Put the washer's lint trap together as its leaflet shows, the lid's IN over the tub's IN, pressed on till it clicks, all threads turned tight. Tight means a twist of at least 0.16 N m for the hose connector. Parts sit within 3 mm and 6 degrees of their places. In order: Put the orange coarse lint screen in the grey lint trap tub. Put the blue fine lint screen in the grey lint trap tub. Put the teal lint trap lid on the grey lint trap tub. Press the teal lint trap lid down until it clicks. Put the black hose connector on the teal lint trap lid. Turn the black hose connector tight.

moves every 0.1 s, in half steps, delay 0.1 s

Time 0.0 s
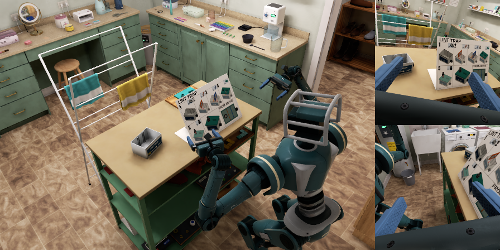C540 R604742599424528442437484576110e686784604 L506724498466514593594500535110e509789433

hold
R500498500 L500498500
R500490500e500490500 L500490500e500490500
R500478500e500478500 L500478500e500478500
R500468500e500468500 L500468500e500468500
R500460500e500460500 L500460500e500460500
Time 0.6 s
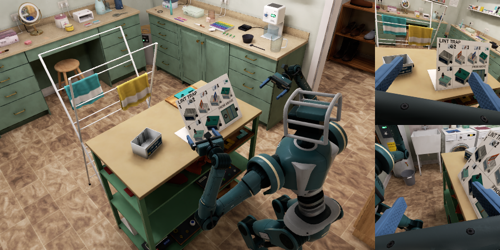C540 R604739599424528442437484576110e685781604 L506722498466514593594500535110e509786433

R500452500e498454500 L500452500e498452500
R500446500e496448502 L500446500e498444498
R500450500e498452502 L500452500e498450498
R500460500e500460500 L500460500e500460500
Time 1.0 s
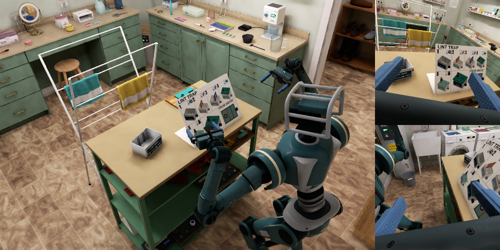C540 R604729599424528442437484576110e685772604 L506712498466514593594500535110e509776433

R500462500e502462500 L500462500e500462500
R500462500e500462500 L500462500e500462500
R500462500e500464500 L500462500e500462500
R500462500e500462500 L500462500e500462500
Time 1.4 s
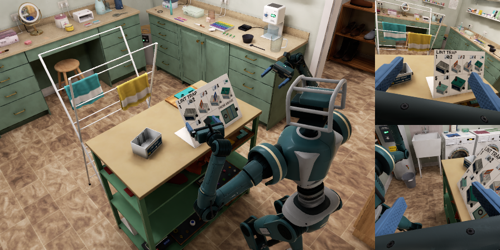C540 R604721599424528442437484576110e685763604 L506703498466514593594500535110e509768433

R500462500e500462500 L500462500e500462500
R500466500e502464498 L500466500e502466500
R500462500e500462498 L500462500e502462500
R500458500e500458500 L500458500e500458502
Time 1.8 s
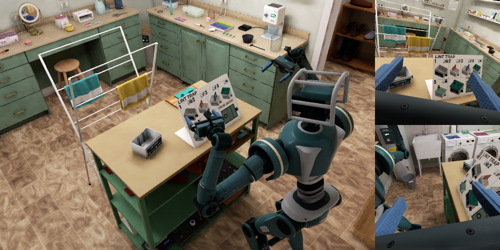C540 R604713599424528442437484576110e685756604 L506695498466514593594500535110e509760432

R500456500e500456500 L500454500e498454500
R500458500e500458500 L500458500e500458500
R500460500e500458500 L500460500e500460500
R500460500e500460500 L500460500e500460500
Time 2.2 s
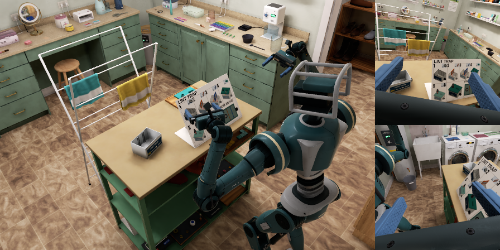C540 R604704599424528442437484576110e685747604 L506686498466514593594500535110e509751433

R500460500e500460500 L500460500e500460500
R500460500e500460500 L500460500e500460500
R500460500e500460500 L500462500e500462500
R500462500e500462500 L500462500e500462500
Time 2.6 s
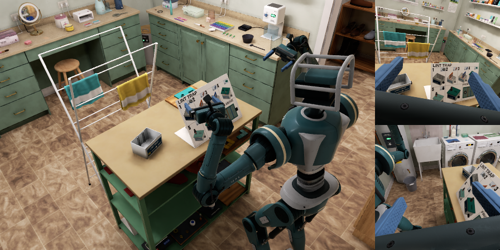C540 R604695599424528442437484576110e685738604 L506678498466514593594500535110e509742433

R500462500e500462500 L500462500e500462500
R500466500e502464498 L500464500e502464500
R500472500e506468496 L500472500e504474502
R500482500e504478498 L500482500e502486504
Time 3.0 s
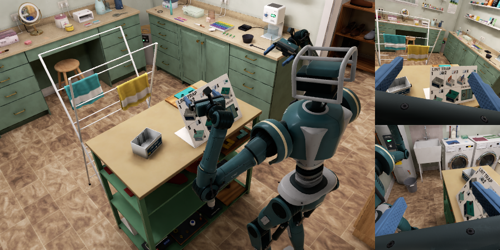C540 R604688599424528442437484576110e685730604 L506670498466514593594500535110e509734433

Le500494502
hold
hold
hold
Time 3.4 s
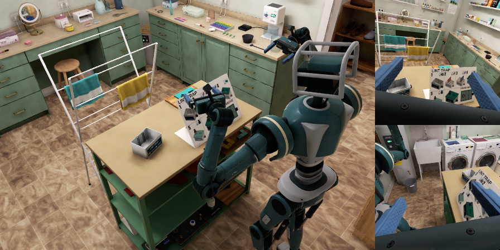C540 R604686599424528442437484576110e686728604 L506668498466514593594500535110e509733433

hold
hold
B500498503
B500496507
B501493512
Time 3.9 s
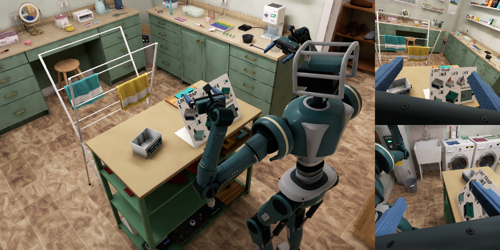C540 R603685599424528442436484576110e685728604 L506668498465514593594499535110e509732433

B501489516
B501486521
R502500502 B501484526
B502481530
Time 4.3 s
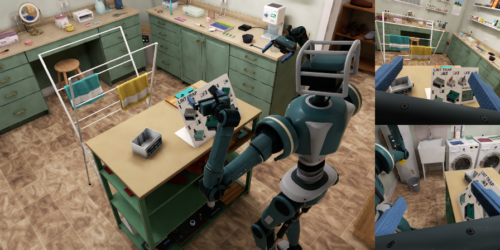C540 R602685601427528438433484572110e683728609 L510668494461514591592500540110e515732430

B502478534
B502475538
B502474542
B503472545
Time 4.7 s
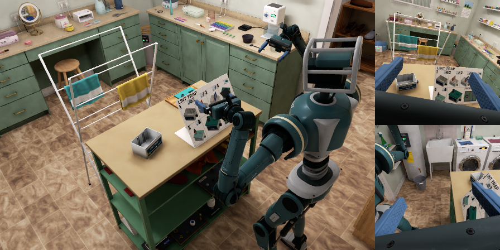C540 R598685603434528431425484565110e679727619 L518668488451514586587500549110e529732425

B503469549
B504467552
B504465555
B504464557
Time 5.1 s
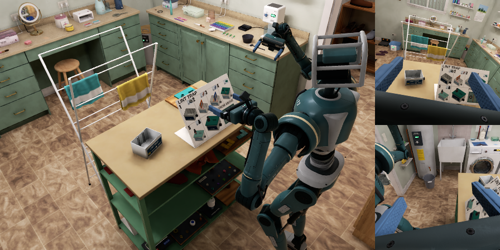C540 R592685606444528422417484553110e670727633 L529668480439514578579500561110e549732419

B504462560
B504461561
B504460562
B505460564
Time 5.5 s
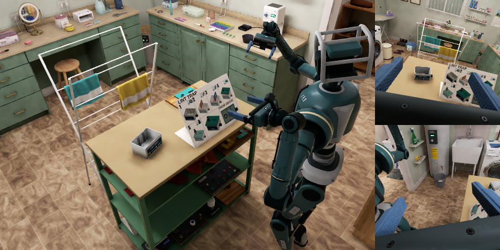C540 R585685608459528413409484538110e657727648 L545668473427514567567500574110e574732417

B505460565
B505459565
B505459565
B505459564
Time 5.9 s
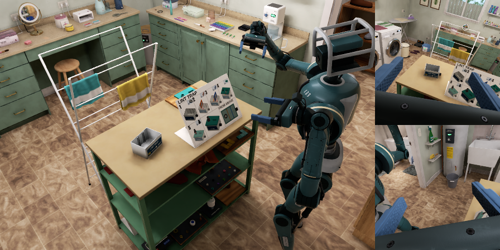C540 R576685608476529407403484520110e640727661 L562668468415514552552500585110e602732419

B505459565
B504460563
B504461562
B504462560
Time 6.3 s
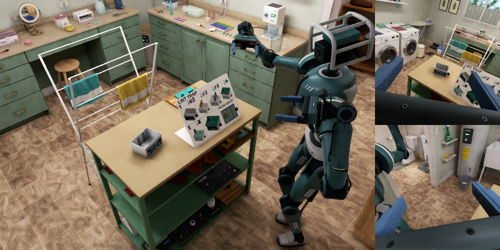C540 R568685608494528404401484502110e620727672 L581668468407514535535500594110e629732426

B504464558
B504465556
B504466553
B504468550
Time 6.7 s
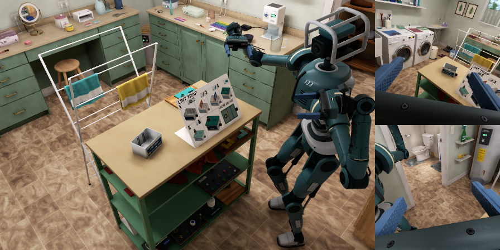C540 R561685606510528405402484485110e601727677 L597668469403514519519500598110e652732437

B503470547
B502473544
B502475540
B502477535
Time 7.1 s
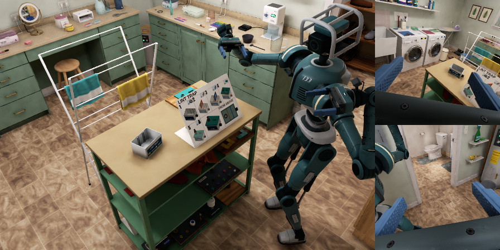C540 R556685603523528407405484472110e585727680 L609668473401514505505500600110e669732449

B502479532
B502482528
B501486523
B501489518
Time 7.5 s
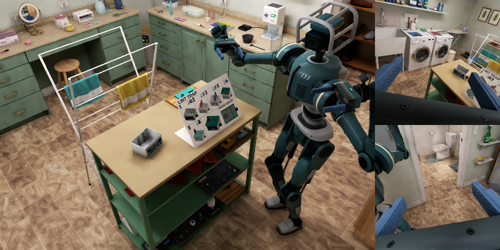C540 R552685601531528409408484464110e574727680 L617668477401514497496500600110e679732458

B500491514
B500494510
hold
hold
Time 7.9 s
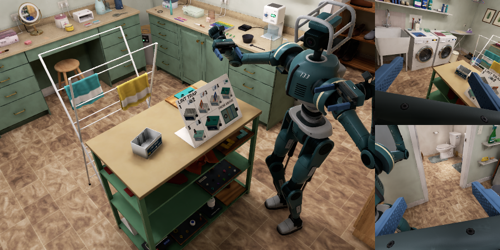C540 R551685600534528410410484460110e569727680 L621668478401514493493500600110e684732463

hold
hold
hold
R488504509504512498460
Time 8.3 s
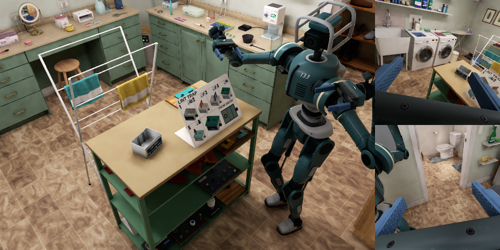C540 R551685600534528410410484460110e569727680 L621668478401514493493500600110e684732463

R473508518510528495460
R460512528516542493460
R452516537520552491460
R446518539522556491460
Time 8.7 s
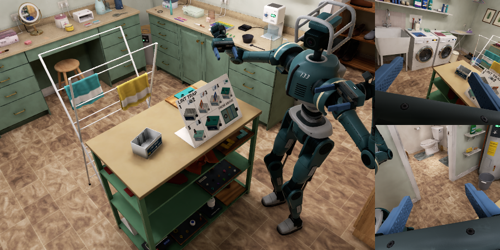C540 R545687604515535408402490480084e572726686 L621668478401514493493500600110e684732463

R446518541522558491460
R446518543522558491463
R446518545522558491500
R447518547522556491500
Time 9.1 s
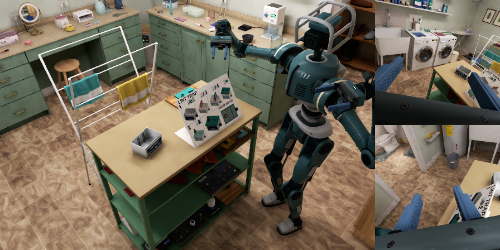C540 R534691613481549415402498521048e578720696 L621668478401514493493500600110e684732463

R449518547522556491500
R449518549522558491500
R451518549522558491500
R453520551519558489500
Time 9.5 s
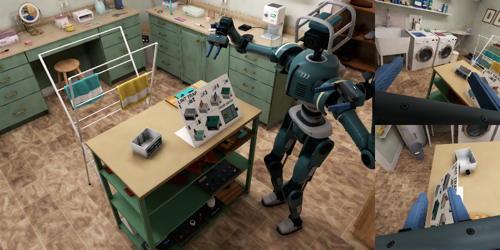C540 R523695624454563438419498558034e581715699 L621668478401514493493500600110e684732463

R455524553515558487500
R459530556513558483500
R463534558509558481500
R467538558505558480500
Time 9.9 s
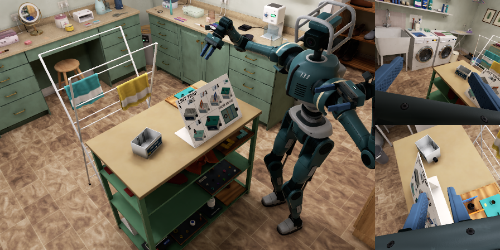C540 R514700635442575468449497586034e579711698 L621668478401514493493500600110e684732463

R469544558503558480500
R471546558501556478500
R473546558499556478500
R475546558497558478500
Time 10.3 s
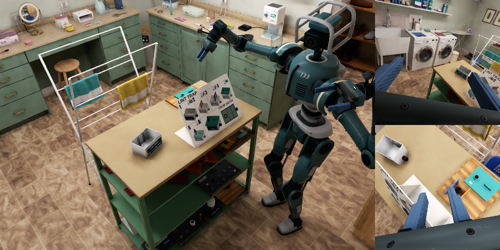C540 R508710647446584493488501599034e577710696 L621668478401514493493500600110e684732463

R477548557497558478500e491490490 Le500500500
R477550555497558478500e489488491
R479556553497558478500e493486490 Le500500500
R485574545497556478500e493500490
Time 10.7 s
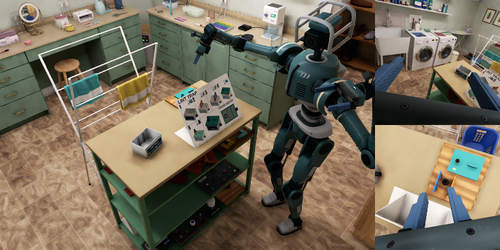C540 R503720659461592510531502595034e575709694 L621668478401514493493500600110e684732463

R488592537495554480500
R495606522491548484500
R501612512491540488500
R502594506494530492500
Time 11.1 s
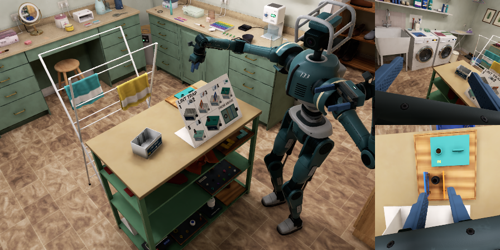C540 R501740666479596517563500577034e574712692 L621668478401514493493500600110e684732463

R502568502494522494500
R502536500496512498500
hold
hold
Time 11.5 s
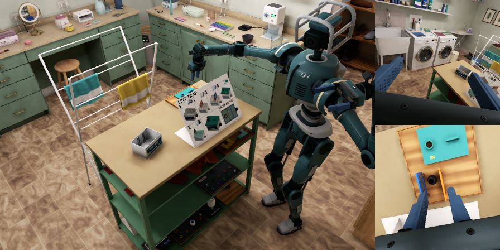C540 R502752667485597516574500568034e574718692 L621668478401514493493500600110e684732463

hold
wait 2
Re500492502
R500500498e502480506
Re502468508
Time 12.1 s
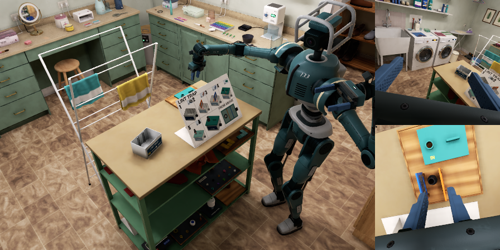C540 R502752667484597516573500568034e575717692 L621668478401514493493500600110e684732463

Re502464508
Re502464508
Re504464506 Le502500500
Re502462502
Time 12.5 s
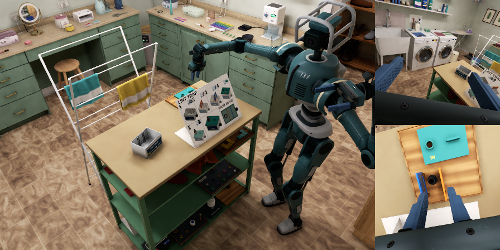C540 R502752666484597517573500568034e575710694 L621668478401514493493500600110e684732463

R500502500e504462502
Re502466500
Re504466500
Re502462496
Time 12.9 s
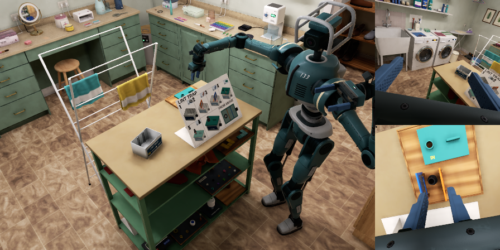C540 R502752666484597517573500568034e576703694 L621668478401514493493499600110e685732463

Re502462494
Re502466494
Re502466492
R502500500500500498500e501468490
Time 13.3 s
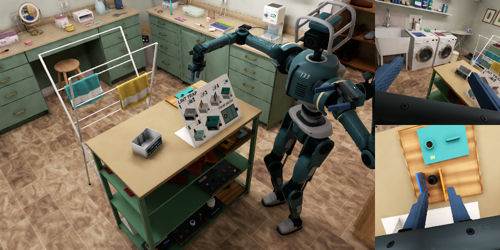C540 R502752666484597517573500568034e577695693 L621668478401514493493500600110e685732463

Re502480494
hold
hold
hold
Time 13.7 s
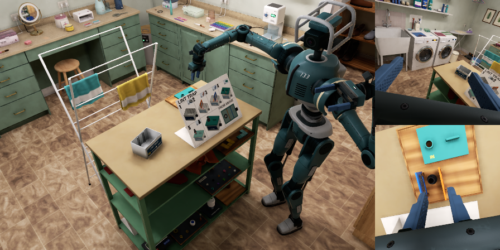C540 R502752666485597517573500568034e577691692 L621668478401514493493500600110e685732463

hold
R502522502
R504546502
R506570502
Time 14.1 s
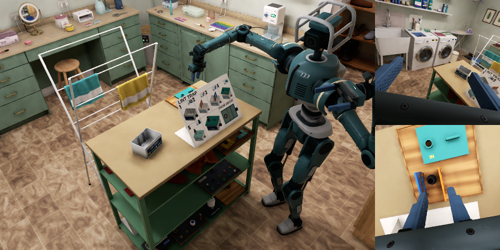C540 R502755667485597517573499568034e577691692 L621668478401514493493500600110e685732463

R508580502498500502500
R508574502
R508556500
R504532500
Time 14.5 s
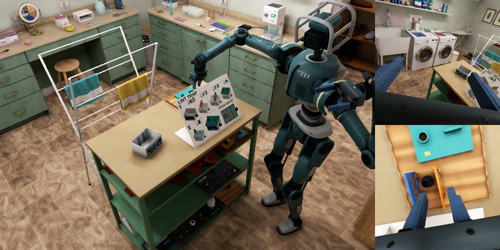C540 R504770667484597516573501568034e576697693 L621668478401514493493500600110e684732463

hold
hold
hold
hold
R498520498
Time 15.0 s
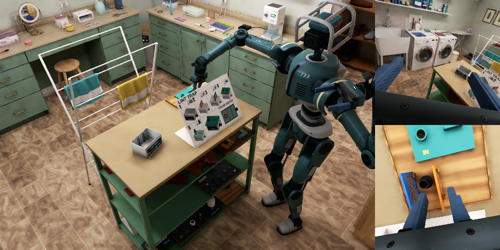C540 R504773667484597516573501568034e576698693 L621668478401514493493500600110e685732463

R498544498502500500500
R500560500502500498500
R498560500
R500550500
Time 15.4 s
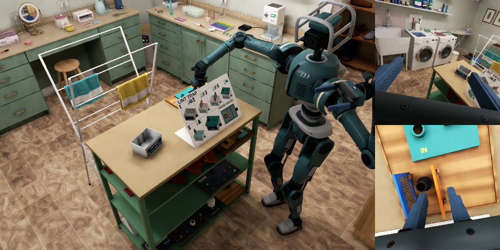C540 R504782667485597517573500568034e574701692 L621668478401514493493500600110e685732463

R500536500
R500518500
R500506500
hold
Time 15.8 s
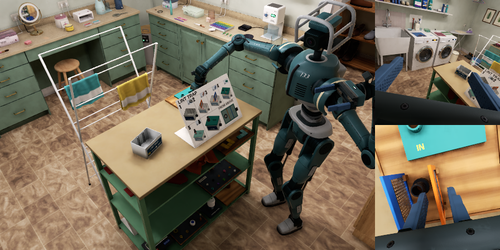C540 R504789667485597517573500568034e573705690 L621668478401514493493500600110e685732463

R500500500500500500466
hold
hold
hold
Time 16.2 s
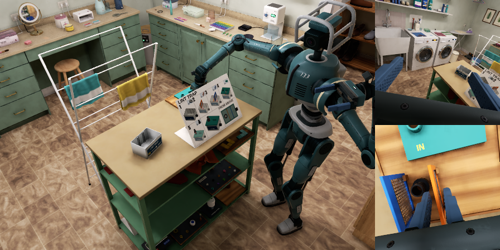C540 R504789667485597517573500568017e573705690 L621668478401514493493500600110e685732463

hold
hold
hold
hold
R500482500
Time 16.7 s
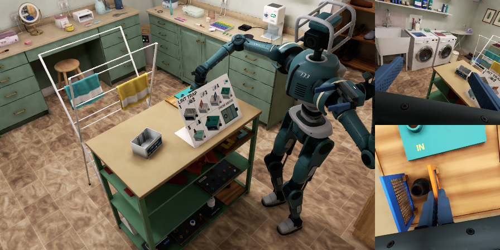C540 R504789667485597517573500568004e573705690 L621668478401514493493500600110e685732463

R500460500
R500440500
R500430498
R500416500
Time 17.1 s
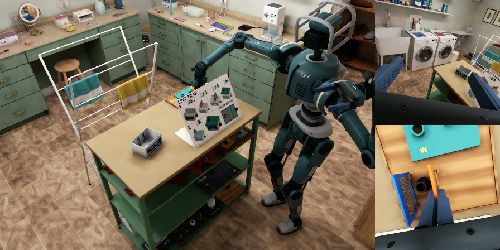C540 R504780667485597517573500568004e574702692 L621668478401514493493500600110e685732463

R500410500
R502420500e510470505
R502440500e506472500
R500470500
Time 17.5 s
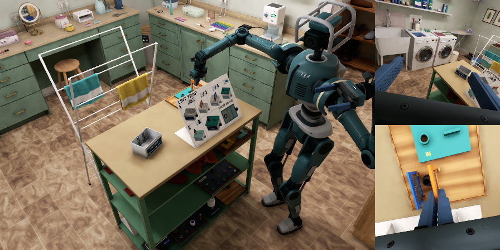C540 R504762667485597516573500568004e577696694 L621668478401514493493500600110e685732463

R498490500
hold
R500500500
B501501500
B507504497
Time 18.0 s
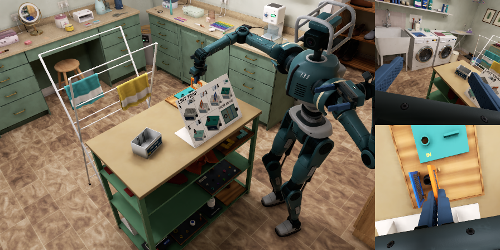C540 R504760667485597517573500568004e577694693 L621668478401514493493500600110e685732463

B518511492
B531518486
B542524482
B550528479
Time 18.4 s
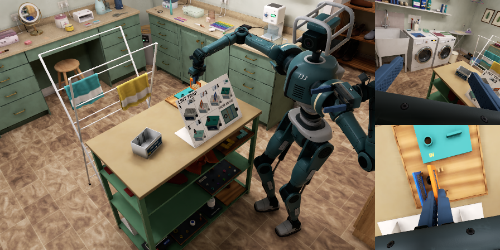C540 R500760665485597517575500567004e574694690 L614667474401513495495500600110e676732457

B553530478
B552529478
B546526480
B538522483
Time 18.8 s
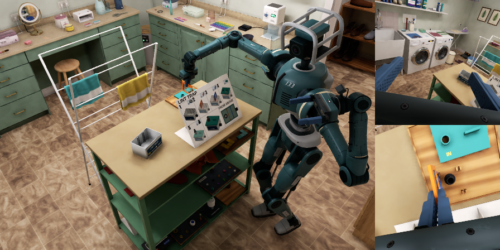C540 R487760657486597518579500562004e563694678 L588668459401514501501499600110e650732439

B527516488
B513508494
hold
B499499500
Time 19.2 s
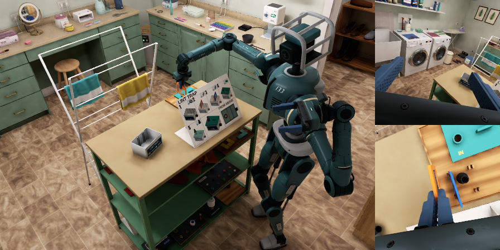C540 R479760653487597519581499559004e556694672 L572668452401514505505499600110e634732430

B501500500
B503502499
B505503498
B505503498
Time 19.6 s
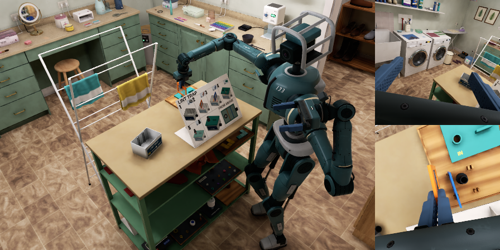C540 R479760654487597518581500559004e556694672 L573668453401514505505500600110e634732430

B506503498
B506504497
B507504497
B508504497
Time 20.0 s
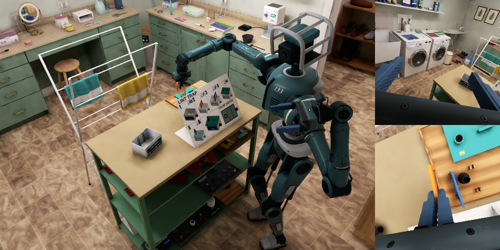C540 R478760653487597518581500558004e554694671 L570668451401514506506500600110e631732428

B508505496
B509505496
B509505496
B509505496
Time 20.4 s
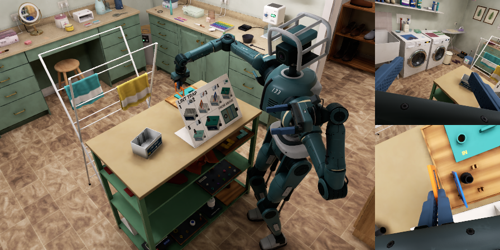C540 R476760652487597519582500557004e552694669 L566668449401514507507500600110e627732426

B509506496
B510506496
B510506496
B510506496
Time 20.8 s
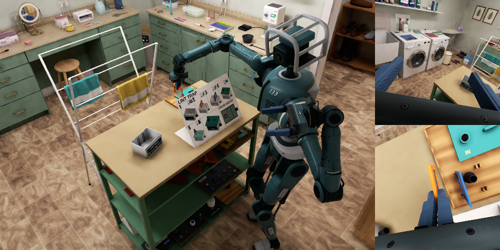C540 R473760651488597519583500556004e550694667 L561668447401514508508500600110e621732423

B509505496
B509505496
B509505496
B508505496
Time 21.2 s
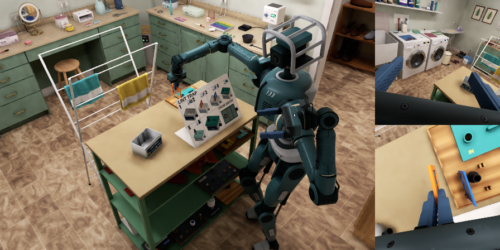C540 R471760650488597519583500555004e548694665 L556668445401514509509500600110e616732420

B508505497
B507504497
B507504497
B506503497
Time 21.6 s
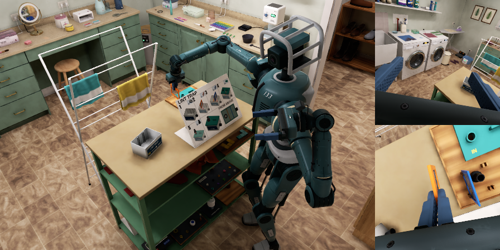C540 R469760649488597519584500555004e546694663 L552668443401514510510500599110e612732418

B505503498
B504503498
B503502498
B503502499
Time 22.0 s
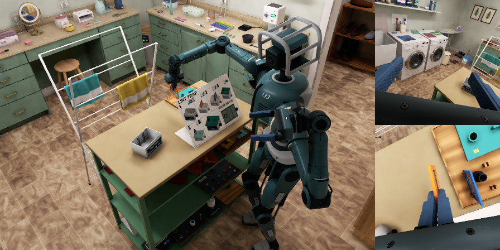C540 R467760649488597519584500554004e544694662 L549668442402514511511500599110e609732416

hold
hold
hold
B501500499
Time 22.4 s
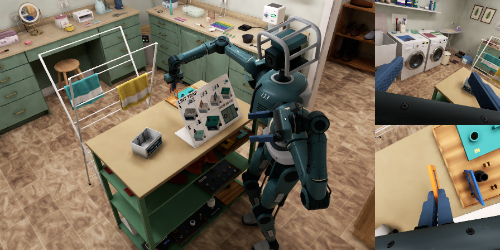C540 R467760648488597519584500554004e544694662 L548668442402514511511500599110e608732416

B502501499
hold
B502502499
B503502498
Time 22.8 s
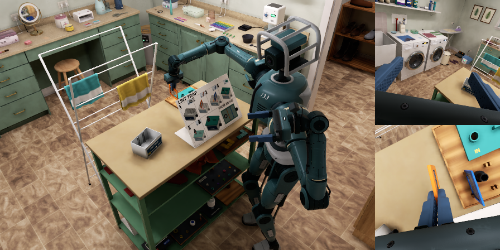C540 R466760649488597519584500554004e544694662 L547668442402514511511500599110e607732415

B504502498
B504502498
B505502498
B505503498
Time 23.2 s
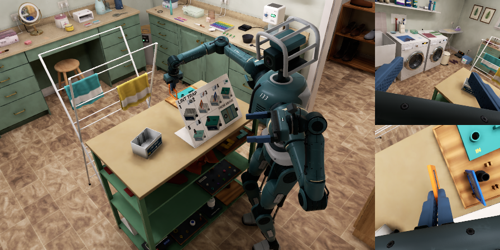C540 R466760648488597519585500553004e543694661 L545668441402514512512500599110e605732414

B505503499
B504503498
B504503498
B504503498
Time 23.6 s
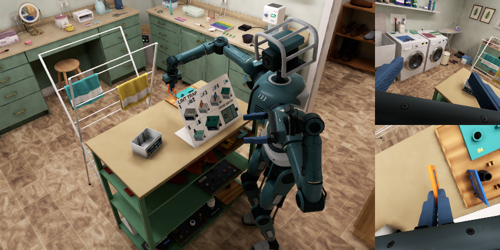C540 R464760648488597519585500553004e542694660 L543668440402514512512500599110e602732413

B505502498
B504502498
B504502499
B503502499
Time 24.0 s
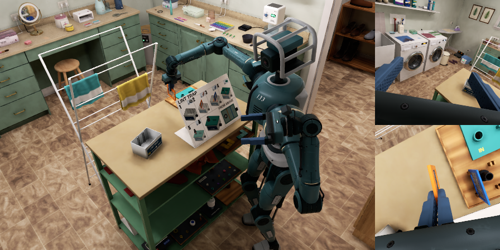C540 R463760647489597519585500552004e541694659 L540668439402514513513500599110e600732412

B503501499
hold
B501501499
hold
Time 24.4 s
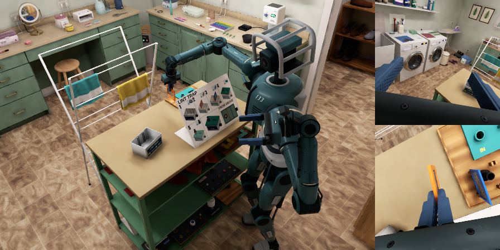C540 R462760647489597519585500552004e540694659 L539668439402514513513500599110e598732411

hold
hold
hold
hold
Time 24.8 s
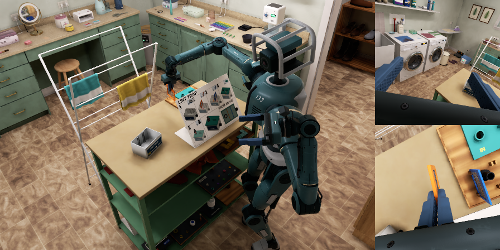C540 R462760647489597519586500552004e540694659 L539668439402514513513500599110e598732411

hold
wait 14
B504505500
B512513500
B520521500
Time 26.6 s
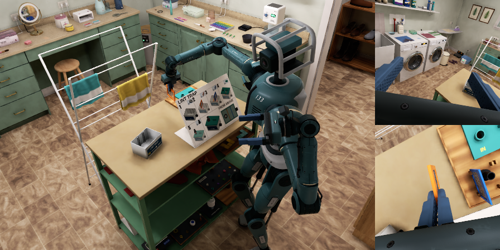C540 R462760646488597519586500552004e539694658 L538667438402513513513500599110e598732411

B523524500
B521523500
B515516500
B507507500
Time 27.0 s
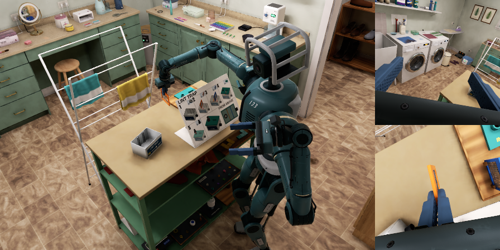C540 R453760636489597520585499552004e531694648 L529668427402514513513499599110e590732401

hold
hold
hold
hold
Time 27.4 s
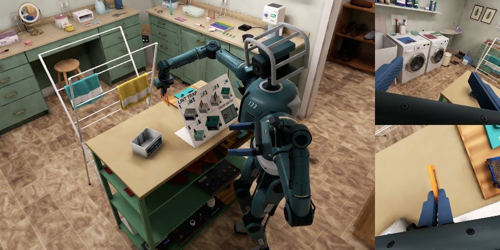C540 R453760635489597519586500552004e530694647 L529668427402514513513500599110e588732399

hold
hold
R498500496
R485500477500496500500
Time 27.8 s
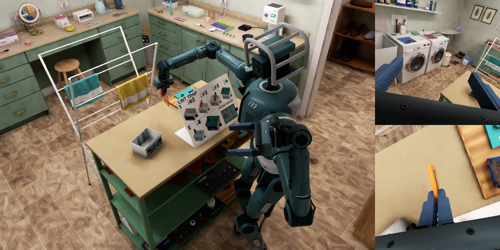C540 R452760635489597519586500552004e530694647 L529668427402514513513500599110e588732399

R469500454498490500500
R452500425498484498500
R440500403498480498500
R441502387498478498500
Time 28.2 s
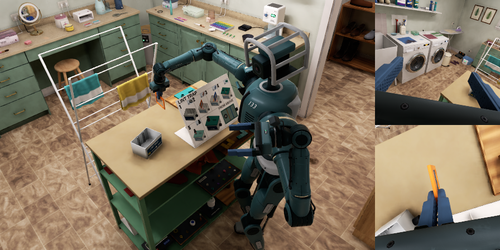C540 R445760624488598517581500559004e524694641 L529668427402514513513500599110e588732399

R447504379496476498500
R459506374496476498500
R469508372496476498500
R473508371496476498500
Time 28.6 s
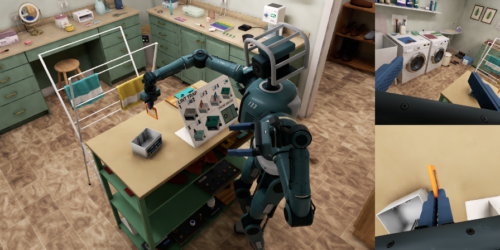C540 R435761598487598513570500571004e511695624 L529668427402514513513500599110e588732399

R475508371496476496500
R479510381496478496500
R482512395498480498500
R485516419498486500500
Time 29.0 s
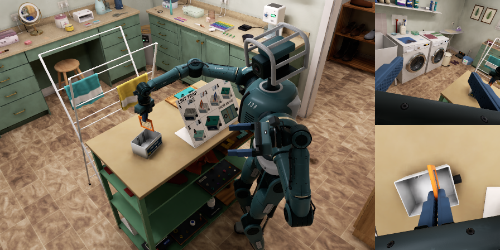C540 R429763572488599508557500582004e503699605 L529668427402514513513500599110e588732399

R489520445
R495516474
R498506492
hold
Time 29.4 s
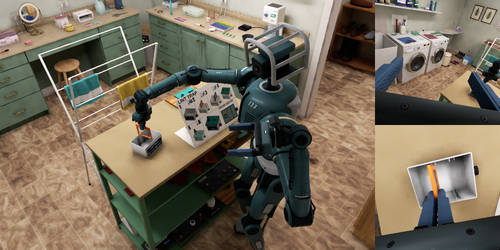C540 R428767562488599507553501585004e501703593 L529668427402514513513500599110e588732399

hold
R498510498
R494518498502498500500
R494520498
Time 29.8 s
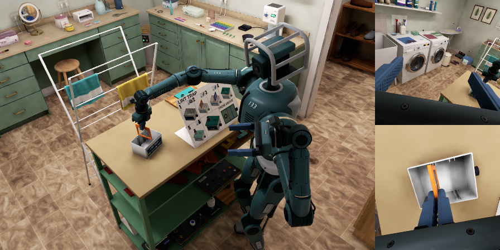C540 R427768562488599507553501585004e500704593 L529668427402514513513500599110e588732399

R494514500
R494510502
R496508502
R500512500502500504500
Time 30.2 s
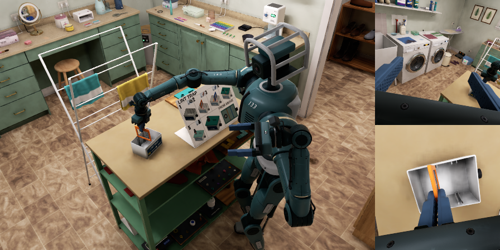C540 R426771562488599507553500585004e500706590 L529668427402514513513500599110e588732399

R502518500504500506500
R504528498504500508500
R506538498504500508500e498502508
R506548498504500506500
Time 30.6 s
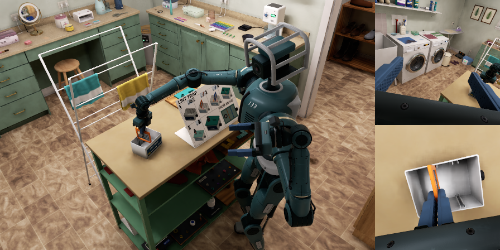C540 R426775562484598510553500585004e500707592 L529668427402514513513500599110e588732399

R502552498502500504500
R502554498
R500550500500500502500
R500538502
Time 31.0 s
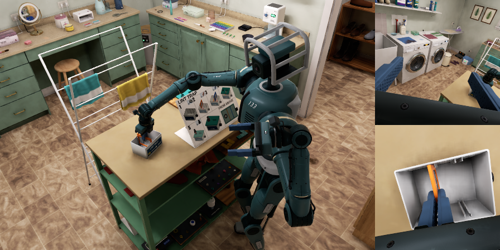C540 R427786562481598512553500585004e500711591 L529668427402514513513500599110e588732399

R500528500
R500514500
hold
hold
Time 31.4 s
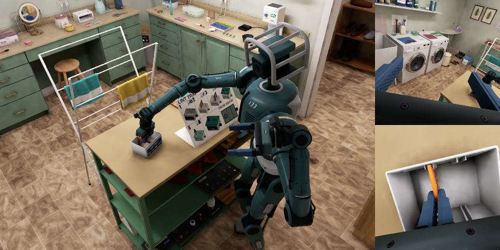C540 R427791562481597512553500585004e500714590 L529668427402514513513500599110e588732399

R500502500500500500518
hold
hold
hold
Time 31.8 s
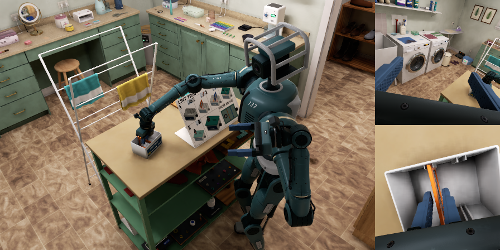C540 R427791562481597512553500585021e500714591 L529668427402514513513500599110e588732399

hold
hold
hold
R500476500500500500508
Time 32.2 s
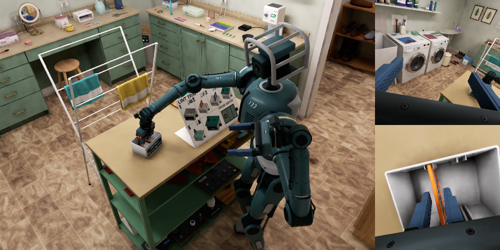C540 R427791562481597512553500585022e500714591 L529668427402514513513500599110e588732399

R500450500
R502422504500504500500
R505412518500506498500
R515428557500506498500
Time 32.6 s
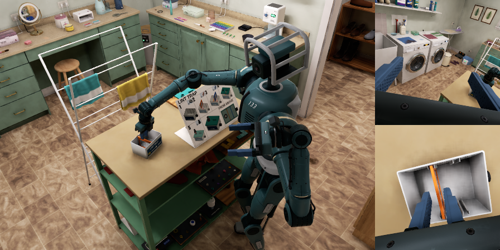C540 R427779562481597512554500584022e500709593 L529668427402514513513500599110e588732399

R528458599500506498500
R535482624500508498500
R537490626498508498500
R541492622500506498500
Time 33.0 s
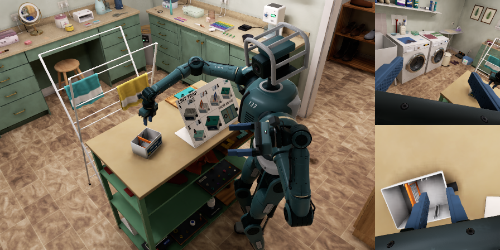C540 R433771583482598513558500581030e504700611 L529668427402514513513500599110e588732399

R545492620500506500500e550484595
R555496619500508498500e559484593
R565500613500508498500
R574502606500508498500
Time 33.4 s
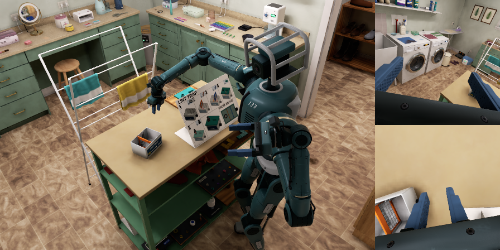C540 R444770608483598513562500578030e516696632 L529668427402514513513500599110e588732399

R582504601500508498500
R588506595498508498500
R593508591498508498500e603528576
R595508589500510498500e608538568
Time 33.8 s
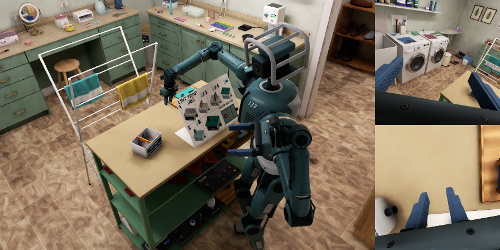C540 R461770629485598513567500575030e533697650 L529668427402514513513500599110e588732399

R595506587500510498500e611536556
R595508587500508498500
R589508581500508498500
R574508568
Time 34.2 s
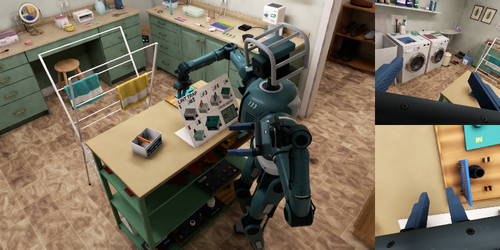C540 R482772647486598514571500570030e557705662 L529668427402514513513500599110e588732399

R553504549500504500500
R527502524
R511500509
hold
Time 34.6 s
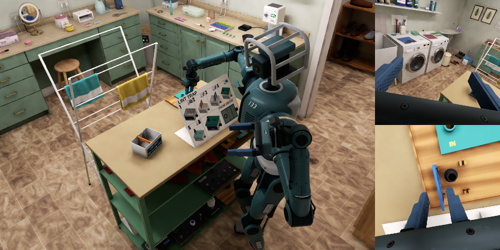C540 R491773655486598514573501569030e572712665 L529668427402514513513500599110e588732399

hold
R498522498502502498500
R498546498
R498560500
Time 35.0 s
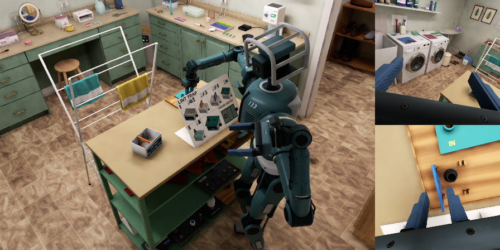C540 R491775655487598515573499568030e571712665 L529668427402514513513500599110e588732399

R498560500
R500550500
R500536500
R500520500
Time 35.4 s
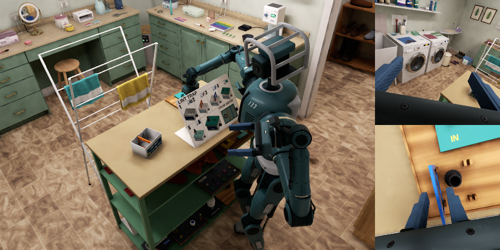C540 R491787655488598515573499568030e568711665 L529668427402514513513500599110e588732399

hold
hold
R500500500500500500470
hold
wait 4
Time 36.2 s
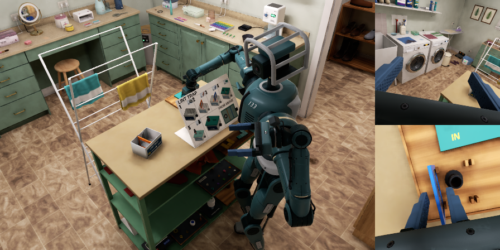C540 R491789655488598515573499568029e567711664 L529668427402514513513500599110e588732399

hold
hold
hold
hold
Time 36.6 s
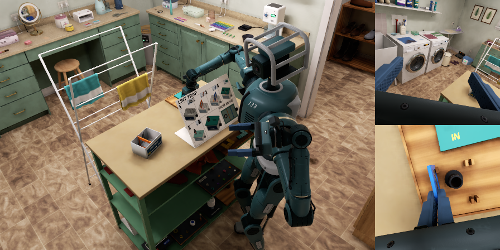C540 R491789655488598515573499568004e567711664 L529668427402514513513500599110e588732399

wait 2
R500478500
R500452500
R500424500
R496410496
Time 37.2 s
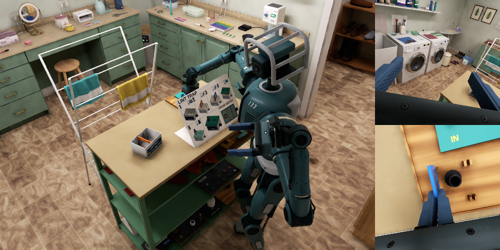C540 R491784655487598515573499568004e569711665 L529668427402514513513500599110e588732399

R479410481500496498500
R458422462498492498500
R430452440498490498500
R411482423498492498500
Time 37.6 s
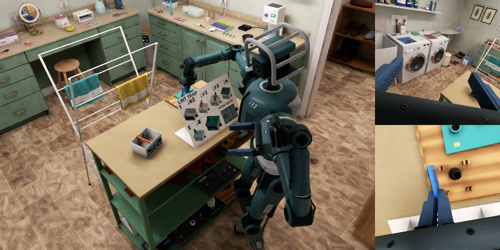C540 R487766652488598514572499570004e566709664 L529668427402514513513500599110e588732399

R403500413498492498500
R403502411498492498500e385466446
R403500413498492498500e390468436
R403498413498492500500
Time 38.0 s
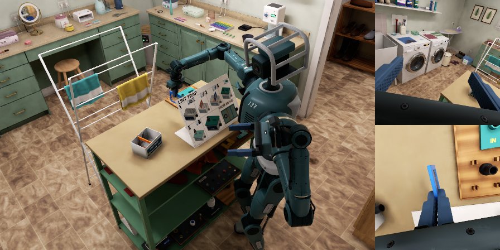C540 R467764634489599511567499574004e543701656 L529668427402514513513500599110e588732399

R407500409498492500500
R412500403498492500500
R424498394498490500500
R437498387498490498500
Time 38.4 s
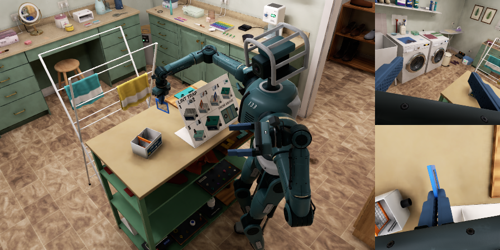C540 R447764616490599509563499578004e522698640 L529668427402514513513500599110e588732399

R453500378498490498500
R465500376498490498500
R473500381498490498500
R478500391498490498500
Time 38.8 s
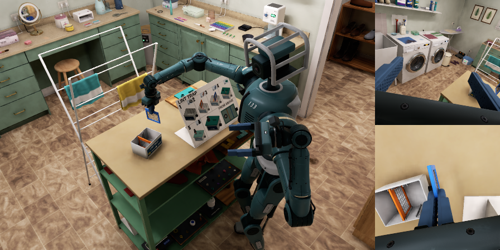C540 R437764591491599507557499582004e508700621 L529668427402514513513500599110e588732399

R483510417
R489518443
R494514472
R497506490
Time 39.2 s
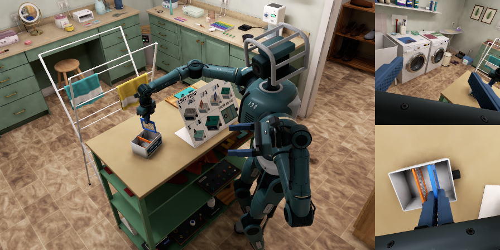C540 R433766572492599506553499585004e503702606 L529668427402514513513500599110e588732399

hold
hold
R502510502500498500500
R502518502500496502500
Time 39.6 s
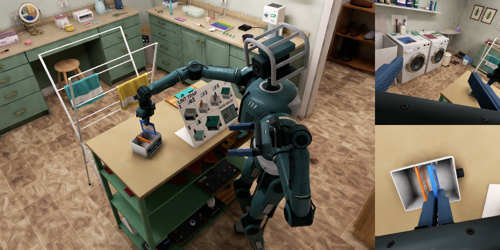C540 R432767571491599506553500585004e502703605 L529668427402514513513500599110e588732399

R498520504
R496514504500500500500
R494512504
R496510502502500502500
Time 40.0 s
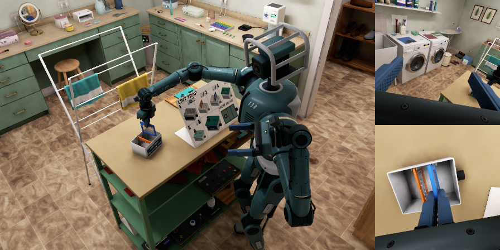C540 R432771572491599506552500585004e502704605 L529668427402514513513500599110e588732399

R498512500502500504500
R502516498502500506500
R504528498504500508500e502500508
R506538498504500508500e500500504
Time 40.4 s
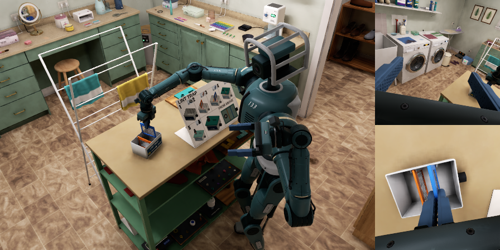C540 R432774572488599507552500585004e502705606 L529668427402514513513500599110e588732399

R506546498504500506500e502512504
R502552498502500504500e498524496
R500554500
R500552500
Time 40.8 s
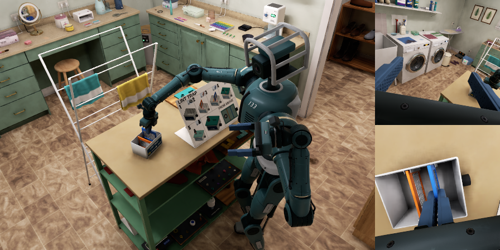C540 R433784571484598510552500585004e502708606 L529668427402514513513500599110e588732399

R502540500
R500528500
hold
R500504500
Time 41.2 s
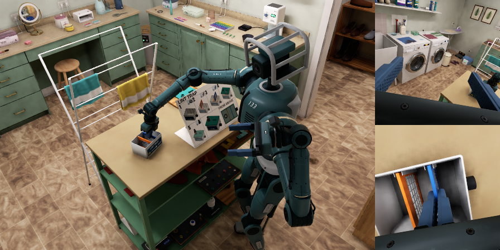C540 R433791571484598510552500585004e502713604 L529668427402514513513500599110e588732399

hold
hold
R500504500500500500518
hold
hold
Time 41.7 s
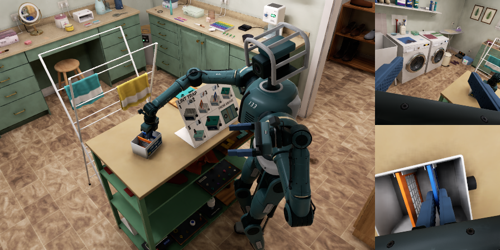C540 R433791571484598510552500585012e502713604 L529668427402514513513500599110e588732399

hold
hold
hold
hold
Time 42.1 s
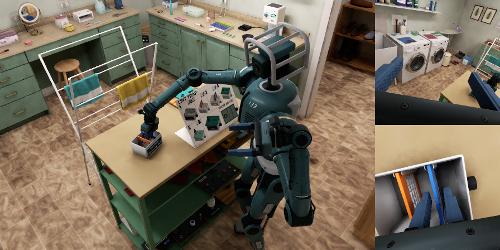C540 R433791571484598510552500585022e502713604 L529668427402514513513500599110e588732399

hold
hold
R500476500500500500512
R500452502500498502500
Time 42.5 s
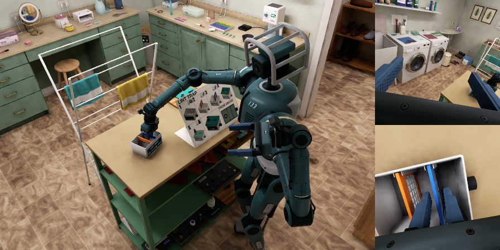C540 R433791571484598510552500585022e502713604 L529668427402514513513500599110e588732399

R503426512500486502500
R508420530502474502500
R512436567502470502500
R520466605500472500500
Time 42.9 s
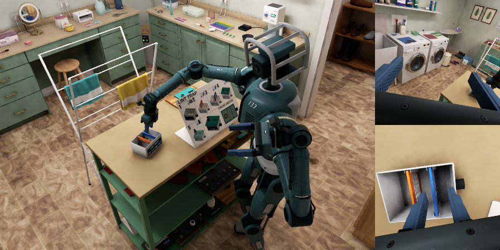C540 R434776575481598508541500591034e504705611 L529668427402514513513500599110e588732399

R525482627500476500500
R527486625500476500500
R531488622500472502500
R535490622500470502500
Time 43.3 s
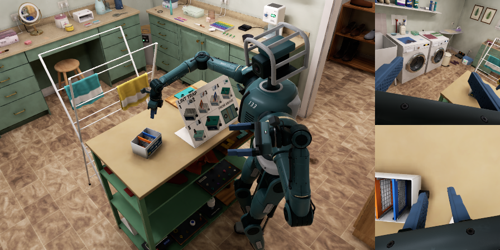C540 R439772601479598505523500597034e514702631 L529668427402514513513500599110e588732399

R541494622500470502500
R547498618500468502500e578502572
R553504615500466502500
R558506611500464502500
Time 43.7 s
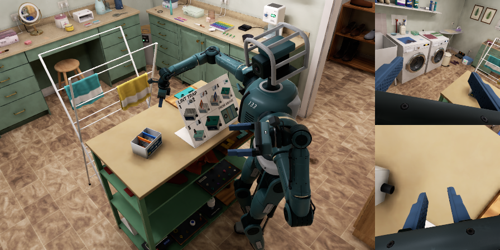C540 R448771626477597500501500600034e529703648 L529668427402514513513500599110e588732399

R562510611500462502500
R564510611500462502500
R564512611500462502500
R564510609500460502500
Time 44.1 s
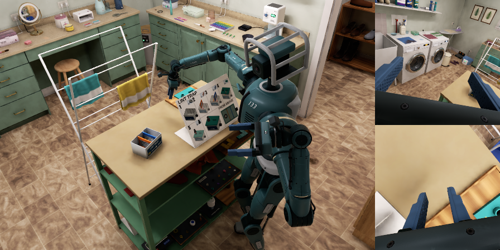C540 R462773650476597493474500597034e547706659 L529668427402514513513500599110e588732399

R564510609500460502500
R564510611500462502500
R564514611500464502500
R564516611500466502500
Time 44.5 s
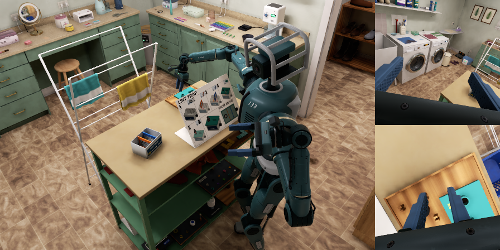C540 R476775672477596486449500586034e560709663 L529668427402514513513500599110e588732399

R564520607500472502500
R560524601500478502500
R549522583502484500500
R533518560502490500500
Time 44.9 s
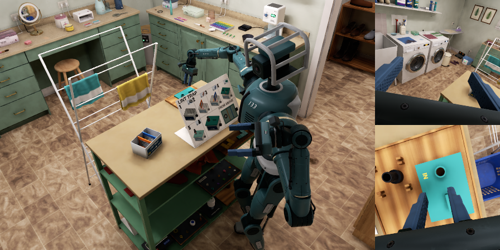C540 R489779694479596482434500575034e563711664 L529668427402514513513500599110e588732399

R518510533
R507504512
hold
hold
R498526500
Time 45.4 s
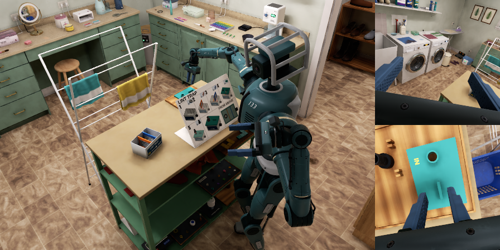C540 R493781700479596482432499573034e560711663 L529668427402514513513500599110e588732399

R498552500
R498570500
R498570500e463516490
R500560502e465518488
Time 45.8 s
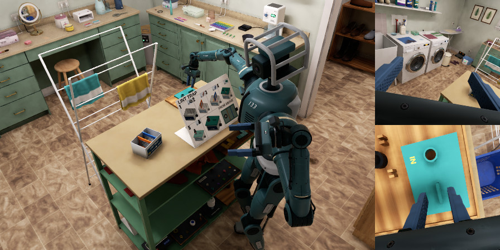C540 R492790700480596482432500573034e557714662 L529668427402514513513500599110e588732399

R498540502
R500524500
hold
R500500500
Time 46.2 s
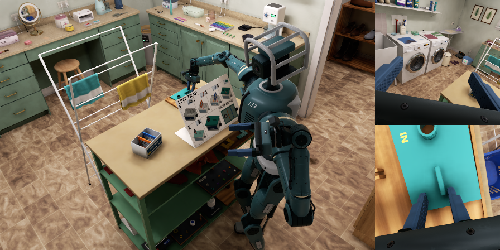C540 R492800700480596482432499573034e551717660 L529668427402514513513500599110e588732399

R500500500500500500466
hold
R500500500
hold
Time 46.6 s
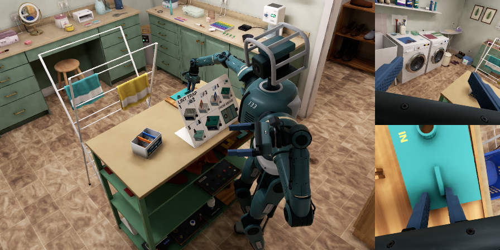C540 R492800700479596482432499573022e551717660 L529668427402514513513500599110e588732399

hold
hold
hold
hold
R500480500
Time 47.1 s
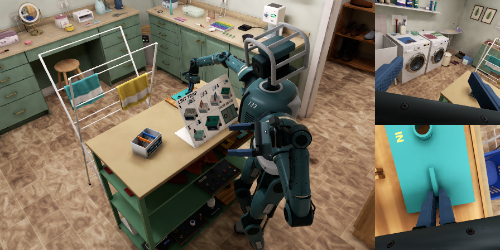C540 R492800700480596482432499573007e551717660 L529668427402514513513500599110e588732399

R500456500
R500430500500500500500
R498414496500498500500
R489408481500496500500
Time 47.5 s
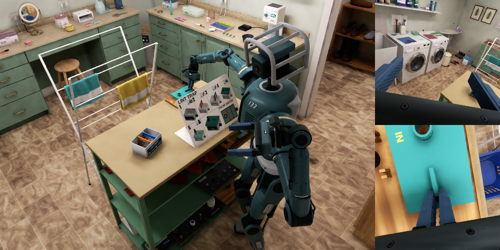C540 R492792700480596482432499573007e555713662 L529668427402514513513500599110e588732399

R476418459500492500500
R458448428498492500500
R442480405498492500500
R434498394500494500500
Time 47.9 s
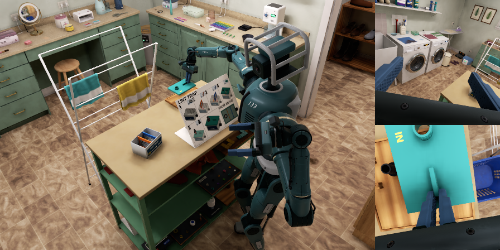C540 R487775692481596481429499570007e561710663 L529668427402514513513500599110e588732399

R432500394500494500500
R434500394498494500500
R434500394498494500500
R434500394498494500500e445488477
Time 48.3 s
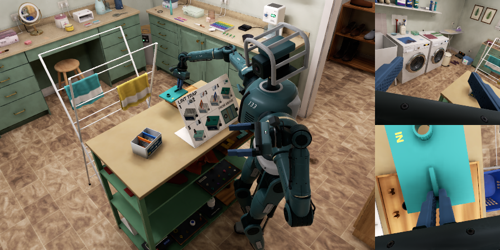C540 R473775670482596481426499567007e555709662 L529668427402514513513500599110e588732399

R434498394500494500500e440486473
R434498394500494500500e434488468
R436500393500494500500e436494464
R434498394498494502500e431494458
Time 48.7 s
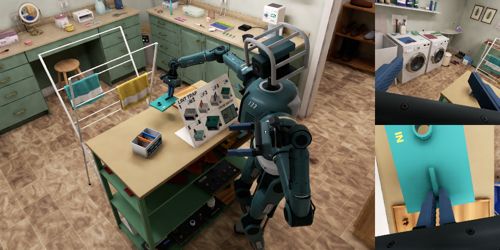C540 R459775648483596480423500564007e542707656 L529668427402514513513500599110e588732399

R436500395498494502500
R436500393500494500500
R438500391500492500500
R438500391500492500500
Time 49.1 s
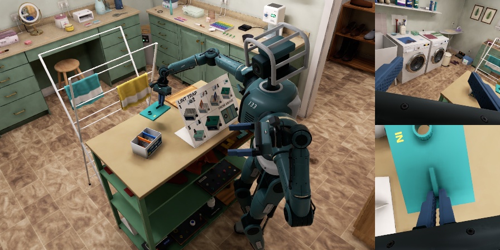C540 R445776626484596479420500560007e527706646 L529668427402514513513500599110e588732399

R440502393500494502500
R442502389500494502500
R444502389500494502500
R446502391500494500500
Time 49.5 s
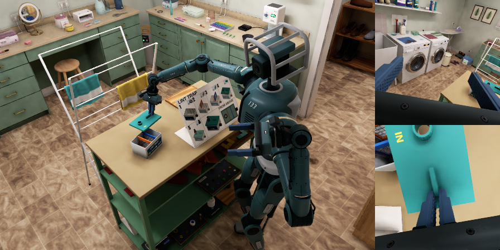C540 R432776603485596478417500556007e513708630 L529668427402514513513500599110e588732399

R448502399500494500500
R457502416
R468500438498498502500
R482500469
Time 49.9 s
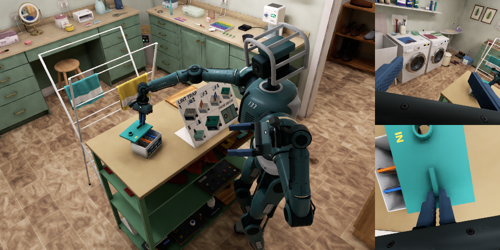C540 R422777582486596477415500553007e503712607 L529668427402514513513500599110e588732399

R493500490
hold
hold
hold
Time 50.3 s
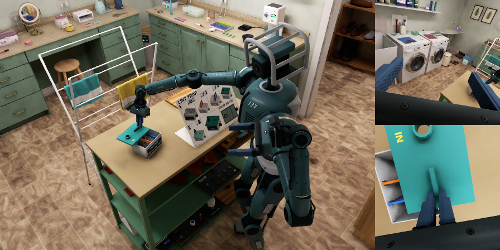C540 R420777578486596477415500552007e501714601 L529668427402514513513500599110e588732399

hold
R516502501500498502500
R534504498500498504500
R550506499498500504500e525466591 Le502500500
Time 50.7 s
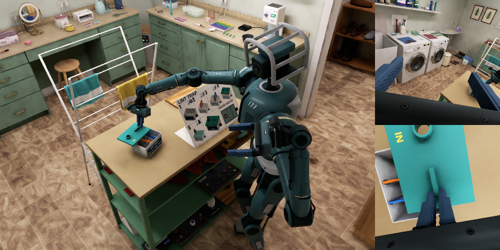C540 R421777578485596477414499552007e502713604 L529668427402514513513499599110e588732399

R562506496498500506500
R566508494498498506500
R562508494498498504500
R546508495498498502500
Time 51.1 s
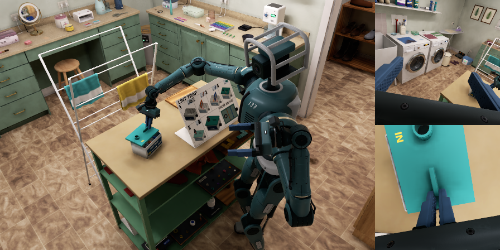C540 R434779577480595476414495552007e508706622 L529668427402514513513500599110e588732399

R524510497
R506510498
R498510498
R494506498
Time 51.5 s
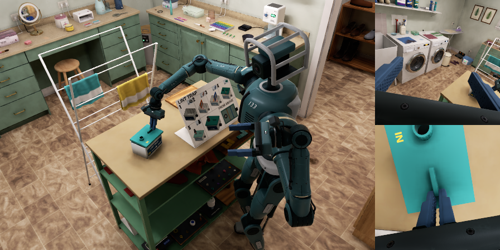C540 R438781577480595476414495551007e511705627 L529668427402514513513500599110e588732399

R492504496
R490504497
R494506498500500496500
R498506500500500494500
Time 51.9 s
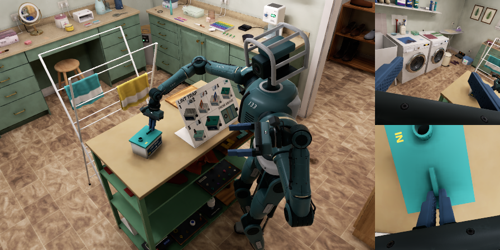C540 R436782576481595476414495551007e510706625 L529668427402514513513500599110e588732399

R500508500502500492500
R502508500502500492500
R502504500500500496500
hold
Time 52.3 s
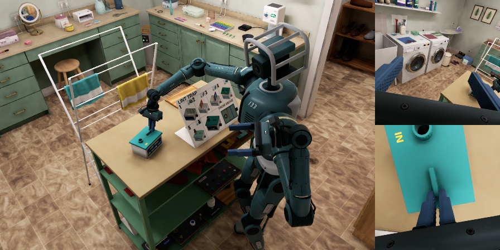C540 R436783576486596476414500551007e508708622 L529668427402514513513500599110e588732399

hold
hold
R500502500500500500510
hold
hold
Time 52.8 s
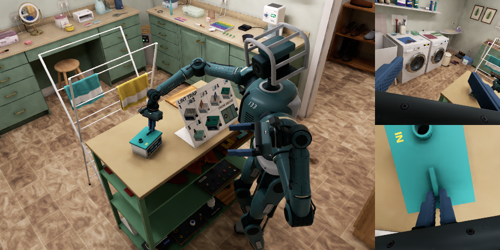C540 R436783576486596476414500551013e508708623 L529668427402514513513500599110e588732399

R500500500
R496498494
R489498483
R484498471
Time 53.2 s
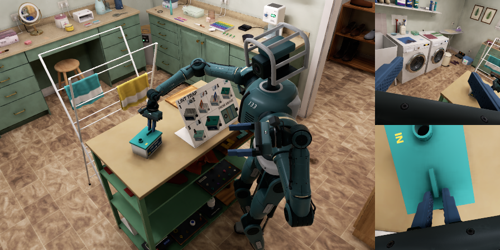C540 R436783576486596476414500551017e508708622 L529668427402514513513500599110e588732399

R482500469
R487500477
R493500488
hold
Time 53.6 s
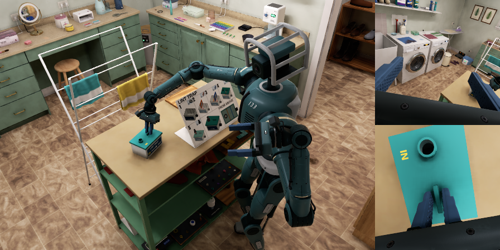C540 R433783570486596476414500551017e506709616 L529668427402514513513500599110e588732399

hold
R500500500500500500483
hold
hold
hold
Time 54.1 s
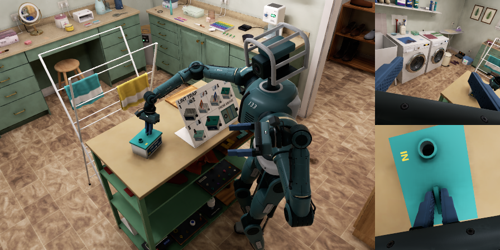C540 R433783570486596476414500551008e505709616 L529668427402514513513500599110e588732399

hold
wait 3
R500510500
R500520500
R500532502
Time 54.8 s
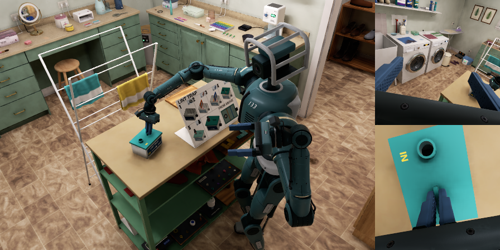C540 R433783570485596476414500551007e505709616 L529668427402514513513500599110e588732399

R500540502
R500546502502500498500
R500550502
hold
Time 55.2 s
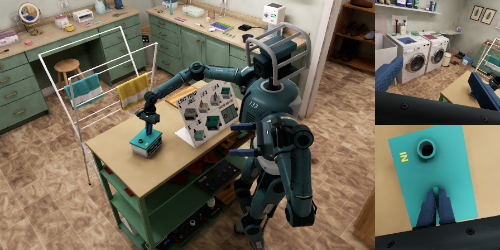C540 R432783570484596475414499551007e505710615 L530668427402513513513500599110e588732399

R502548502
R502532502
R502516500
R502502500
R502490500
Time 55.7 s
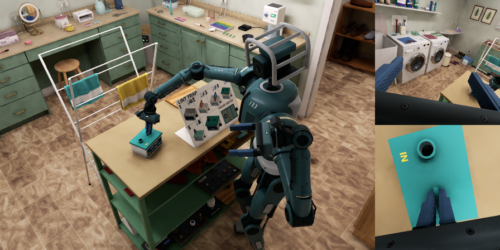C540 R432783570485596475414499551007e506710616 L529668427402513513513500599110e588732399

R500484500
R500480498
hold
R500492502
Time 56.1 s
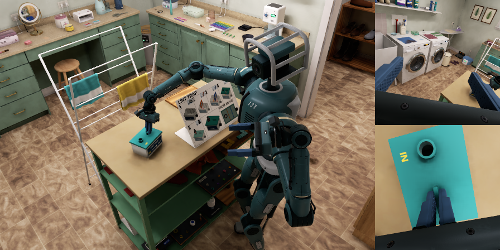C540 R433781570486596477414500551007e505709616 L529668427402514513513500599110e588732399

hold
R500496500
hold
hold
R500510498498500502500
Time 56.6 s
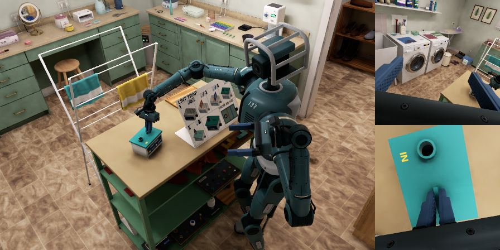C540 R433781570486596477414500551007e506708616 L529668427402514513513500599110e588732399

R500522498496500502510
R500518498496500502507
hold
R500502500
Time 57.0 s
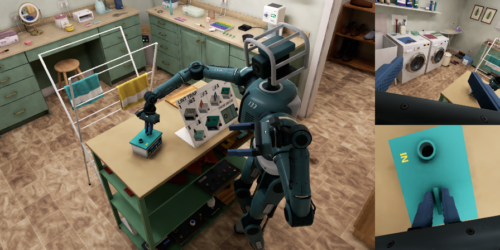C540 R433783570485596475414500551014e506710616 L529668427402514513513500599110e588732399

hold
hold
hold
hold
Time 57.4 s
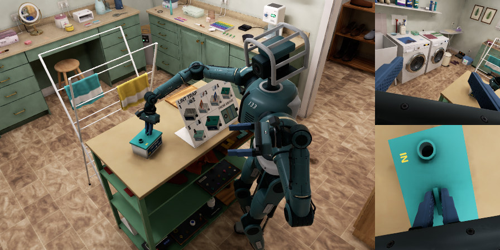C540 R433784570485595475414500551014e506710617 L529668427402514513513500599110e588732399

hold
hold
hold
hold
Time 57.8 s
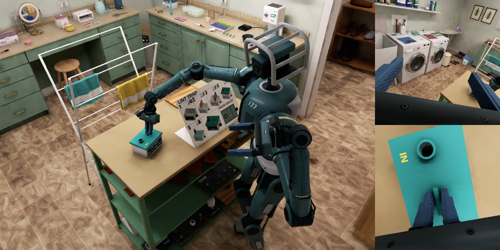C540 R433784570485595475414500551014e506710617 L529668427402514513513500599110e588732399

hold
hold
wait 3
R500478500500500500524
R502454502502496500500
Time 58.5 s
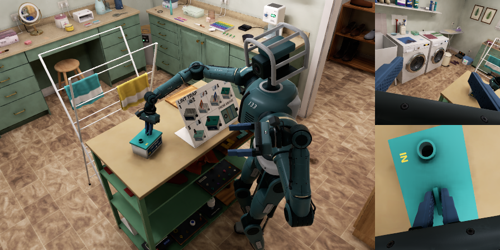C540 R433784570485596475414500551014e506710617 L529668427402514513513500599110e588732399

R507438520504484498500
R514442543506472496500e509470520
R521464579508466498500e520480541
R528488609508466498500e529490556
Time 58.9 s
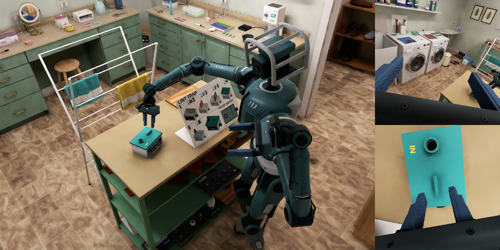C540 R434772576489596476408500539038e507705619 L529668427402514513513500599110e588732399

R533500624508468498500
R535500624508468498500
R543500620508468498500
R551500617508466500500
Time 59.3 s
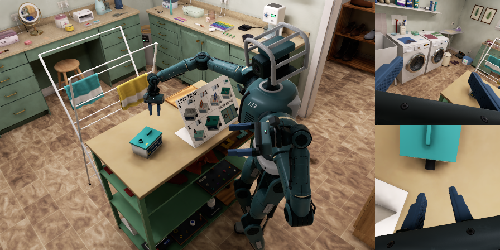C540 R442771601496598480401499516038e514703632 L529668427402514513513500599110e588732399

R561500615510462499500
R568502608510460499500
R578502602510458501500
R586502595510458501500e584498563
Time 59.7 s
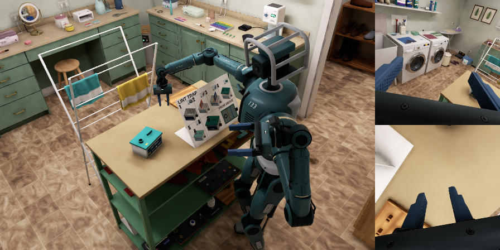C540 R455771625500599486401499489038e526704645 L529668427402514513513500599110e588732399

R589502591512458501500e587496557
R591502589512456501500
R591504589510456501500
R591512589510460503500
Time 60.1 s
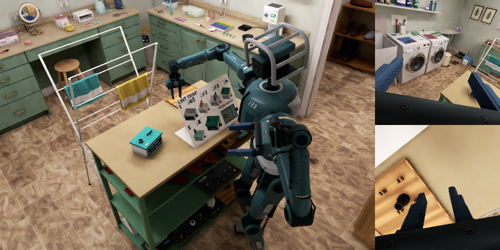C540 R474771644502600494409499458038e544704657 L529668427402514513513500599110e588732399

R585528581508468504500
R576544572506474502500
R559548557504482500500
R540540540502490500500
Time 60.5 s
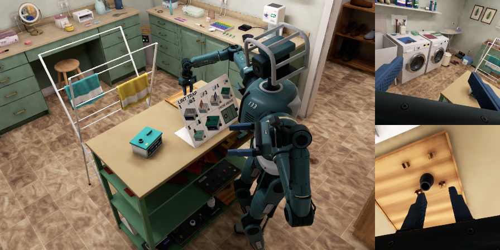C540 R492778660500600500421500439038e564709664 L529668427402514513513500599110e588732399

R519524519
R506508506
R500500500
hold
R500504500
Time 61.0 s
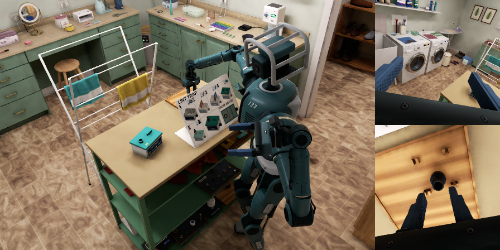C540 R495782664500600500422500437038e569711665 L529668427402514513513500599110e588732399

R498522500
R498542498
R498556498
R500560500
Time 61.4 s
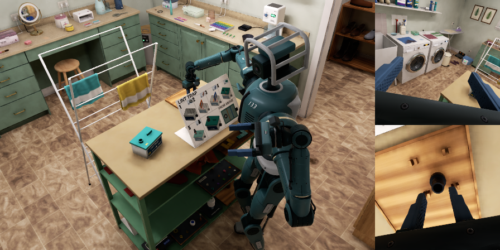C540 R495787664500600500422500437038e568711664 L529668427402514513513500599110e588732399

R500552500
R500538500
R500520500
hold
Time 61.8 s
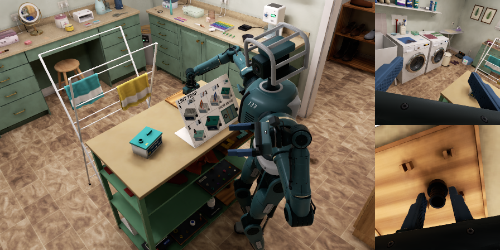C540 R495797663500600500422500437038e564711664 L529668427402514513513500599110e588732399

hold
R500500500500500500462
hold
hold
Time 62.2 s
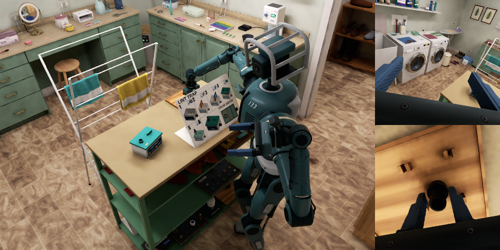C540 R495798663500600500422500437033e563711664 L529668427402514513513500599110e588732399

hold
hold
hold
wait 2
R500478500
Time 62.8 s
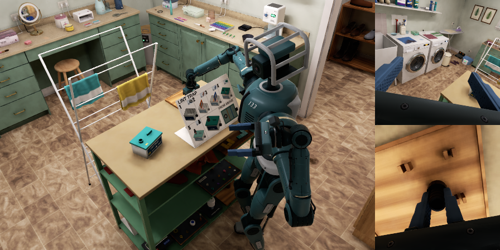C540 R495798663500600500422500437021e563711664 L529668427402514513513500599110e588732399

R500456500
R500432500
R500414500500498500500
R496396496500496502500
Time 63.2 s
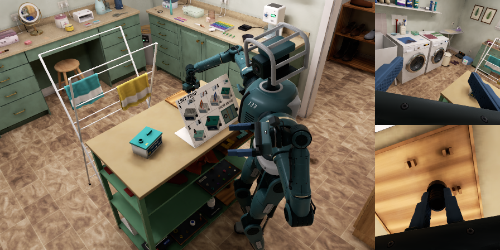C540 R495788664500600500422500437021e567711664 L529668427402514513513500599110e588732399

R487394489500492502500
R456426464500488502500
R422470438502486504500
R403496423502486504500e405470477 Le502500500
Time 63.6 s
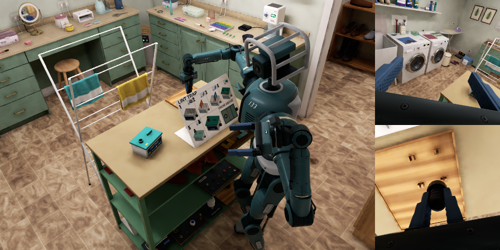C540 R489770659498600500427499432021e567710664 L529668427402514513513500599110e588732399

R401500420500484504500e398466468
R401496423500486506500
R405500421500486506500
R403500421500486506500
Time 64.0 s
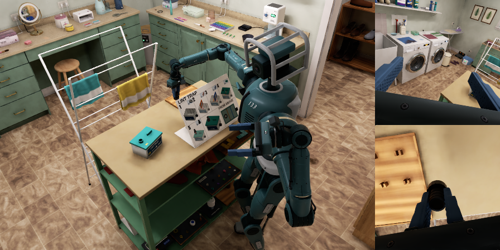C540 R468770642495600501434497425021e547704658 L529668427402514513513500599110e589732399

R401500421500486504500
R403500421500486504500
R405500421500486506500
R407500419502484506500
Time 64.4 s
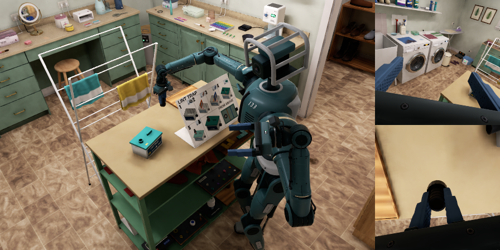C540 R448770626493600500443496418021e527702645 L529668427402514513513500599110e589732399

R411498413502482508500
R430500400502478508500
R456502390500476508500e462498432
R489502382501472510500
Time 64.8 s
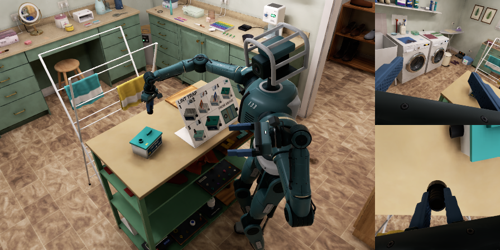C540 R431770606488599500455495411021e511704627 L529668427402514513513500599110e589732399

R517502385501470510500
R540502388501470510500
R548504399500472508500
R543504419500476506500
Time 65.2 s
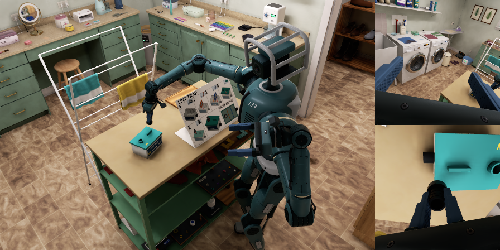C540 R435771582481598498475493403021e509702622 L529668427402514513513500599110e589732399

R533502440500482504500
R518500467
hold
R500500500500500500500
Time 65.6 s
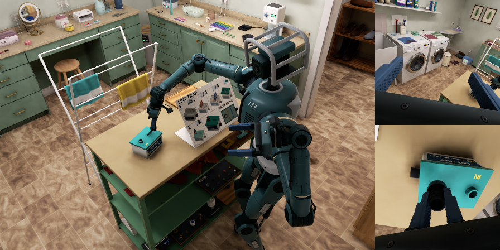C540 R441771571479598496486493401021e509701622 L529668427402514513513500599110e589732399

hold
hold
B505505500
B514513500
B523522500
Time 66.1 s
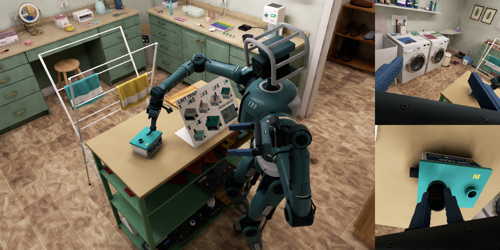C540 R440771571479598496486492401021e508701621 L528667426402513513513500599110e588732399

B528527501
R498502498 B529528501
B527525500
B520519500
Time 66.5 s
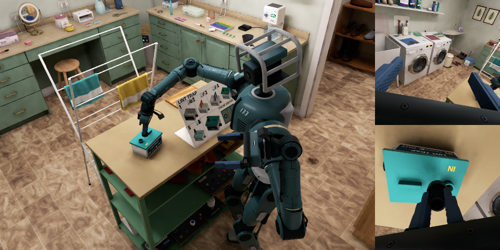C540 R429771558479598496486493401021e498701610 L517668413402514513513499599110e578732388

B510510500
hold
hold
hold
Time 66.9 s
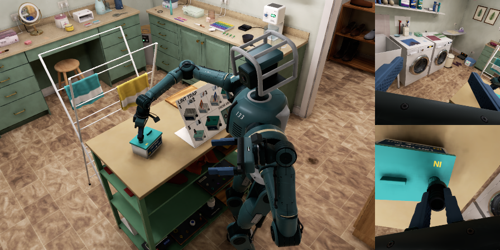C540 R425771554479598496486493401021e493701604 L513668409402514513513500599110e573732382

hold
hold
hold
hold
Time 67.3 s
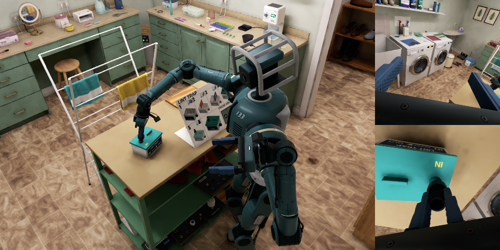C540 R425771555479598496486493401021e493701605 L513668410402514513513500599110e573732382

hold
R498514500502500500500
R496526502504500498500
R496524502
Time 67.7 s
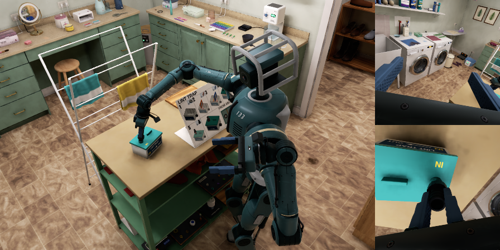C540 R425773555479598497486494401021e493701605 L514668410402514513513500599110e573732382

R498512500
R498506500
R498506500
R494504498
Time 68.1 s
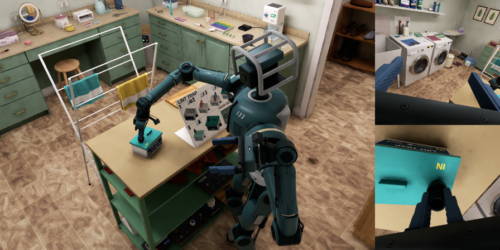C540 R425776555480598498486495401021e492703603 L514668410402514513513500599110e573732382

R492504498
R490504499501500490500
R492506500503500478500
R494508498504500472500
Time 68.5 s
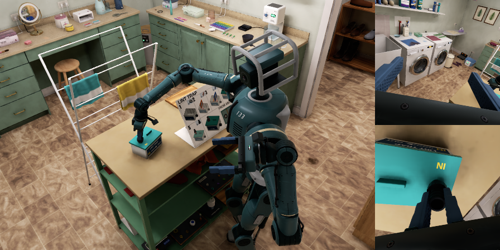C540 R423776555485599498485496401021e491704601 L514668410402514513513500599110e573732382

R496510498505500474500
hold
R498504500500500496500
hold
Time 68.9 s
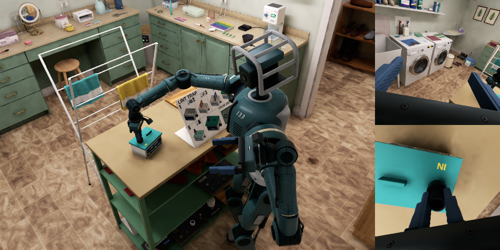C540 R422777554499600500485500401022e487707591 L514668410402514513513500599110e573732382

hold
hold
hold
hold
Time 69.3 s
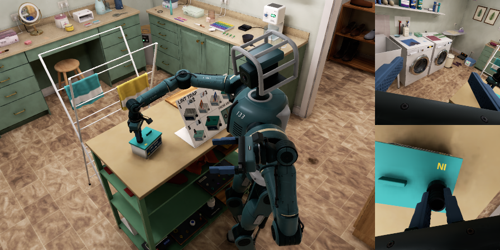C540 R422777554499600500485500401021e487707591 L514668410402514513513500599110e573732382

hold
R502508502
R502510502500508498500
R500510502500546498500
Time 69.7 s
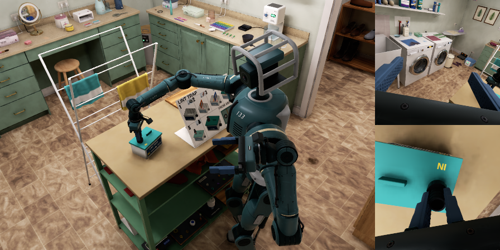C540 R422777554499600500485499401021e487707591 L514668410402514513513500599110e573732382

R500510502500588496500
R500510502500610496500
R502510502498616498500
R502510500498616498500
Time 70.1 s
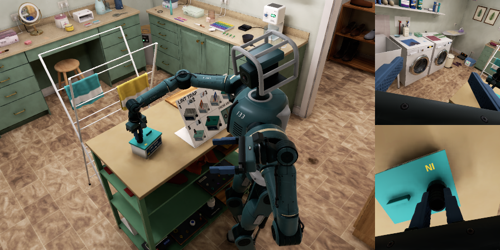C540 R422777555499600501431500428021e487707590 L514668410402514513513500599110e573732382

R500510500498616498500e500498496
R500510502498614500500e500492498
R500510502498616500500
R500510502498616500500
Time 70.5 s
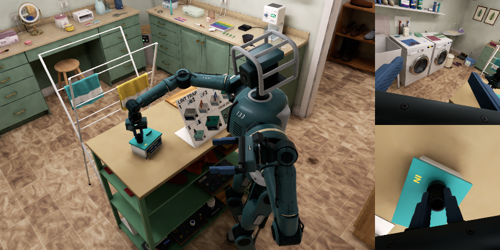C540 R422778554500600501400500501021e487706589 L514668410402514513513500599110e573732382

R500510502498616500500
R500510502498616502500
R500510502498616502500
R498508502498616502500
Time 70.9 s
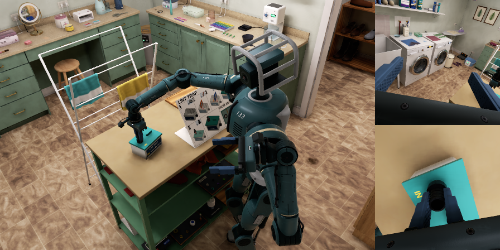C540 R422778554501600501433500574021e487705588 L514668410402514513513500599110e573732382

R498508502498618502500
R498508502498616502500e500490500
R498508502500616502500
R498508502500616502500
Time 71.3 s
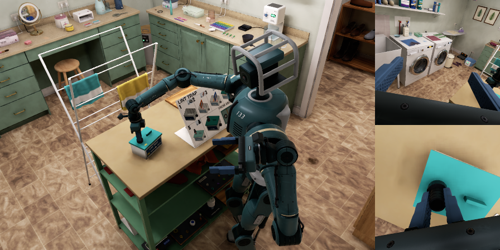C540 R423778554501600500509500600021e487704588 L514668410402514513513500599110e573732382

R498508504500616502500
R498508504500616502500
R498508504500616502500
R500508504502618502500
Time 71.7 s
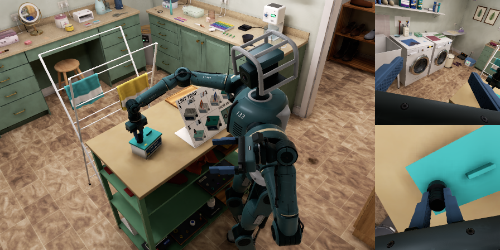C540 R422778554501600499579500561021e487702587 L514668410402514513513500599110e573732382

R500508504502618502500
R500508504502616500500
R500508504502616500500
R500508504502616500500
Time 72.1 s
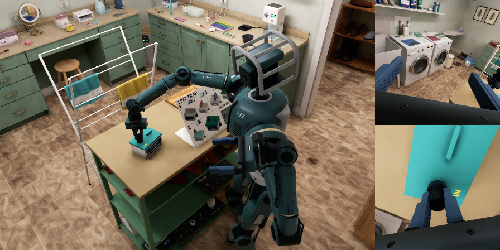C540 R422778554500600499599500483021e487701587 L514668410402514513513500599110e573732382

R500508504502608500500
R502508504502570500500
hold
hold
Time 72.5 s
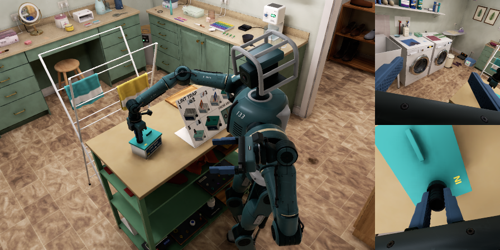C540 R422778554499600499571500430021e487699586 L514668410402514513513500599110e573732382

hold
R502502504
R502498504502502498511
R502498504
hold
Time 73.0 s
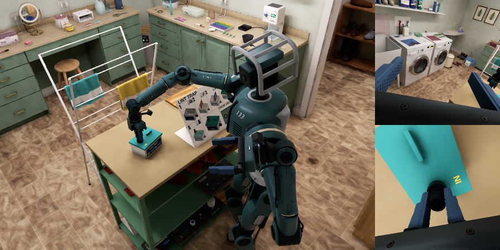C540 R422778555500600500570500429028e487699586 L513668410402514513513500599110e573732382

R502500500500500500500
R500500500500492500500
R500500502500456500500
R500500500500414500500
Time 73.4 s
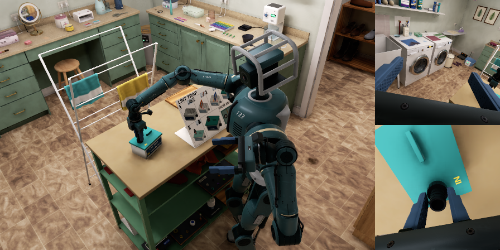C540 R422777555500600500574500433032e487699586 L513668410402514513513500599110e573732382

R500500500500392500500
R500500500500390500500
R500500500500390500500
R500500500500388500500
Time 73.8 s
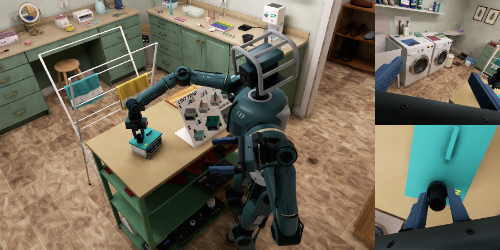C540 R423777555501600500600499501032e487701587 L513668410402514513513500599110e573732382

R500500500500388502500
R500500500500388500500
R500502500500388500500
R500502500500388500500
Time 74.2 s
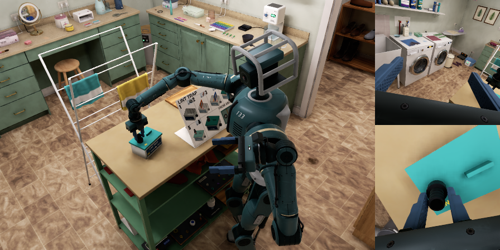C540 R423777555500600500568500573032e487702589 L514668410402514513513500599110e573732382

R500500500500390500500
R500500500500388500500
R500500500500388500500
R500500500500388500500
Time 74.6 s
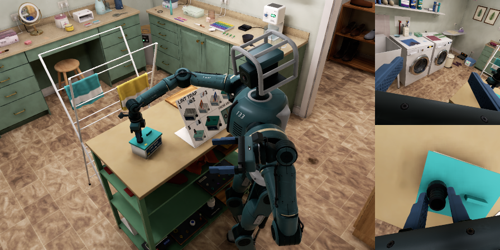C540 R423778555500600500495500600032e487704589 L513668410402514513513500599110e573732382

R500500500500388500500
R500500500500390500500
R500500500500390500500
R500500500500388500500e498500498
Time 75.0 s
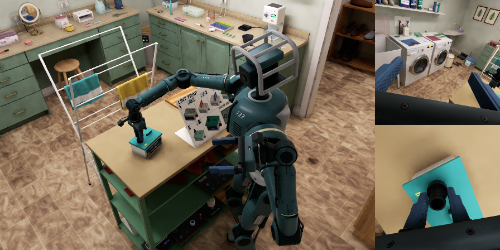C540 R423777555500600500425500566032e487706590 L513668410402514513513500599110e573732382

R500500500500388500500
R500500500500388500500
R500500500500388500500
R500500500500392500500
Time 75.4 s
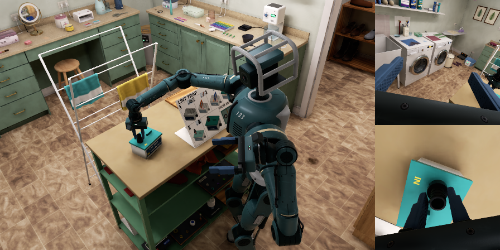C540 R423777555500600500400500491032e487706591 L513668410402514513513500599110e573732382

R500500500500410500500
R500500500500430500500
R500500500500452500500
R498500500500472500500
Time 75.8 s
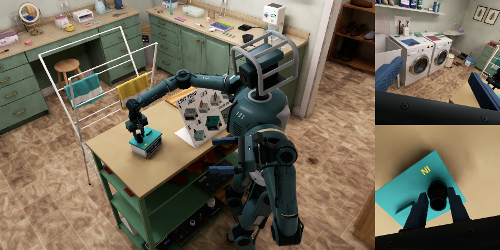C540 R423777555500600500423500436032e487708591 L513668410402514513513500599110e573732382

R498500500500488500500
R500500500500496500500
hold
R500500500500500500467
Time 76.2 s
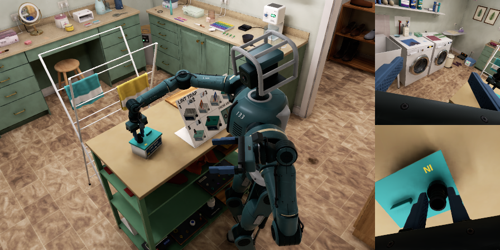C540 R423778555500600500429500429032e487708591 L513668410402514513513500599110e573732382

hold
R500500500
hold
hold
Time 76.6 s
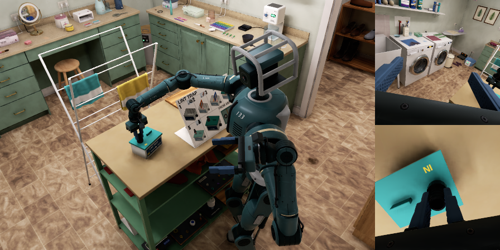C540 R422777555500600500429500429022e487708591 L513668410402514513513500599110e573732382

hold
hold
R500506500
R500510500500508500500
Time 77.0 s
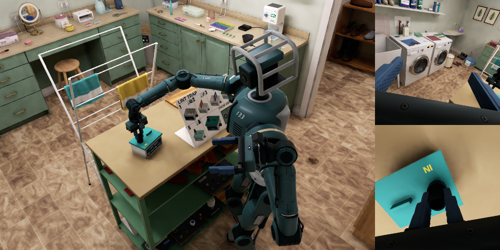C540 R422777555500600500429500430021e487708591 L513668410402514513513500599110e573732382

R500512500500544500500
R500512500500584498500
R500512500500606498500
R500512500500612500500e500494498 Le500502500
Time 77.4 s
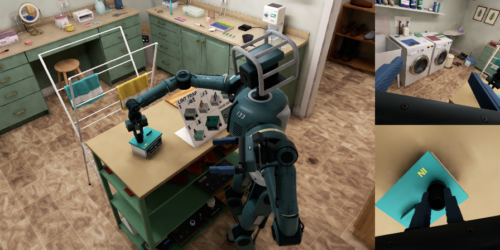C540 R422778555500600500407500462021e487708590 L514668410402514513513500599110e573732382

R500510500500612500500e500494498
R500510500500612500500e498496496
R500510500500612500500e498498496
R500510500500612500500e502496500
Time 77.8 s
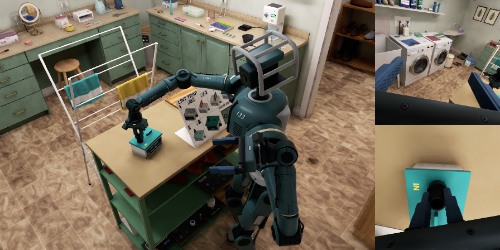C540 R423778555500600500408500540021e487707590 L514668410402514513513500599110e573732382

R500510500500612500500e500498498
R500510500498612500500e498496498
R500510500500612500500
R500510500500612500500
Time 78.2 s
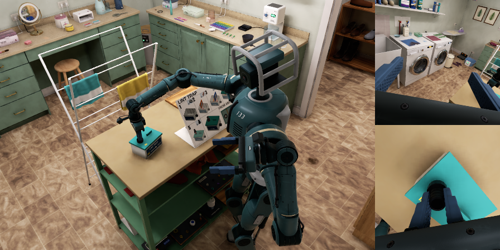C540 R423778555500600500464500593021e487705589 L514668410402514513513500599110e573732382

R500510500500612500500
R500510502500612500500
R500510502500612500500
R500510502500612500500
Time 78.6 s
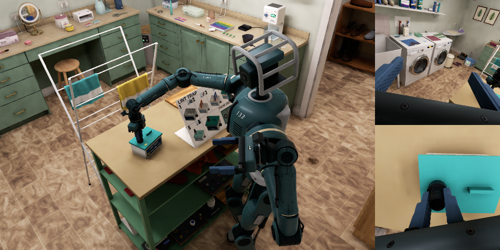C540 R423778555500600500542500591021e487704589 L514668410402514513513500599110e573732382

R500510502500612500500
R500510502500612500500
R500510502500612500500
R500510502500612500500
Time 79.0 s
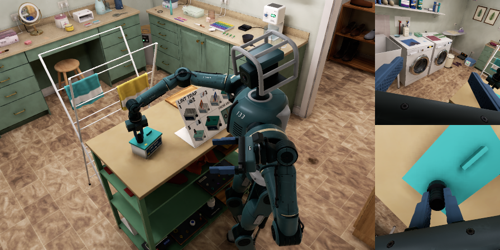C540 R423778555500600500594500534021e487703588 L514668410402514513513500599110e573732382

R500510502500614500500
R500510502500612500500e500488492
R500510502500612500500
R500508502500606500500
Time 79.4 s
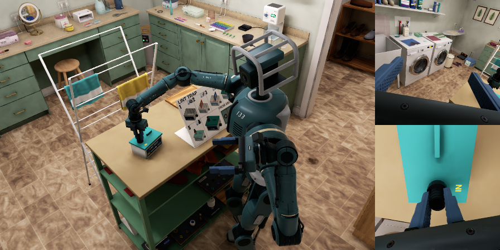C540 R422778555500600500590500456021e487701587 L514668410402514513513500599110e573732382

R500508502500568500500
hold
hold
hold
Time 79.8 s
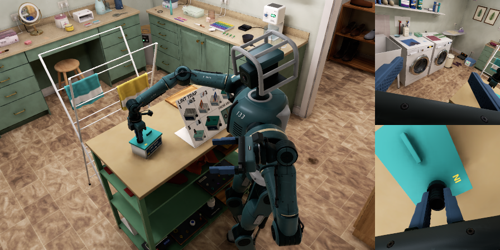C540 R422778555500600500566500425021e487700586 L514668410402514513513500599110e573732382

R500504502
R500500502500502500511
R502498502
R502498502500500500500
R500498500
R498500500500492500500
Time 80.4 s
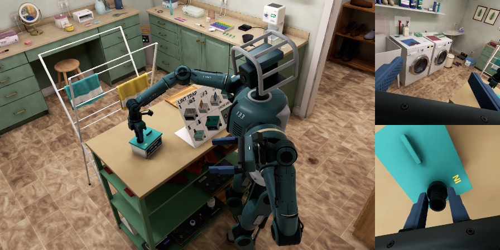C540 R423778555500600500565500424032e487699587 L513668410402514513513500599110e573732382

R500500498500456500500
R500500500500416500500
R500500500500394500500
R500502500500388500500
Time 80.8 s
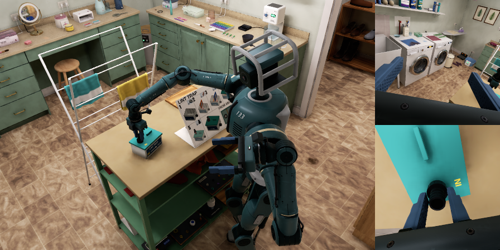C540 R423777555500600500585500448032e487700587 L513668410402514513513500599110e573732382

R500502500500388500500
R500500500500388500500
R500500500500390500500
R500500500500388500500
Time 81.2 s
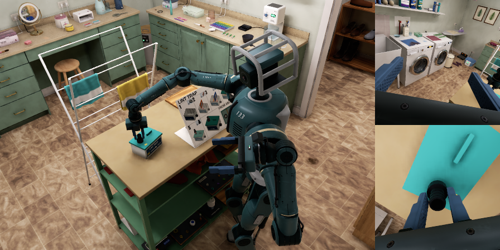C540 R422777555500600500597500525032e487702588 L513668410402514513513500599110e573732382

R500500500500388500500
R500500500500388500500
R500500500500388502500
R500500500498388500500
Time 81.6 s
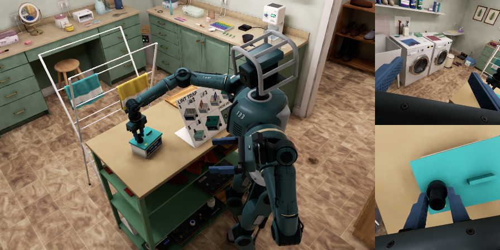C540 R423778555500600500550499587032e487704589 L513668410402514513513500599110e573732382

R500500500500390500500e500500500
R500502500500390500500
R500500498500388500500
R500500500500388500500
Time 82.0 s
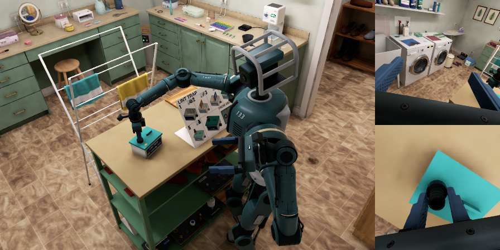C540 R423778555500600500472500596032e487705590 L513668410402514513513500599110e573732382

R500500500500388500500
R500500500500388500500
R500500500500388500500
R500500500500388500500
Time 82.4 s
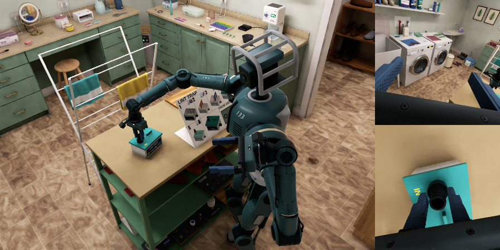C540 R423778555500600500412500547032e487706590 L513668410402514513513500599110e573732382

R500502500500388500500
R500500500500392500500
R500500500500410500500
R500500500500430500500
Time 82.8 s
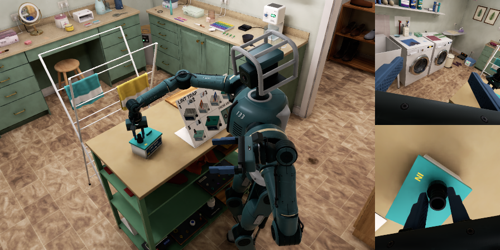C540 R423778555500600500405500469032e487708591 L513668410402514513513500599110e573732382

R500500500500452500500
R500500500500472500500
R500500500500488500500
hold
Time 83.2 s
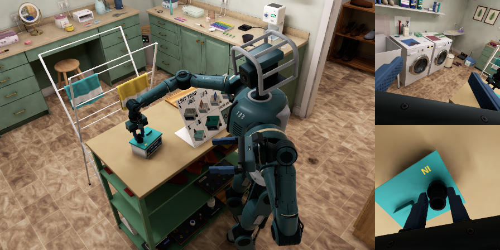C540 R423778555500600500423500436032e487708591 L513668410402514513513500599110e573732382

hold
R500500502500500500467
Re498492496
R500500500
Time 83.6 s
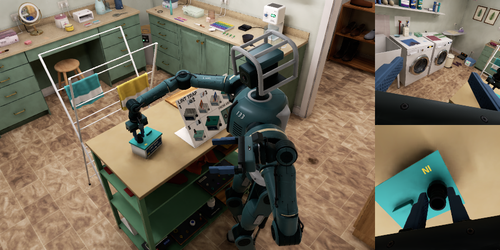C540 R423778555500600500424500435028e487708591 L513668410402514513513500599110e573732382

hold
hold
R500506500
R500510500500508500500
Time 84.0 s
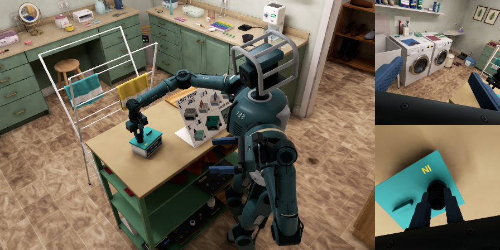C540 R423778555500600500424500434021e487708591 L513668410402514513513500599110e573732382

R500510500500544500500
R500512500500582500500
R500510498500604500500
R500510498498610500500
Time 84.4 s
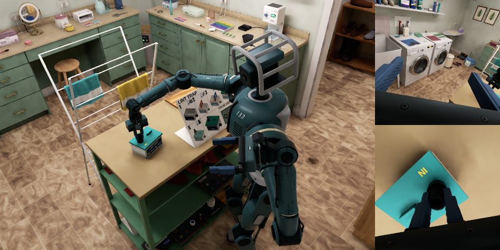C540 R423778555500600500409500459021e487708591 L514668410402514513513500599110e573732382

R500510498498610500500e498494496
R500510498500610500500
R500510498500610500500
R500510498498610500500
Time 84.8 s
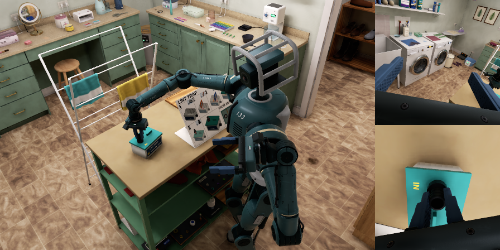C540 R423778555500600500406500535021e487706590 L514668410402514513513500599110e573732382

R500510500498610500500
R498510498500610500500
R498510498500612500500
R498510500500610500500
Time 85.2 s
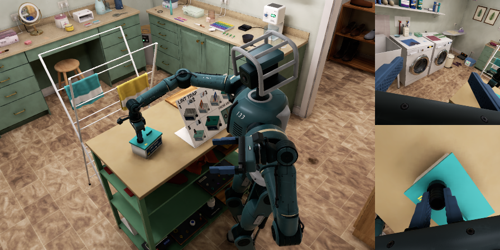C540 R423778555500600500459500591021e487706590 L514668410402514513513500599110e573732382

R500510500500610500500
R500510500500610500500
R500510500500612500500e500492496
R500510500500612500500e500492496
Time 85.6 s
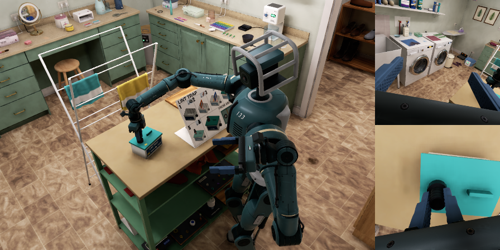C540 R423778555500600500535500594021e487705589 L514668410402514513513500599110e573732382

R500510502500610500500e500490496
R500510502500610500500e500496498
R500510502500610500500e500496498
R500510502500610500500
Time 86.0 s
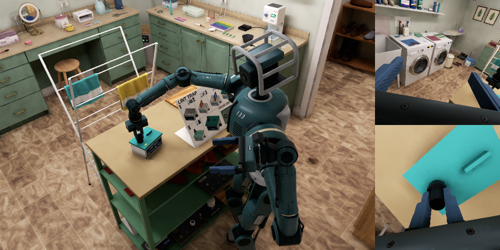C540 R423778555500600500591500541021e487703588 L514668410402514513513500599110e573732382

R500510502500610500500
R500508502500610500500
R500508502500610500500
R500508502500602500500
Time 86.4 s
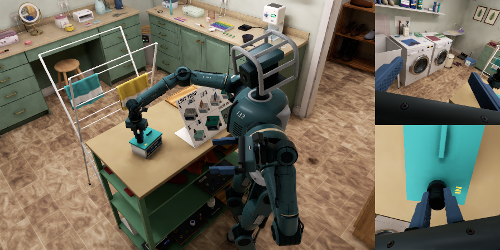C540 R422778555500600500594500465021e487701587 L514668410402514513513500599110e573732382

R500508502500568500500
R500508502500528500500
hold
hold
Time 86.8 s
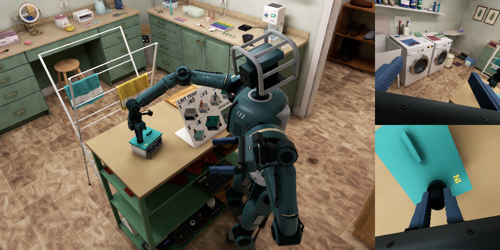C540 R422778555500600500566500425021e487700587 L514668410402514513513500599110e573732382

hold
R500504502
R502500502500500500511
R502498502
hold
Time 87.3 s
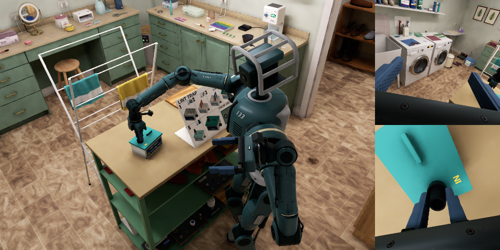C540 R423778555500600500566500425032e487700587 L513668410402514513513500599110e573732382

hold
R498500500500494500500
R498500500500456500500
R500500500500416500500
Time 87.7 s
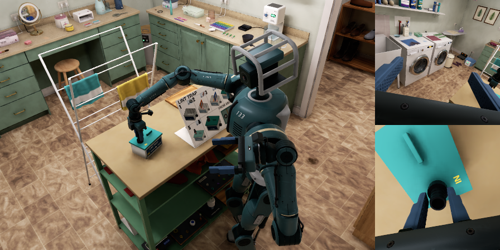C540 R422778555500600500569500428032e487700587 L513668410402514513513500599110e573732382

R502502500500394500500
R502502500500388500500
R500500500500388500500
R498500500500388500500
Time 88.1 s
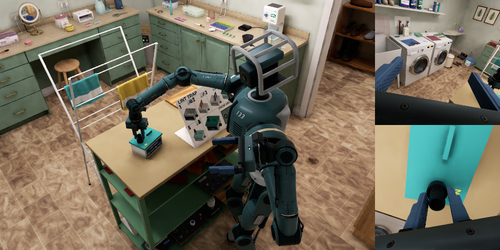C540 R423778555500600500600500495032e487702589 L513668410402514513513500599110e573732382

R500500500500388500500
R500500500500390500500
R500500500500388500500e500502500
R500500500500388502500
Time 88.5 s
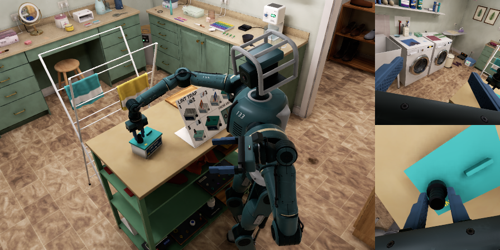C540 R423778555501600500573500569032e487704589 L513668410402514513513500599110e573732382

R500500498500388502500
R500500500500390500500
R500500500500390500500
R500500500500388500500
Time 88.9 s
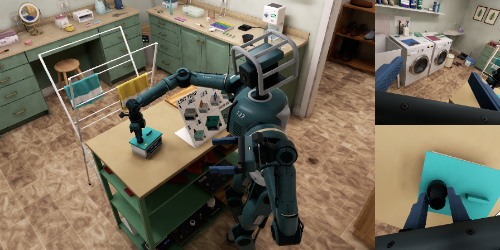C540 R423778555500600500502500600032e487705590 L513668410402514513513500599110e573732382

R500500500500386500500
R500500500500388500500
R500500500500388500500
R500502500500390500500
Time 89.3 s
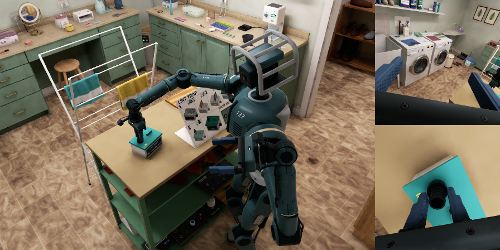C540 R423778555500600500429500570032e487706590 L513668410402514513513500599110e573732382

R500500500500390500500e502500502
R500500500500388500500
R498498500500388500500
R500502500500392500500
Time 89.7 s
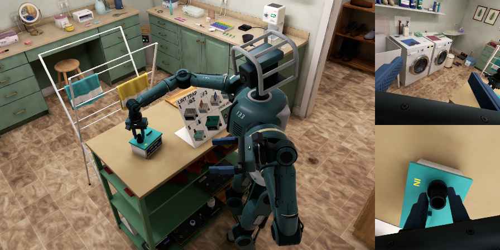C540 R423778555500600500400500498032e487707591 L513668410402514513513500599110e573732382

R500500500500408500500
R500502500500428500500
R500506500500452500500
R500510500500472500500
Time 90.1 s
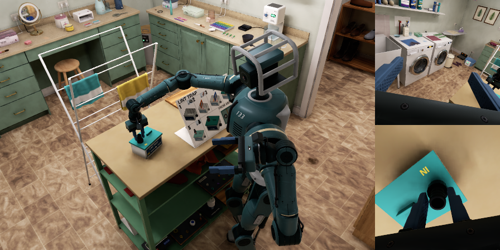C540 R423778555500600500420500441032e487708591 L513668410402514513513500599110e573732382

R500508500500488500500
hold
R500500500
R500500500500500500467
hold
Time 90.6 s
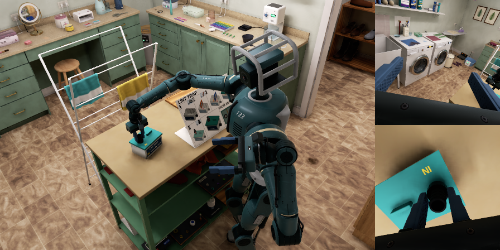C540 R423779555500600500425500434032e487709591 L513668410402514513513500599110e573732382

hold
hold
hold
hold
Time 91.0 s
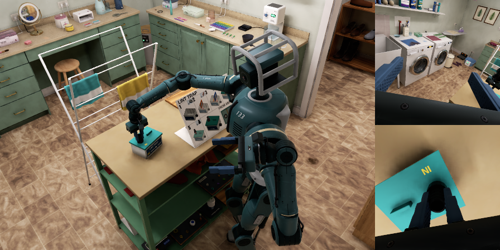C540 R423779555500600500425500434022e487709591 L513668410402514513513500599110e573732382

R500502500
R500514500
R500524500500508500500
R500528500500546500500
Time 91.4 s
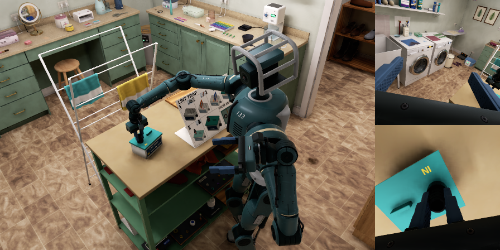C540 R423779555500600500425500434021e487709591 L514668410402513513513500599110e573732382

R500528500500586500500
R500528500500608500500e498500500
R500528500500612500500
R500528500500614500500
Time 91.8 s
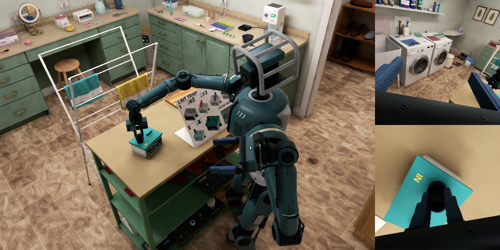C540 R423779555500600500401500489021e487709590 L514668410402513513513500599110e573732382

R500528500500614500500
R500528500500612500500
R500526500500612500500
R500526500500614500500
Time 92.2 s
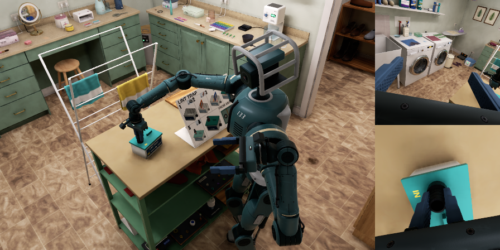C540 R423779555500600500423500564021e487708590 L514668410402513513513500599110e573732382

R500526500500614500500
R500526500500614500500
R500526500500614500500
R500526500500614500500e500500496
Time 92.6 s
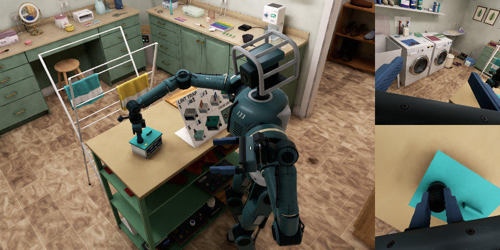C540 R423779555500600500494500600021e487707589 L514668410402513513513500599110e573732382

R500526500500614500500e502498498
R500526500500614500500e498500494
R500526500500612500500
R500526502500612500500
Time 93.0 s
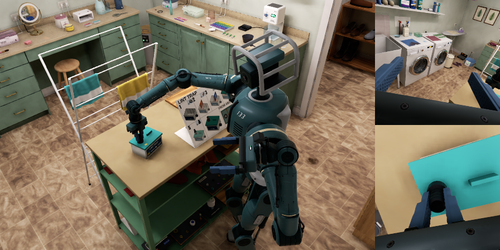C540 R423779555500600500568500573021e487705588 L514668410402513513513500599110e573732382

R500526502500610500500
R500526502500598500500
R500526500500582500500
R500526500500564500500
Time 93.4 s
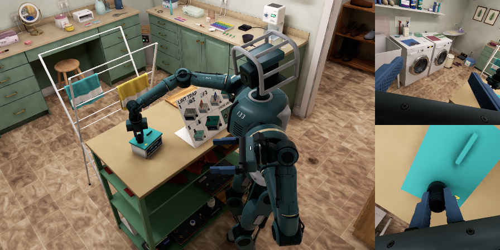C540 R423779555500600500600500510021e487704588 L514668410402513513513500599110e573732382

R500526502500546500500
R500526502500526500500
R500526502500512500500
hold
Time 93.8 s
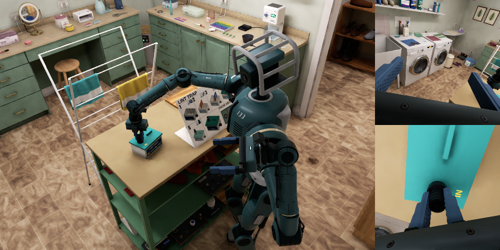C540 R423779555500600500599500483021e487703588 L514668410402513513513500599110e573732382

hold
R500526502500518500500
R500526502500530500500
R500526502500526500500
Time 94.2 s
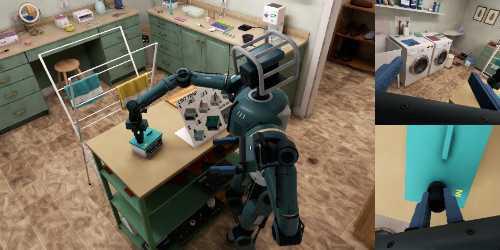C540 R423780555500600500597500476022e487703588 L514668410402513513513500599110e573732382

hold
hold
R502512502500502498500
R502500502500500498500
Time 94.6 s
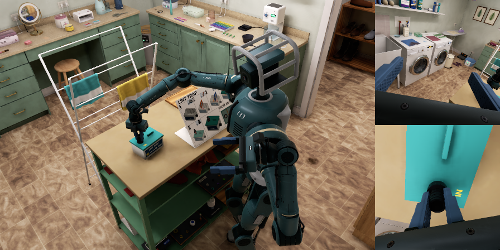C540 R422779555500600500595500469022e487703587 L514668410402513513513500599110e573732382

R502498502
R502496502500500500510
R502496500500500500508
hold
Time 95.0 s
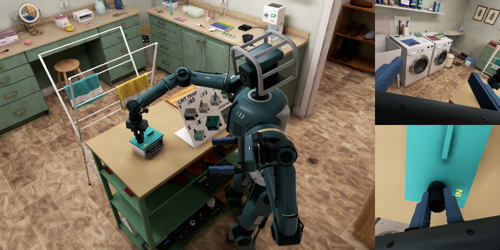C540 R423779555500600500595500470022e487703588 L513668410402514513513500599110e573732382

R498498500
hold
hold
R502498500500500500516
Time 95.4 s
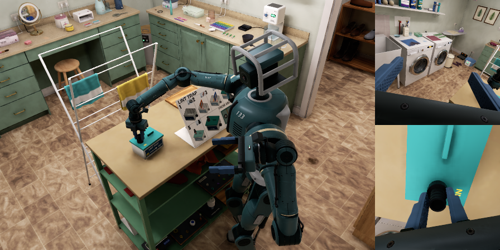C540 R422779555500600500595500469030e487702588 L513668410402514513513500599110e573732382

R502480500
R502458500500500500529
R504440502500500502500
R510434501500500508500
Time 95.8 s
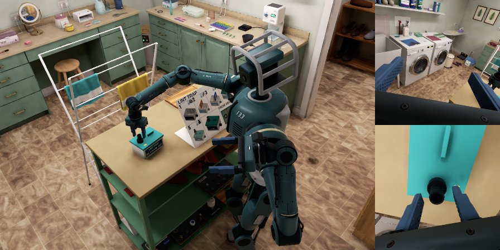C540 R423773555500600500595500470054e487700589 L513668410402514513513500599110e573732382

R522426505497500520500e531430556
R538424506496500530500
R542430506496500530500
R536444502495500524500
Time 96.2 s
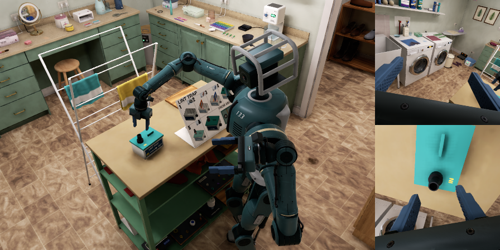C540 R428758556483599498594515469060e494687600 L513668410402514513513500599110e573732382

R520468499497500514500
R508488500
hold
hold
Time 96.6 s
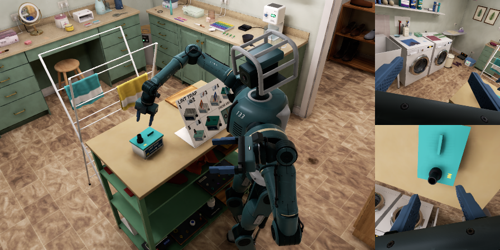C540 R432751556474597497592524469060e500680607 L513668410402514513513500599110e573732382

hold
hold
hold
hold
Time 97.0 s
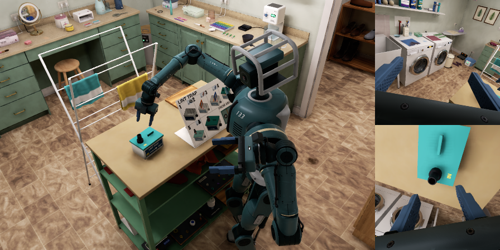C540 R432751556474597497592523469060e500680607 L513668410402514513513500599110e573732382

hold
hold
hold
hold
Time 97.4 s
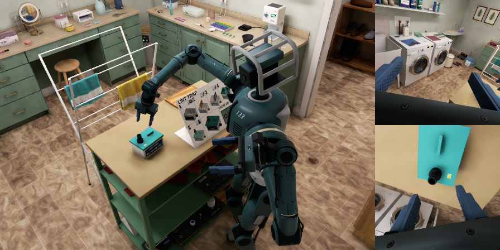C540 R432751556475597497592523469060e500680607 L513668410402514513513500599110e573732382

done
